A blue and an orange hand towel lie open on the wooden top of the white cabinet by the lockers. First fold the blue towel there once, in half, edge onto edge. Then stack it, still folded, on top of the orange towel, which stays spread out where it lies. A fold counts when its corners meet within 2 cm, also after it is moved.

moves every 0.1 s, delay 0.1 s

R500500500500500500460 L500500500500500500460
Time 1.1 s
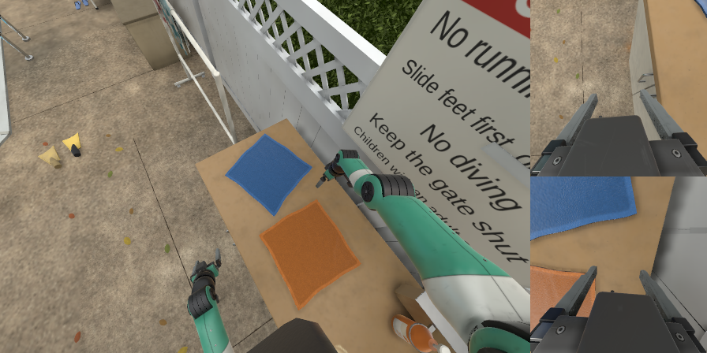C569 R573704323500600500586500552080e571600279 L439703240475588541586500552080e485629165 E469569

R497500502501500500500 L493495506502500500500
R493500505502499499500 L482488514505499500500
R484499510504498498500 L471481521507498501500
R475499515506497498500 L467477523508498502500
R467498518508497497500e479513488 L465476521509498502500
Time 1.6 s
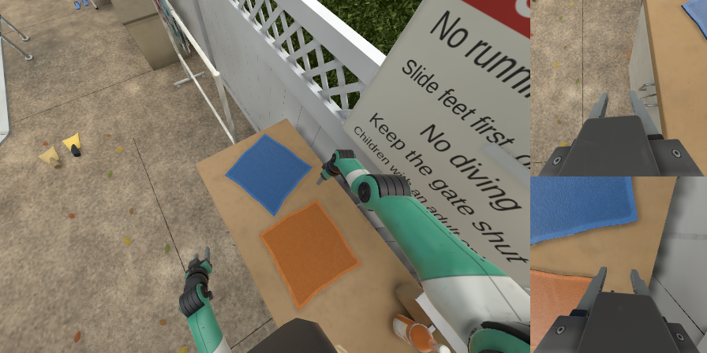C569 R568704326502600505584496553040e567600279 L431698246474584547585497553040e482629170 E469569

R464498518509497497500e478517483 L464475519509498503500
R460497516510497498500e478519481 L462473516509498504500
R456495516511496499500e478515482 L461472515509499504500
R453493513511496500500e478513482 L465475512508499504500
R451492511512496501500e479512482 L472480508506499503500
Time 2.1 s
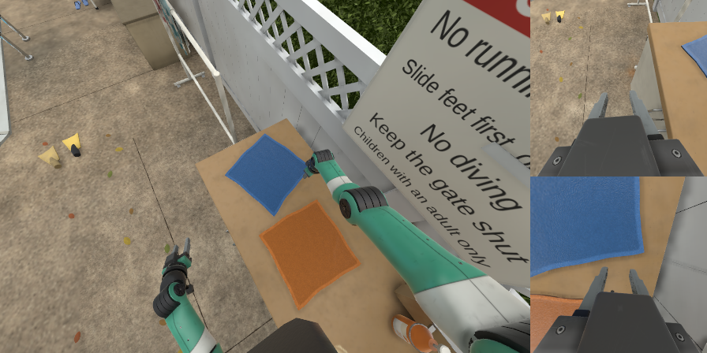C569 R549702333505598521581484556040e557607272 L414685254469575558584493554040e475629175 E469569

R450490508512496501500 L479484505504499503500
R446488505513496502500 L481486504504499503500
R442486502513495503500 L479485504504499503500
R441484498513495505500 L479484503504499503500
R441482494512495506500 L479484502504499503500
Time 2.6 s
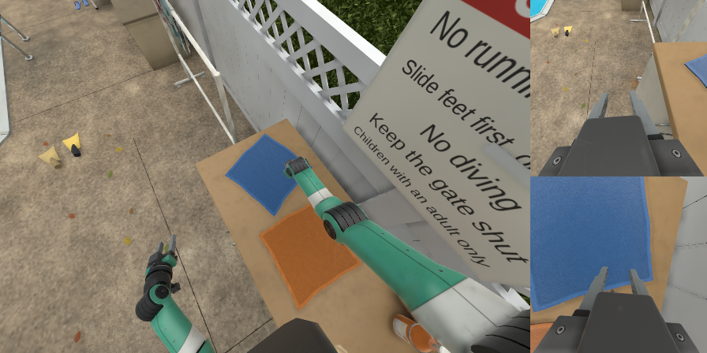C569 R524696336499592540578475558040e548613261 L404678256464570562583494555040e471628178 E469569

R442481490512496507500 L480484502504499503500
R443480487511496508500 L480484501503499503500
R445478484511495509500 L479483501503499503500
R447477480510495509500 L479483500504499503500
R448476476510495510500 L480484499504499503500
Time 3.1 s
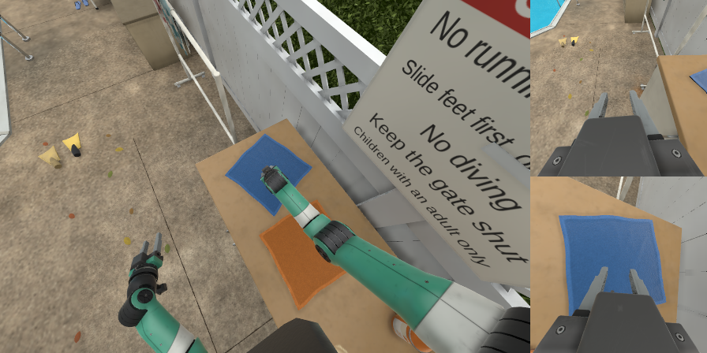C569 R497686329485582555577474559040e543618250 L394671256460564565583494556040e467627179 E469569

R450475473509495511500 L481484499504499504500
R452474471508495511500 L481484499503499504500
R455473468507495512500 L481484498503499504500
R457472465507494512500 L480483497503499504500
R459471463506494513500 L480483497503499504500
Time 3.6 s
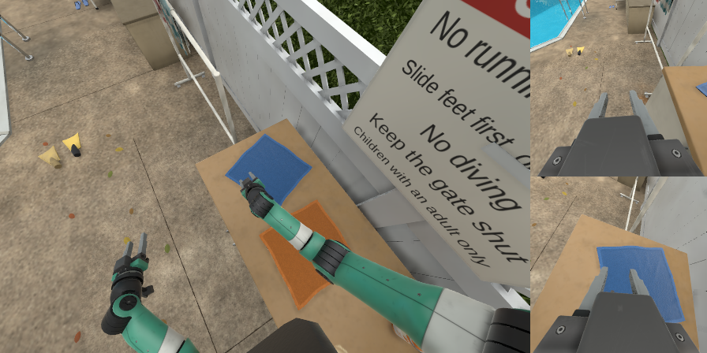C569 R475674315467570563576480562040e543622239 L385663256456558568582496557040e464626180 E469569

R462470461506494513500 L481484497503498504500
R464469459505494514500 L481483497503498504500
R468469457504494514500 L481483496503499504500
R471469457503494514500 L481483495503499504500
R476470458502494513500 L483484495503499503500
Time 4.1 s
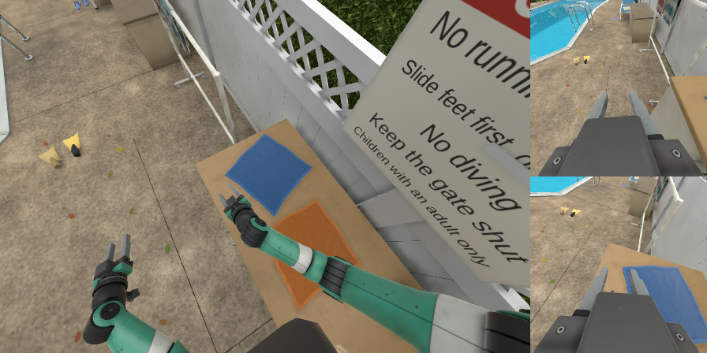C569 R459659296447556564573491567040e546625230 L376655254451552570581499558040e460624181 E469569

R481474463501495512500 L486487495502499503500
R486479470501496510500 L489490496
R491487481501497506500 L493493498501499502500
R496494491500498503500
L499499500
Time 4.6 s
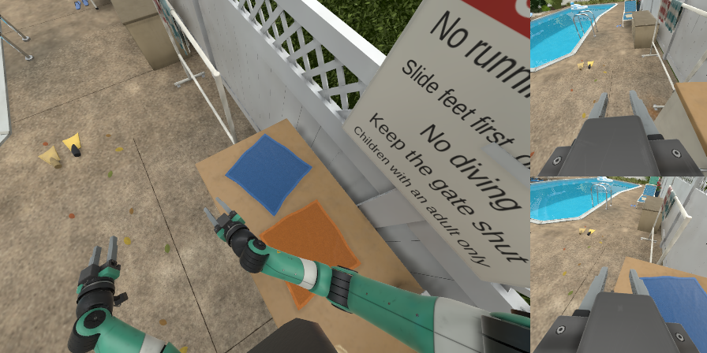C569 R453651283437547562570500571040e549627226 L371651253448549570581500559040e458624181 E469569

R500500500
hold
R500500500
B501500497
B502501491
L500500500 B505501482
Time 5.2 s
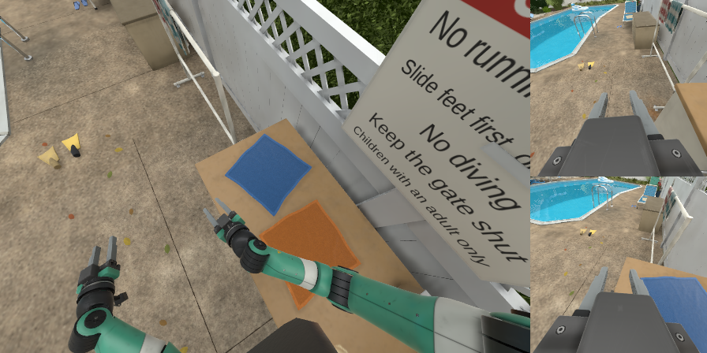C569 R453651283437547561570500572040e550627226 L371651253448548570580500559040e457624181 E469569

B508502472
B510502463
B512503455
B514503447
B517504440
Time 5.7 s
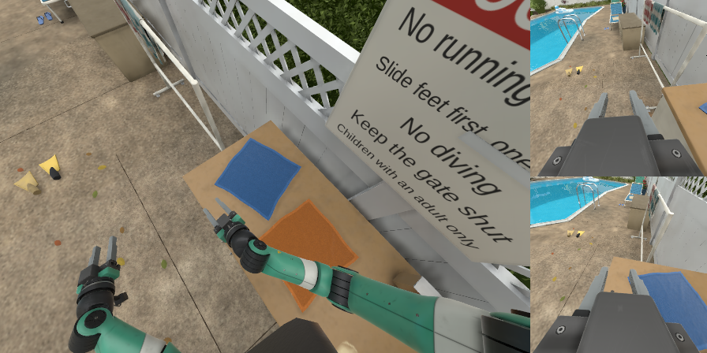C569 R453651283437547561570500572040e550627226 L371651252448549570580500559040e458624181 E469569

B518504434
B519504429
B520504425
B522505422
B522505420
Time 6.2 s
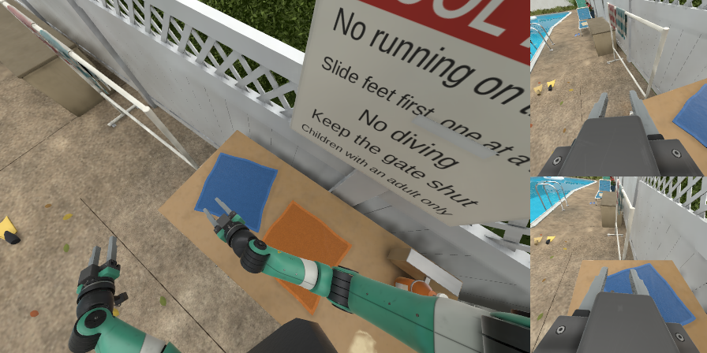C569 R453651283437547561570500572040e550627226 L371651253448549570580500560040e458624181 E469569

B522504419
B522504419
B522504420
B521504422
B520504426
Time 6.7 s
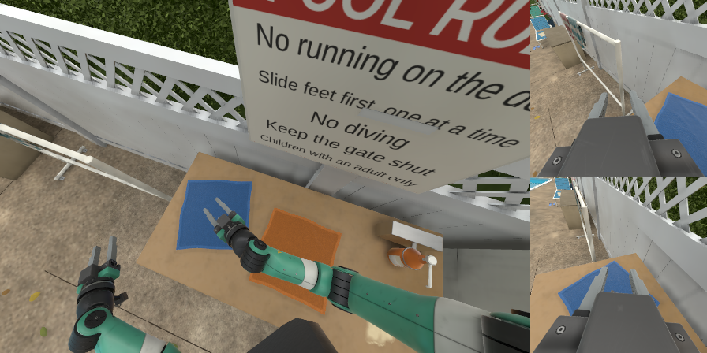C569 R453651283437547561570500572040e550627226 L371651253448549570580500560040e458624181 E469569

B519504431
B518504436
B516504442
B514503449
B512503456
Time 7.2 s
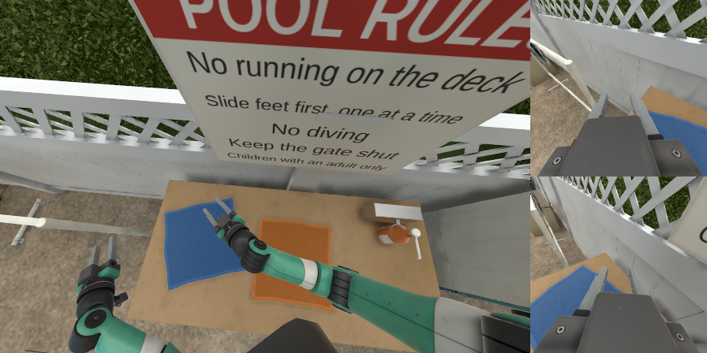C569 R453651283437547561570500572040e550627226 L371651253448549570580500560040e458624181 E469569

B508503465
B503502474
B500501483
B499500492
hold
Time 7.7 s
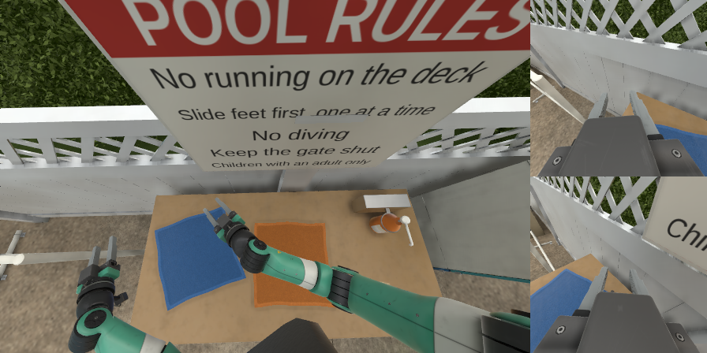C569 R453651283437547561570500572040e550627226 L371651253448549570580500559040e458624181 E469569

hold
hold
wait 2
R500502500 L500502500
R500507500e500507500 L500507500e500507500
R500514500e500515500 L500514500e500515500
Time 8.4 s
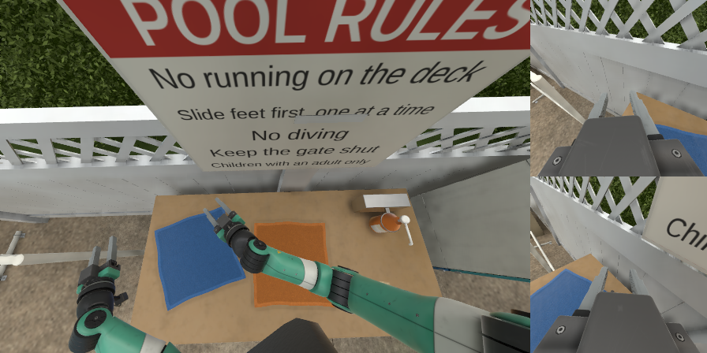C569 R453651283437547561570500572040e550627226 L371651252448548570580500559040e458624181 E469569

R500522500e500522500 L500522500e500522500
R500526500e500524500 L500526500e500524500
R500530500e501524500 L500530500e500524500
R500528500e501524500 L500528500e500524500
R500526500e500524500 L500525500e500524500
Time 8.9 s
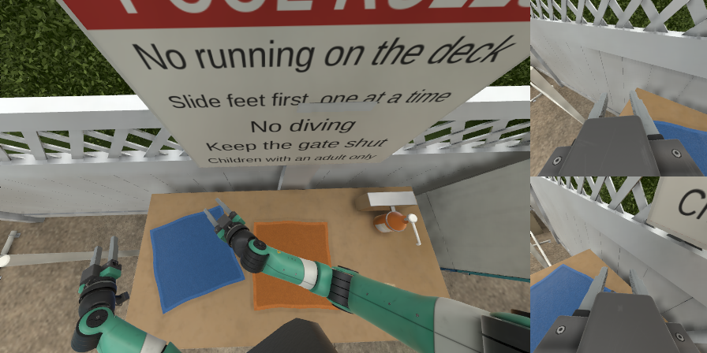C569 R453653283437547561570500572040e550627226 L371653252448549570580500559040e458624181 E469569

R500523500e500524500 L500523500e500524500
R500522500e500524500 L500522500e500524500
R500523500e500524500 L500523500e500524500
R500524500e500524500 L500524500e500524500
R500524500e500524500 L500524500e500524500
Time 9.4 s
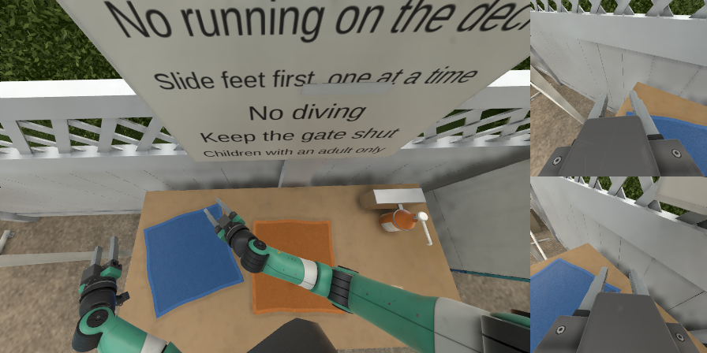C569 R453653283437547561570500572040e550627226 L371653252448549570580500559040e458624181 E469569

R500523500e500524500 L500523500e500524500
R500524500e500524500 L500524500e500524500
R500524500e500524500 L500524500e500524500
R500524500e500524500 L500524500e500524500
R500523500e500524500 L500524500e500524500
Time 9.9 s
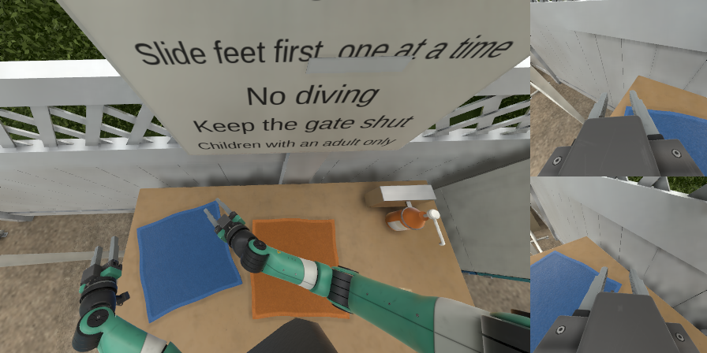C569 R453653283437547561570500572040e550627226 L371653252448548570580500559040e458624181 E469569

R500522500e500524500 L500522500e500524500
R500518500e500524500 L500518500e500524500
R500512500e500518500 L500511500e500518500
hold
hold
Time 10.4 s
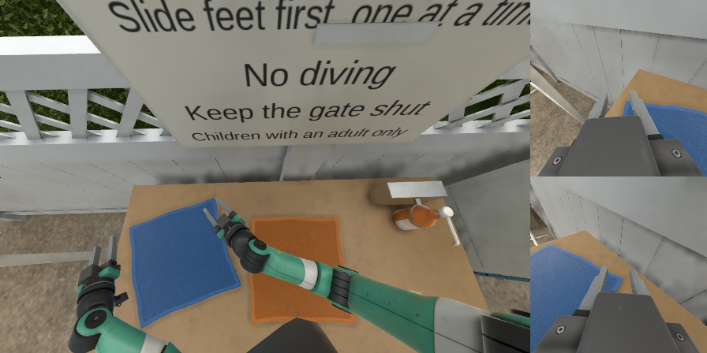C569 R453651283437547561570500572040e550627226 L372650252448548570580500559040e458624181 E469569

R500500500
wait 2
E506500
E527499
E558499
E587498
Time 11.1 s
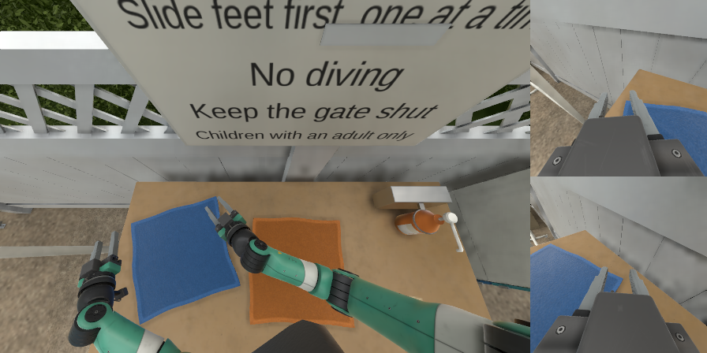C569 R458651288443547567576500565040e548627221 L374651265455548575586500551040e452624185 E474569

E601498
E594498
E567498
hold
hold
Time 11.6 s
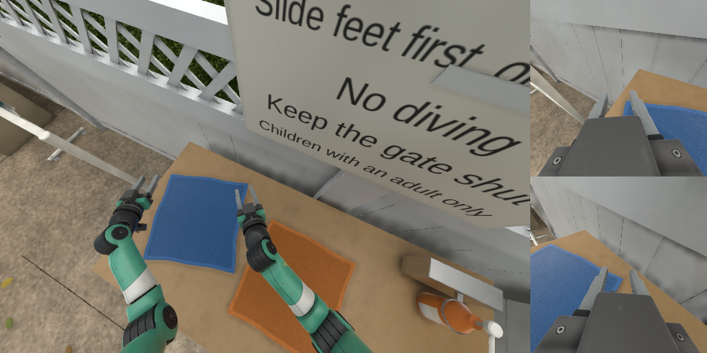C568 R483651300476547585596500527040e537627202 L397651315490548587599500511040e435624209 E499568

hold
hold
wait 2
R500508505497500499500 L502508505497500500500
R499517512494501498500 L505517510494500499500
R499527520491501497500 L508527517489501499500
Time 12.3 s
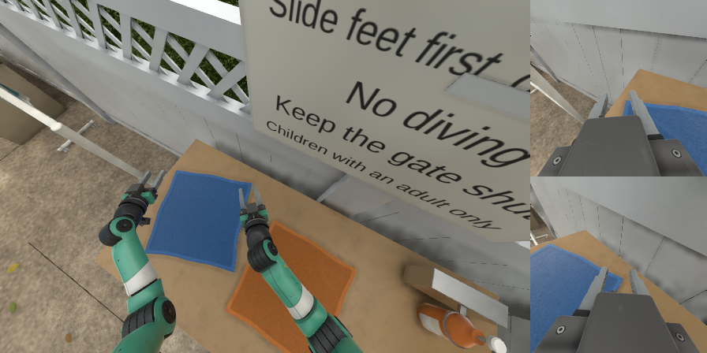C568 R484653301478549584597500525040e535626203 L399653317492550586600500509040e434623213 E500568

R498533524489500497500 L510534521484501499500
R498536524485500497500 L511536521481501499500
R499534523483500496500 L510534520481500498500
R499526518482500495500 L508527515481500498500
R499519513482500495500 L506519511482500498500
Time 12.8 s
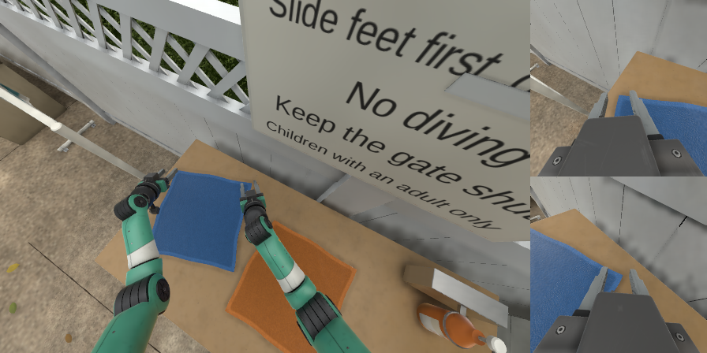C568 R483668312482567572597500524040e527618219 L403668326494570571600500508040e431613230 E500568

R499510507488500497500 L504510506487500499500
R500504502494500499500
hold
hold
hold
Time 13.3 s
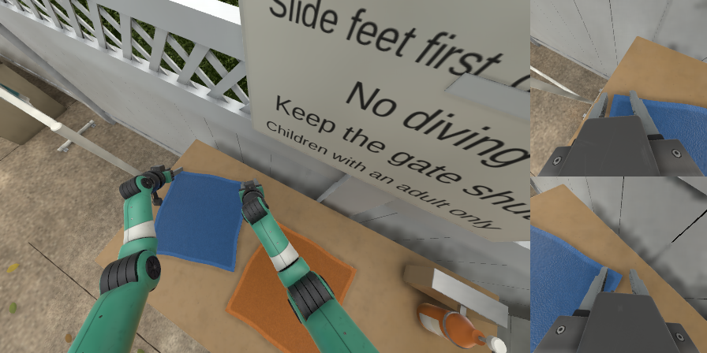C568 R483671314484577562597500524040e525614225 L404671328495580560600500508040e429607237 E500568

R500501501 L499501500
R500508502499500500500 L499508501503500501500
R499514503498500499500 L498515502505500501500
R499516503495500498500 L499518501503500500500
R500515501492500498500 L499514501499500500500
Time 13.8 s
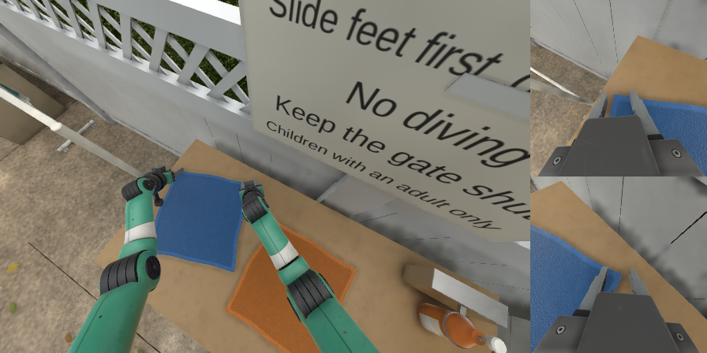C568 R483675315485578561597500524040e523611228 L404675329495578563600500508040e429606237 E500568

R500510501 L499509501
R500506500 L500506501
R500504499 L500505499
R501504499
hold
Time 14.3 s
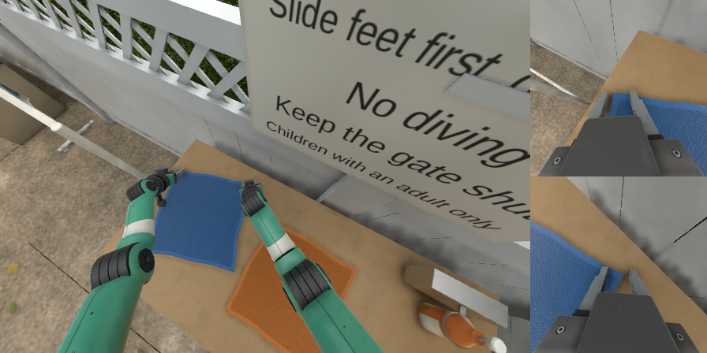C568 R483678316486581556597500524040e522608232 L404678330495578562600500508040e427602241 E500568

R501504498499500499500
hold
hold
hold
R501503498500500499460 L501503498499500501460
L501502498
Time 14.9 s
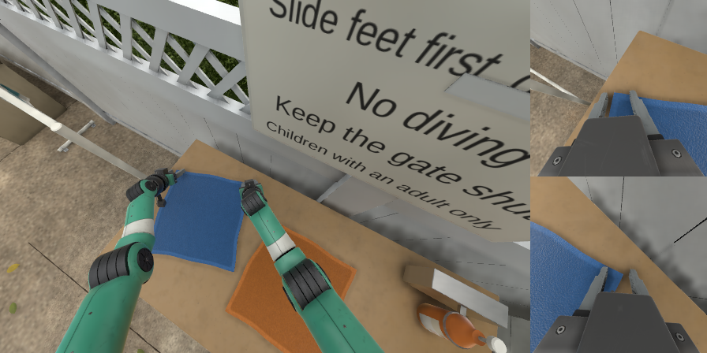C568 R483678316485582556597501524040e522607232 L404678330495578562600500508040e427602241 E500568

R501502498
L500502497
hold
hold
L498503498
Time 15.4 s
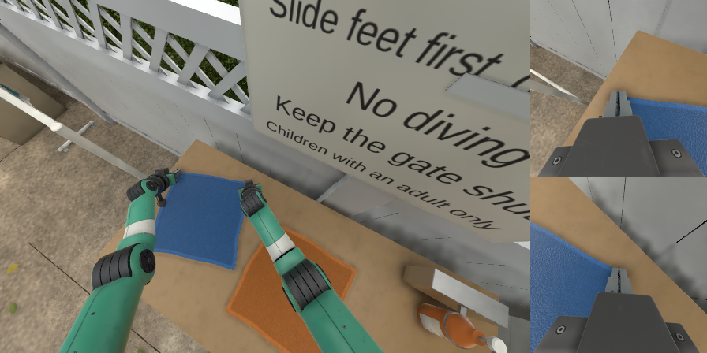C568 R482678316485581556597501525003e521607232 L404678329495578562600500508004e428603240 E500568

R504504498
hold
hold
R504504498
hold
L498502498
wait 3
R504500497504501500500 L497497497504499501500
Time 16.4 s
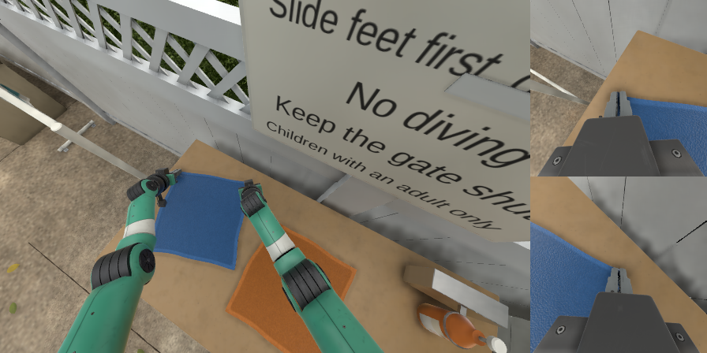C568 R482678316485581556597501525003e521607232 L404678330495579562600500508004e428602240 E500568

R503494496509501501500 L497491495509499501500
R502486491513501501500 L497483491512499502500
R501478488515501502500 L496476488512500502500
R500473481516501503500 L495471482512500502500
R499471474516500503500 L494469476512500502500
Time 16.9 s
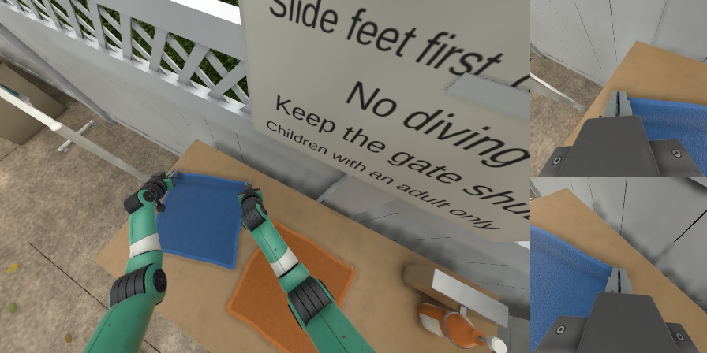C568 R481670312482569571597500524003e527618219 L404670325495568573600500507004e432616226 E500568

R498473467515500503500 L493471472513499502500
R497476466513501502500 L493475472513499502500
R498483468511501502500 L494482475511499501500
R498488474509501502500 L495487479508499501500
R500494484 L496492488505500501500
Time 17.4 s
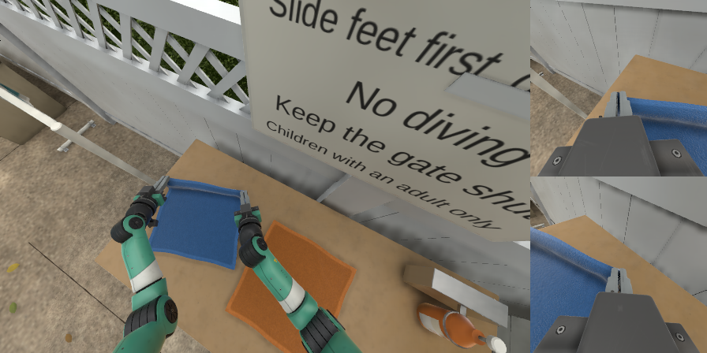C568 R479661298479553582597500525003e534626203 L402660313494555583600500508004e436625209 E500568

R501497492
hold
L498499500
hold
B499500500
B492501500
B478503500
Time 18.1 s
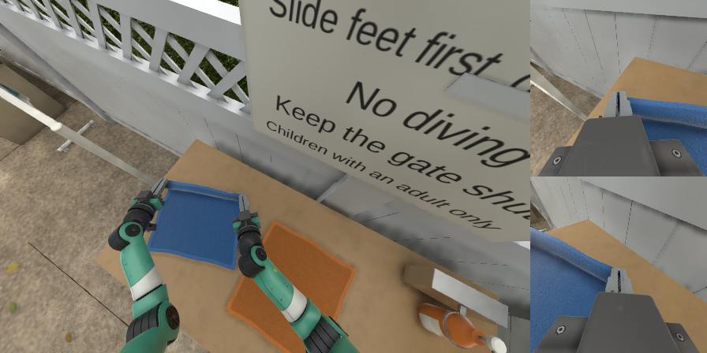C568 R479660296479551583597500525003e534627200 L402659312494553584600500507004e437625207 E500568

B463506500
B451508500
B445509500
R503501499 B445509499
B450508499
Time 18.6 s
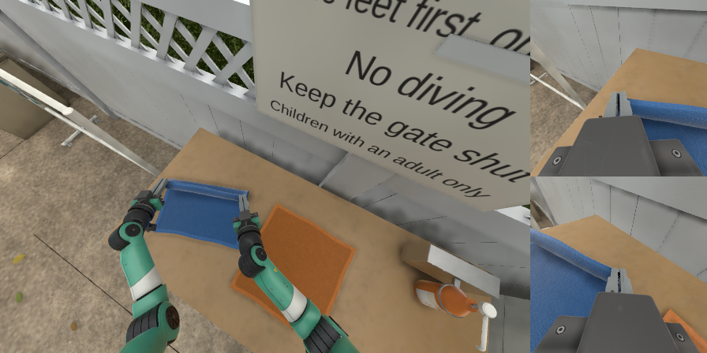C568 R479660296479551583597500525003e534626198 L402660312494554584600500507004e436625205 E500568

B459506500
B472504500
B488502500
hold
hold
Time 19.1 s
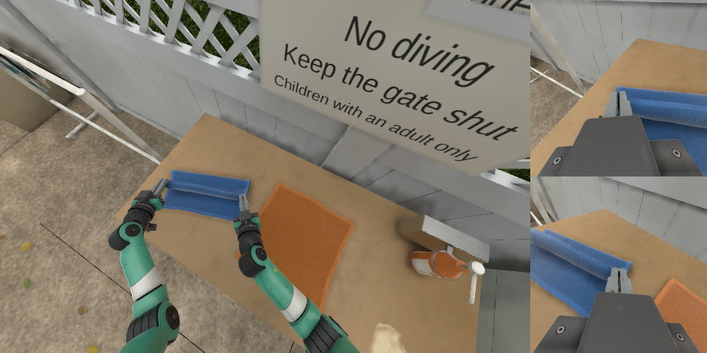C568 R479660296479551583597500525003e535626201 L402660312494553584600500507004e437625208 E500568

hold
hold
hold
R499506493500500500500 L498506493499500500500
R497513485499500500500 L497514484
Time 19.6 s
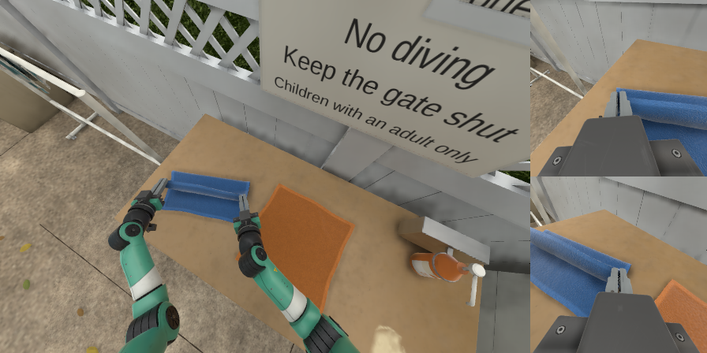C568 R479660296479551583597500525003e535627201 L402660312494553584600500507004e437625207 E500568

R496521476498500499500 L494522475498499500500
R496525471497501499500 L493525470498499500500
R497526471496501499500 L493525471497499500500
R498523474496500498500 L494522474497500501500
R499518480495500498500 L495516480496500501500
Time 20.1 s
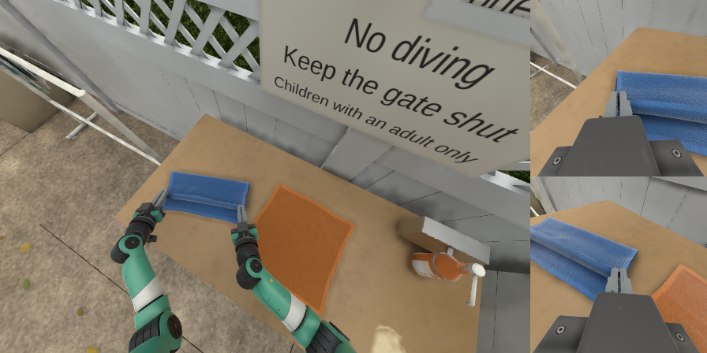C568 R476670285479554582597500524003e536628197 L400670301494556582600499508004e439627200 E500568

R500512486495500498500 L496511486496500500500
R500507492496501499500 L497505492497499500500
R501503496 L498502497
hold
hold
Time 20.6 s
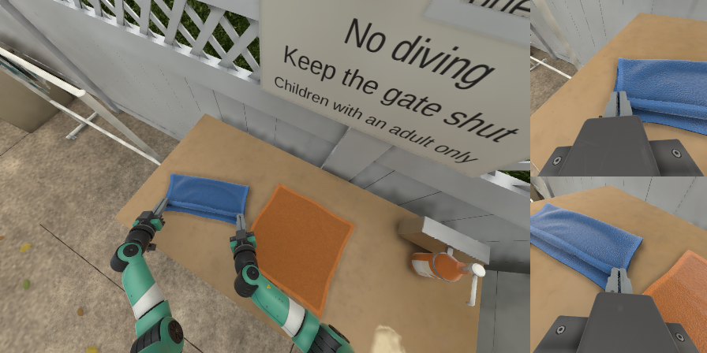C568 R475674280480558579597500525003e536628196 L399674296494560580600500508004e440628199 E500568

hold
R500500500500500500500 L500500500500500500500
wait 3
R500500500 L500500500500500500500
hold
hold
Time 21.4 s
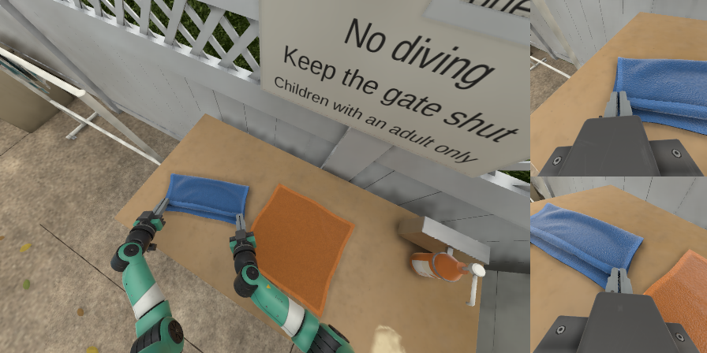C568 R475674280480558579597501525002e535627196 L399674296495560580600499507004e440628199 E500568

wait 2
R501500500500500500540 L500500500500500500540
R501500500500500500540 L500500500500500500540
R501500500500500500540 L499500500500500500540
R500500500500500500531 L500500500500500500537
L500500500
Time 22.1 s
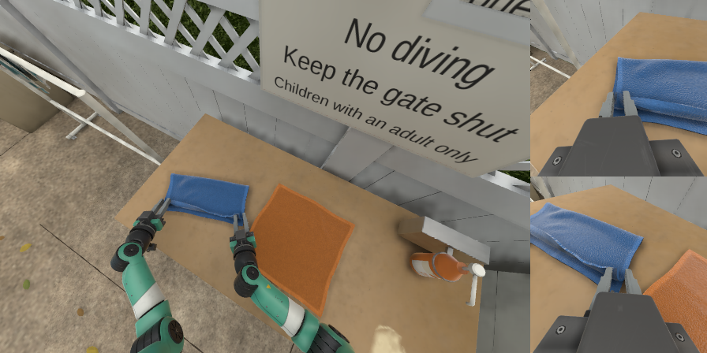C568 R475674280480558579597500525037e536628196 L399674296495560580600499507031e440628199 E500568

hold
hold
hold
R500499497503501500500 L499498496502500501500
R501496491509503501500 L497495491504502502500
R501489486515504503500 L496489487508504501500
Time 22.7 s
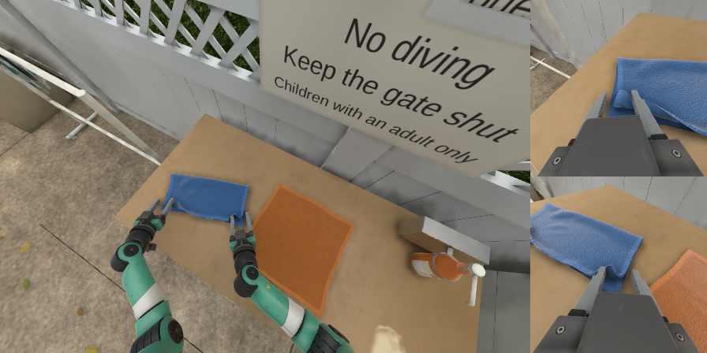C568 R475674280480557580597500524047e536628195 L399674295494559580600500507046e440628198 E500568

R500479486518504504500 L497479488513505501500
R499474500515503503500 L500474500515505500500
R500477521508503502500 L505477519512505500500
R501485540500503500500 L508484537506505500500
R501491549495504499500 L509491545500505500500
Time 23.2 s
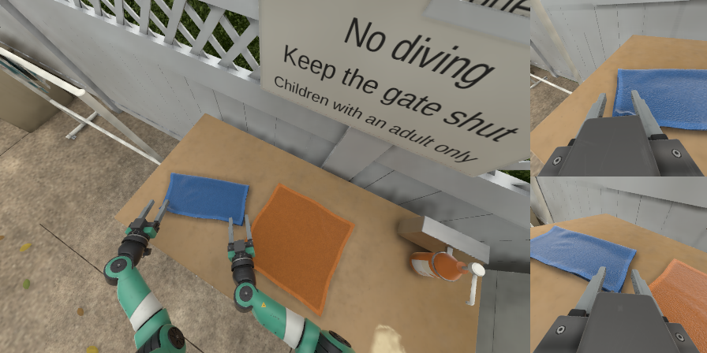C568 R475665281483539591598500518047e535628195 L399665296501544590600500499046e439628198 E500568

R501497549492504498500 L510497546496506501500
R501501549489504498500 L510502545492506501500
R501506545487503498500 L510506542490505501500
R500510539485503499500 L509511536488505501500
R500512530484503499500 L507513527486505501500
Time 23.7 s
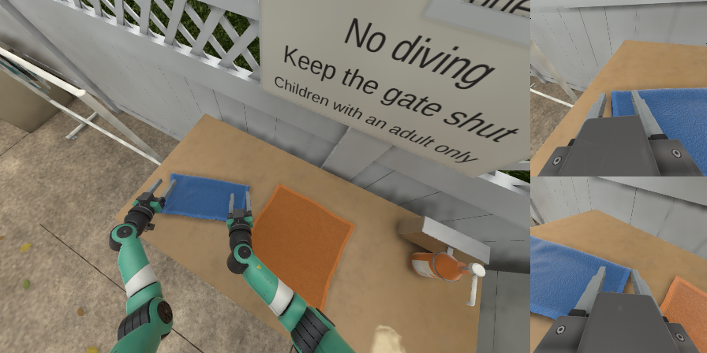C568 R476665303490553584599499513047e524621211 L404665317508552585600501491046e431621215 E500568

R499511522482504498500 L505511519483505502500
R499507513485503498500 L503507512485504502500
R500504506
hold
R501501499499500500500
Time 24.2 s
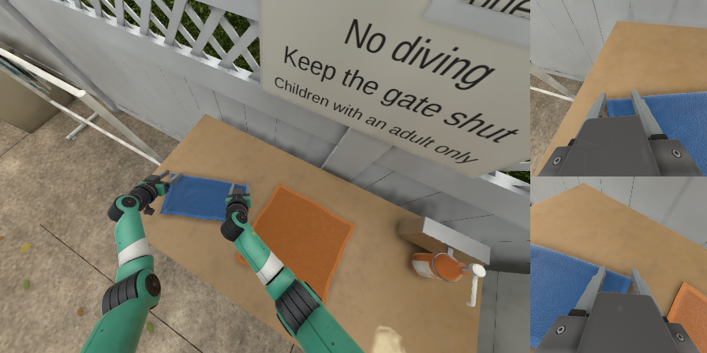C568 R476669311494569572600499508047e518613221 L406668324511568573599500484046e427614226 E500568

hold
hold
hold
R499503501 L500503501
R497508504500500501500 L501508503502501499500
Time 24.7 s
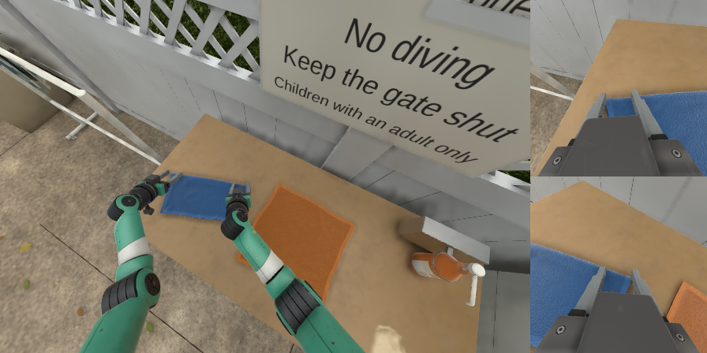C568 R476669311494570572600499508047e518613222 L406669324511568573599500484046e427614227 E500568

R495513506499500501500 L502514504500501499500
R496518506497500500500 L502518503495500500500
R497519504494500500500 L501518503489500502500
R499516503490500499500 L501516502484500503500
R499510501490500499500 L500511501486500503500
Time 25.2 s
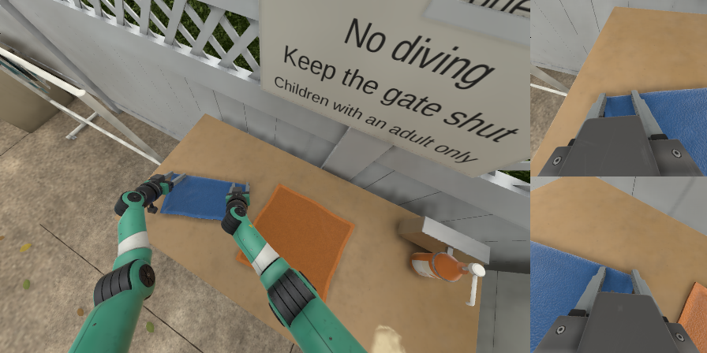C568 R474677313494574567600500508047e512604230 L406676325511575565599500484046e425607234 E500568

R500502500 L500507500491500502500
L500506498
R502502498499500500500
R501504499
L501504497
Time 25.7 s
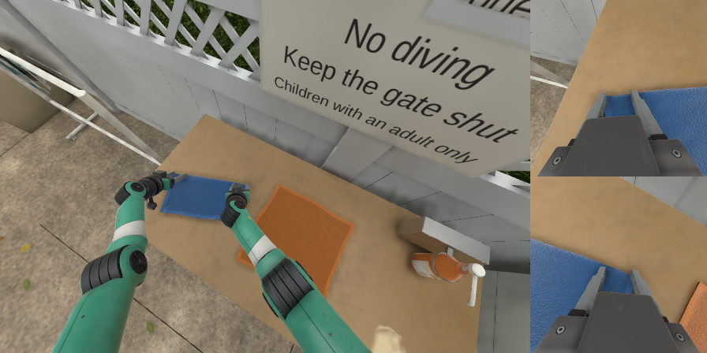C568 R474677313494578563600500508047e511599233 L406677326510580559599500484046e424602239 E500568

L501503497
hold
L501503497
hold
hold
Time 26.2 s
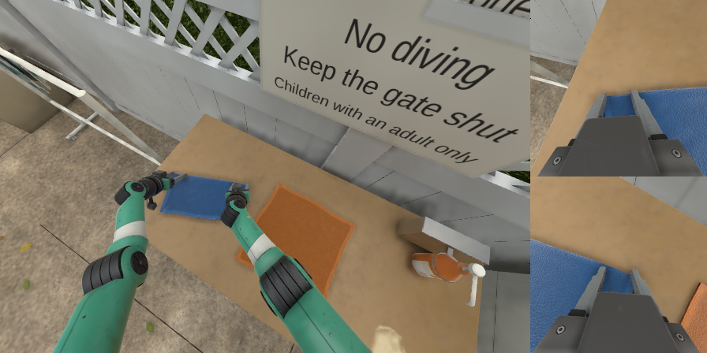C568 R474677313494577563600500509047e510598234 L406677325510580559599500484046e424603238 E500568

hold
R501503498499500500490 L501503497500500500490
R501502498499500500490 L501503497500500500490
R502502498500500500490 L500504497499500500490
L500504498499500500490
R502503497 L500504498499500500490
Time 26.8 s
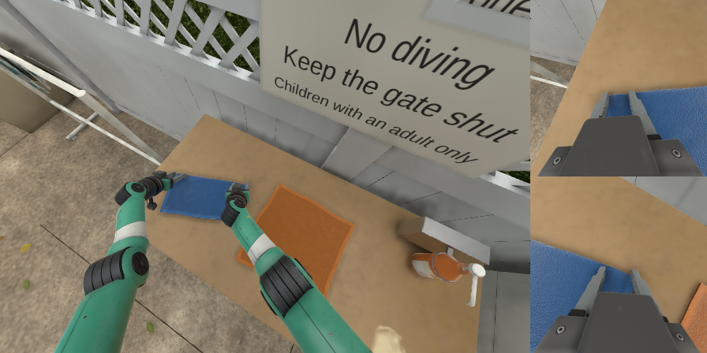C568 R474677314494577563600501509047e511599233 L406677325510580559599500484036e424602239 E500568

L500503498500500500490
R502503498499500499490 L500503498500500500490
R503503498499500499490 L501503497500499500490
R503504498499500499490 L501503497499499500490
R503504497499501499490 L501503497499500500491
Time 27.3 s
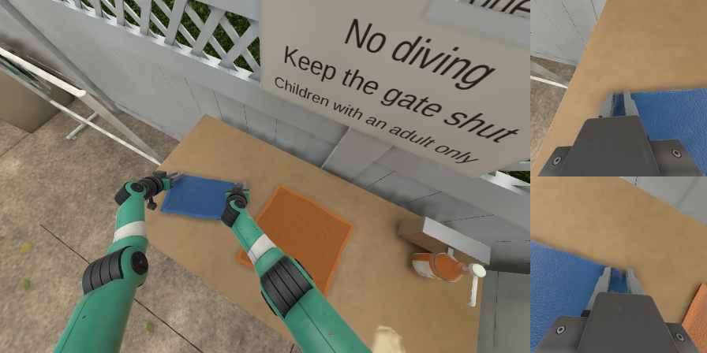C568 R474677314494577563600501509026e510598234 L406677325510580560599500484017e425603238 E500568

R503504497499501499490 L500504498499500500492
R504504497499501499491 L499504498500500500495
R505504497499500499492 L500503498500500501495
R506504497499500498494
R506505496499500498495
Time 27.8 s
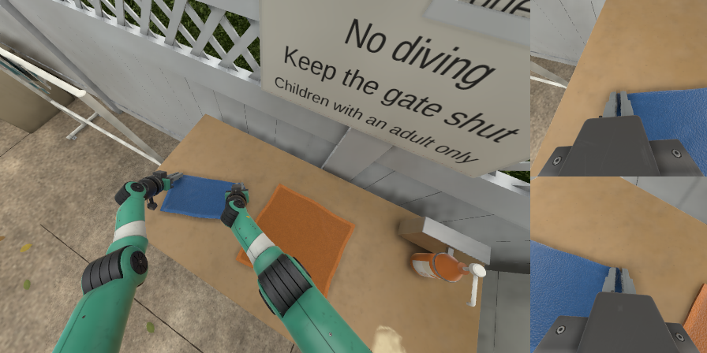C568 R473677314493577563600502509007e509596235 L407677325510580559599500483007e424603239 E500568

hold
L499503498500499500500
hold
hold
R506501497506501498500 L499498497506499500500
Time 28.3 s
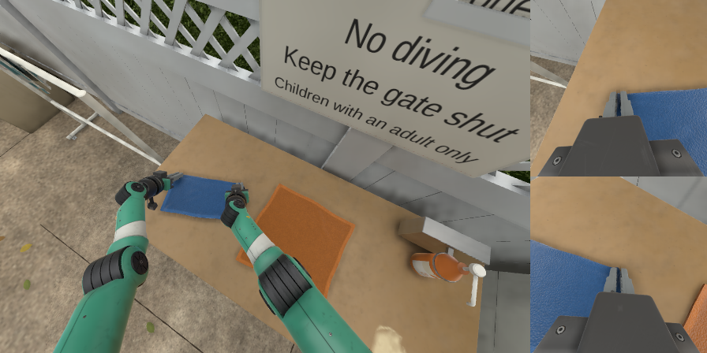C568 R473677314493577563600502509007e510596234 L407677325510580559599499484007e424603239 E500568

R505495497513501497500 L500493496513498499500
R503486493517501498500 L500484493518497499500
R501477491518500499500 L499475491520497498500
R500470485518499501500 L496468486520498498500
R499466479519499501500 L494465480520498498500
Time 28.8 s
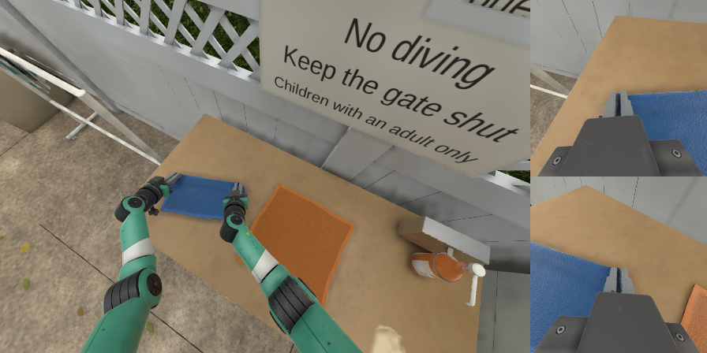C568 R472670311493560580600499510007e516613220 L407669322511563577599500486006e429617223 E500568

R498463477519499501500 L494462478520498498500
R498462478520499501500 L494460478521498498500
R498461479520499502500 L495459479521498498500
R499461479520499502500 L496460479520498499500
R503462480519499502500 L500461478520498499500
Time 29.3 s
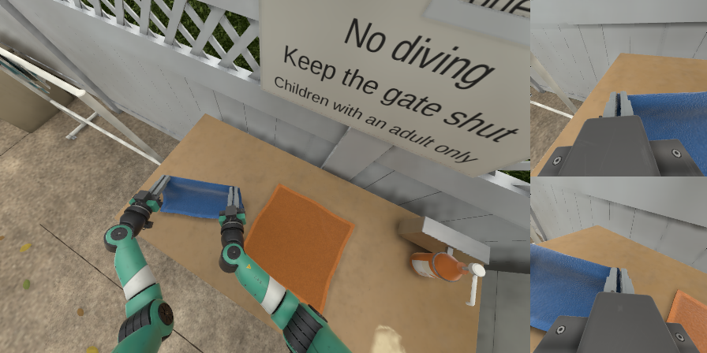C568 R470653301489534593599499512006e524622206 L405652312511537592599500488006e435625206 E500568

R509464480517498502500 L505463476520498499500
R516467478514498501500 L512467474516498499500
R522471477511499501500 L518471472511498499500
R526476477508499501500 L524475473506498499500
R530480478505499501500 L528479473503498500500
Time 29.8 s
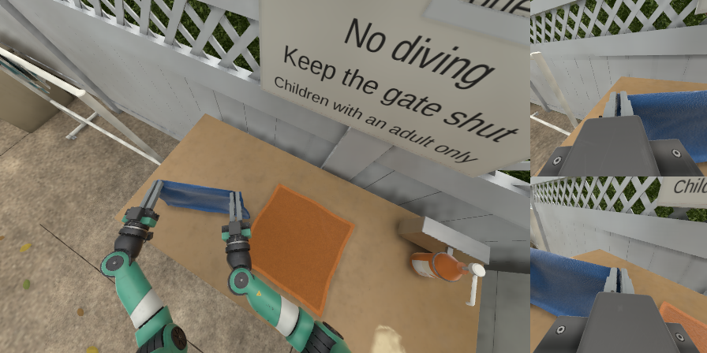C568 R477639291485514598599499515006e536628196 L412639301509517598600500491006e445629193 E500568

R534485479502499500500 L532484474500498500500
R536488480500499499500 L534488474497498500500
R536491481498499499500 L536492475496498500500
R536493482496499499500 L536493476495498501500
R537494483495499499500 L537494476495498501500
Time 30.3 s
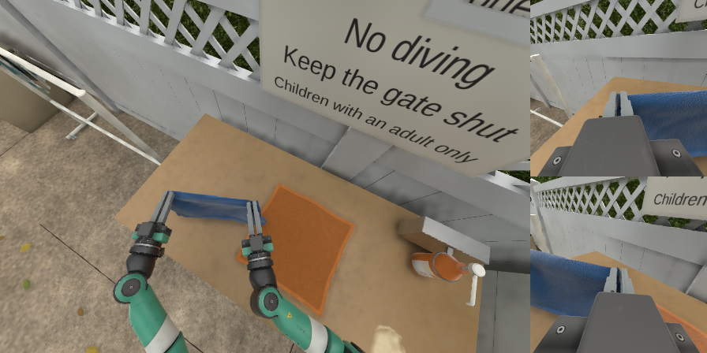C568 R493633282483516597598499518006e551629185 L428634289506522597600500494006e455629178 E500568

R538495484495499499500 L536494476496498500500
R538496485496499499500 L537495476497498500500
R538496486 L537496477497498500500
R537497488498499499500 L535496478497498500500
R534498490498499500500 L532497480498498500500
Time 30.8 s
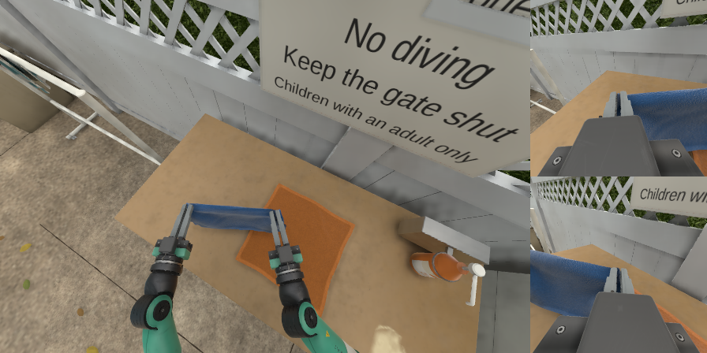C568 R510632275481522596598498520006e563627172 L445633279503529596600500496006e456625161 E500568

R529498492498499500500 L527497484
R522499495 L521497488500498500500
R514499497 L512497493
R506500499501500500500 L504498496501499500500
R502500500
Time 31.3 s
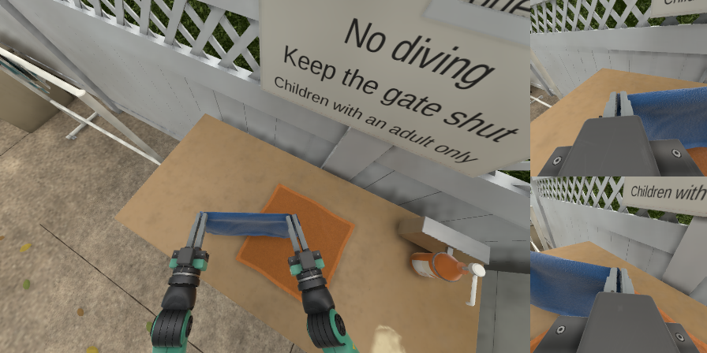C568 R519631272479524595598499521006e565624163 L453632274502530595600500498006e447622155 E500568

L499499499
hold
hold
hold
hold
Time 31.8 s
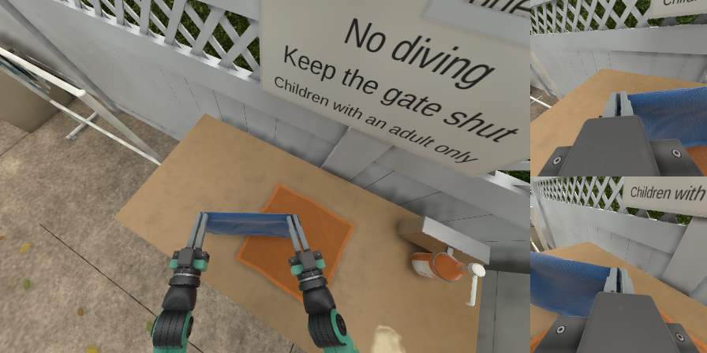C568 R519631272479524595598499521006e565624163 L453632274502530596600500498006e447622154 E500568

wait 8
B498500497
B492502488
B482504474
B471506459
B463509447
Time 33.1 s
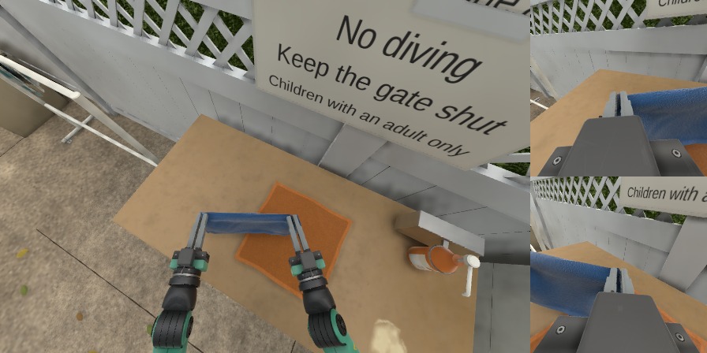C568 R519631272479523595598499522006e565624160 L453632274502529596600500498006e446622153 E500568

B457511437
B453512431
B450512428
B450513428
B453513430
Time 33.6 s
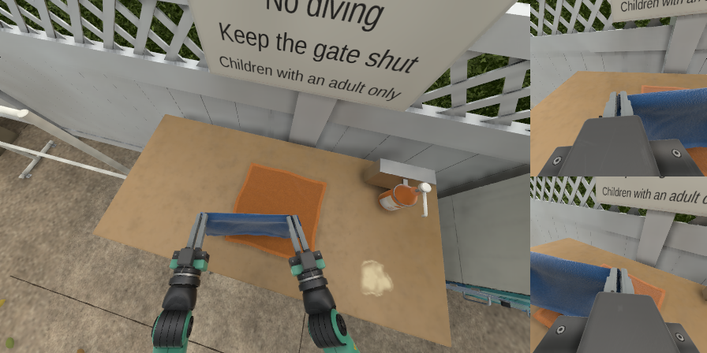C568 R519631272479524595598499522006e564624158 L453632274501530596600500499006e445622153 E500568

B457511437
B463509446
B471507458
B481504471
L499498501 B491502486
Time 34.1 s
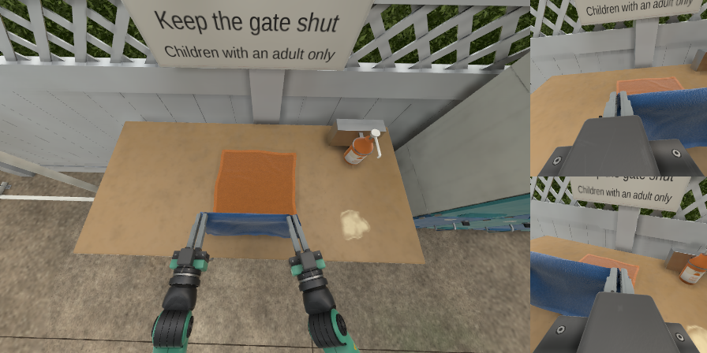C568 R519631272479524595598499522006e565624162 L453632274501530595600500499006e446622154 E500568

R501499502500500499490
hold
hold
R501500500500501500500
hold
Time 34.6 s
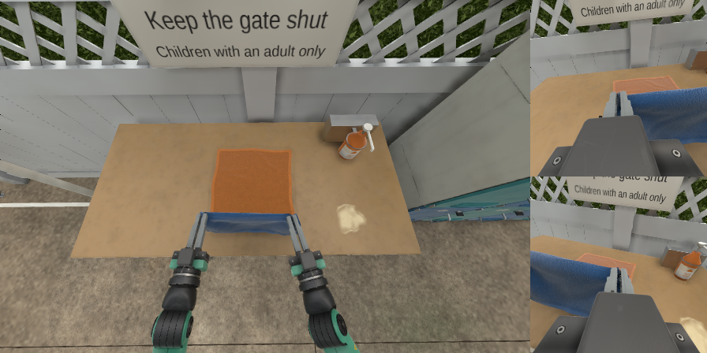C568 R519631272479524595597498522005e565624163 L453632274502530596600500498006e447622154 E500568

hold
hold
hold
hold
R500500500500500500500 L500500500
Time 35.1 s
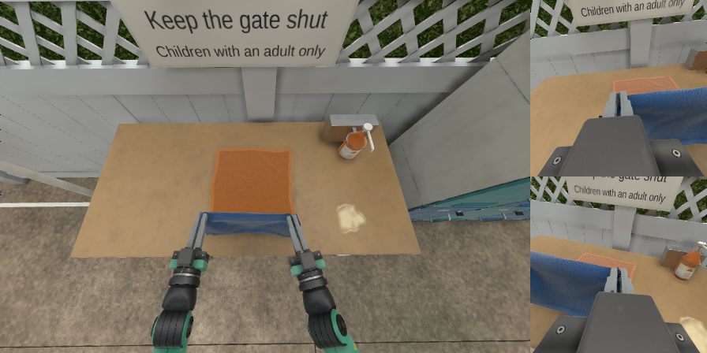C568 R519631272479524595598499522005e565624163 L453632274502530596600500498006e447622154 E500568

hold
hold
hold
hold
hold
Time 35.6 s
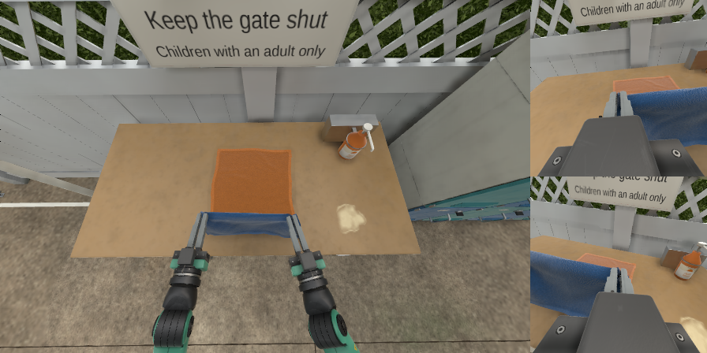C568 R519631272479524595597499522005e565624163 L453632274501530596600500498006e446622155 E500568

hold
hold
hold
hold
hold
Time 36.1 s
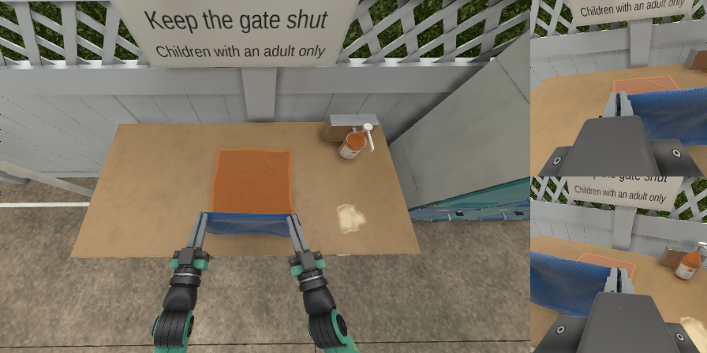C568 R519631272479524595597499522005e565624163 L453632274501530596600500498006e446622155 E500568

hold
hold
hold
hold
hold
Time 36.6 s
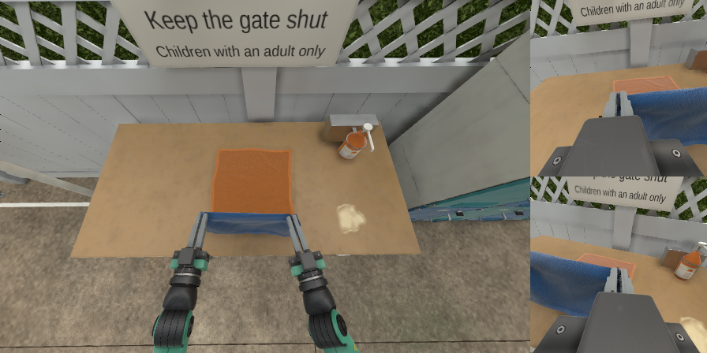C568 R519631272479524595597499522005e565624163 L453632274501530596600500498006e446622155 E500568

hold
hold
hold
hold
R503509504495498499500 L501506501496500500500
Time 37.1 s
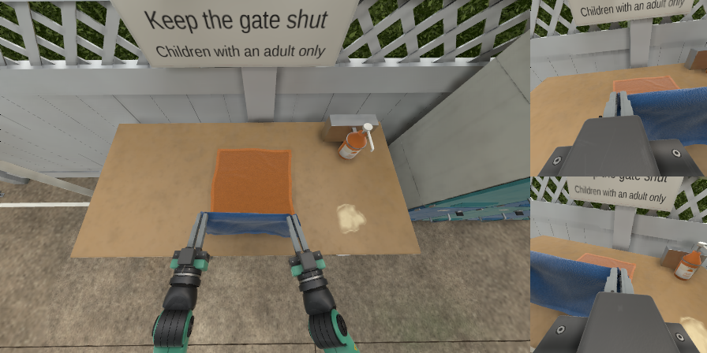C568 R519631272479524595597499522005e565624163 L453632274501530596600500498006e446622155 E500568

R505518508491495499500 L504514503493500500500
R506527516490496499500 L505524509491500500500
R505532522490498498500 L505529515491500500500
R504533531489500497500 L503530525491500500500
R502530537489500497500 L501528533491500500500
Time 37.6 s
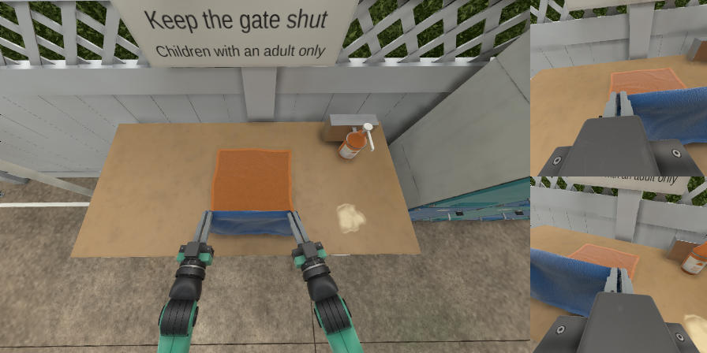C568 R521641278475536590596500527005e556627167 L455642278502540592600500498006e447626163 E500568

R501525541490501497500 L500524540492499500500
R500523543491501497500 L499522543492499501500
R500522544491501497500 L499522543492500501500
R500523544491500498500 L499522544493500500500
R501522544491501498500 L499521544493500500500
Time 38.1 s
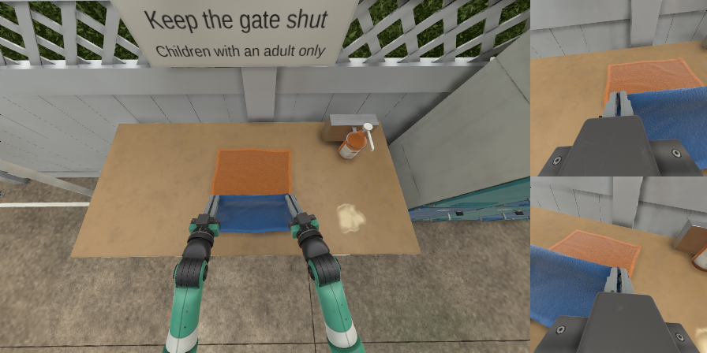C568 R521653297477550584597500526005e549629189 L456653297501551586600500499006e450629186 E500568

R501522545492501498500 L499521544492499500500
R500521546492501497500 L499520544492499500500
R500521546491501497500 L499520545491500500500
R500520546490501497500 L498519545491500500500
R500518546490501497500 L498518545490500500500
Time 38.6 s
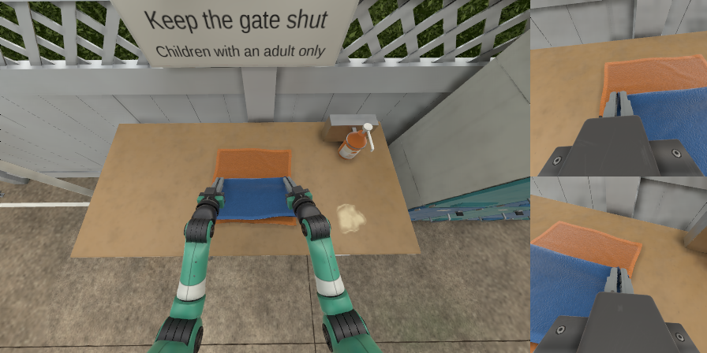C568 R521663318480561577597500525005e545624213 L456663318501561579600500499006e451626211 E500568

R500514542490500497500 L498515541490499500500
R500511536491500497500 L499510535491499501500
R501507526492501497500 L499507526491500501500
R501504517492501498500 L499504517492500500500
R500501509 L498502509494500500500
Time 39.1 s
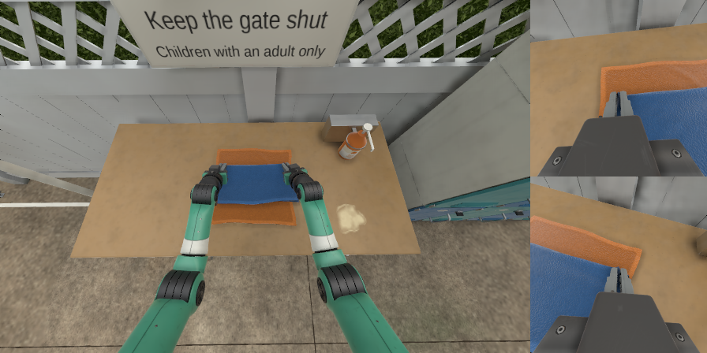C568 R521669334483572568597500525005e541612235 L456669334500572570600500500006e452614232 E500568

R500500504497500499500
hold
hold
hold
R500500500500501499540 L499500500500500500540
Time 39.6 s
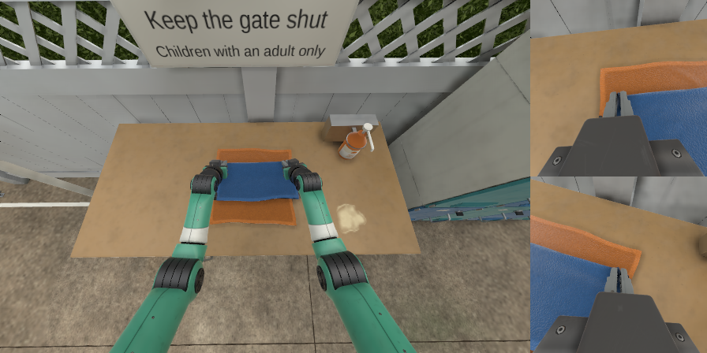C568 R521669336483574565597500525005e541609237 L456669336500574567600500500006e452612234 E500568

R500500500500501500540
R500500500500500500540
R501500500499500500534
R500500500
hold
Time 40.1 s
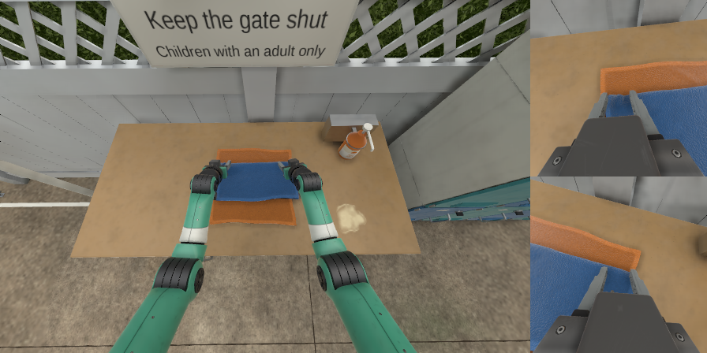C568 R521669336483574565597500524047e541609237 L455669336500574567600500500046e452612234 E500568

R499499500501500500500 L500498500501500500500
R499494500504500500500 L500493499504500500500
R500487500507500501500 L500486499508499501500
R500478496509500502500 L500479495511499501500
R500472490511500503500 L501473490513500500500
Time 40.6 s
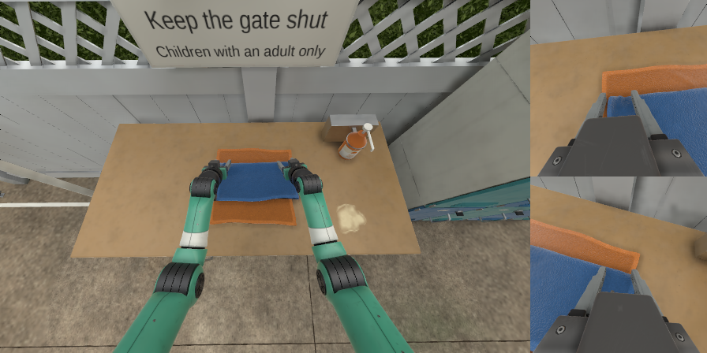C568 R521665335483570570597500524047e542613233 L455664335499569573600501501046e452616230 E500568

R500473478512500503500 L500473478513500500500
R499477465512500503500 L500476465512500500500
R500481456511500503500 L500481456510500500500
R500484452510500502500 L500485452509500500500
R499487452508500502500 L500487452508500500500
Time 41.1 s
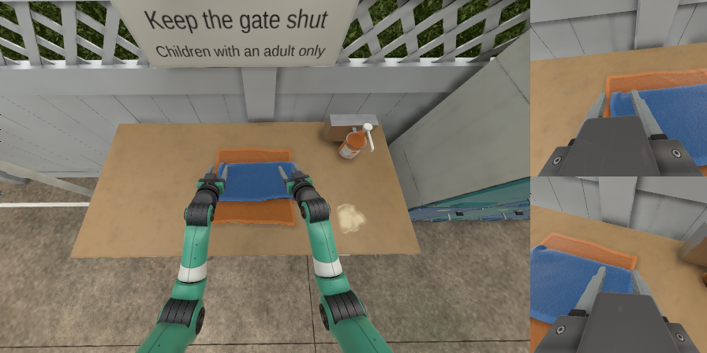C568 R521654320480555581597500524047e545625211 L455654320499555584600500501046e451626207 E500568

R499489453506500502500 L500489453506500500500
R500492455504500501500 L501492455505500500500
R500494458 L501495459
R499497465 L500497465
R499498474 L500498474499500500500
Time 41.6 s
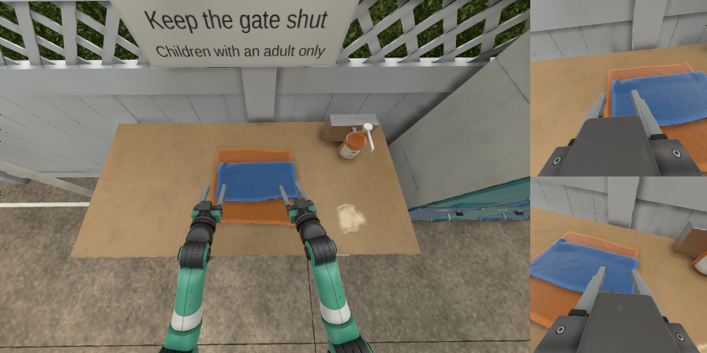C568 R521650300480550584597499524047e549629190 L456650299499549587600500501046e450629186 E500568

R500499486 L500499485
R500500494
hold
hold
hold
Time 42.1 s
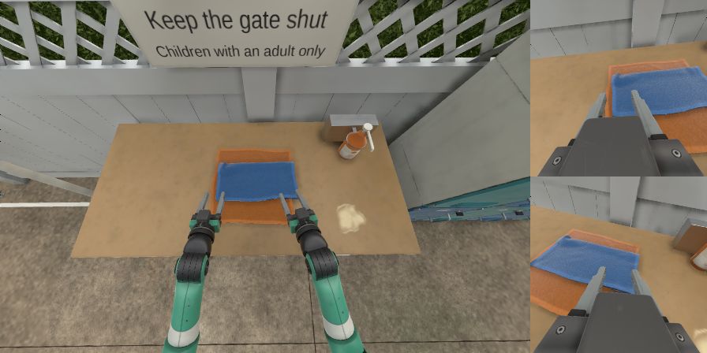C568 R521650296479550584597499524047e550629186 L456650296499550587600500501046e449629182 E500568

hold
hold
hold
hold
hold
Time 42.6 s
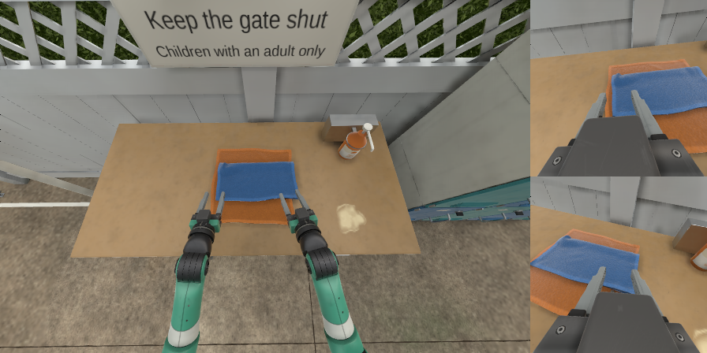C568 R521650296479550584597499524047e550629186 L456650296499550587600500501046e449629182 E500568

done
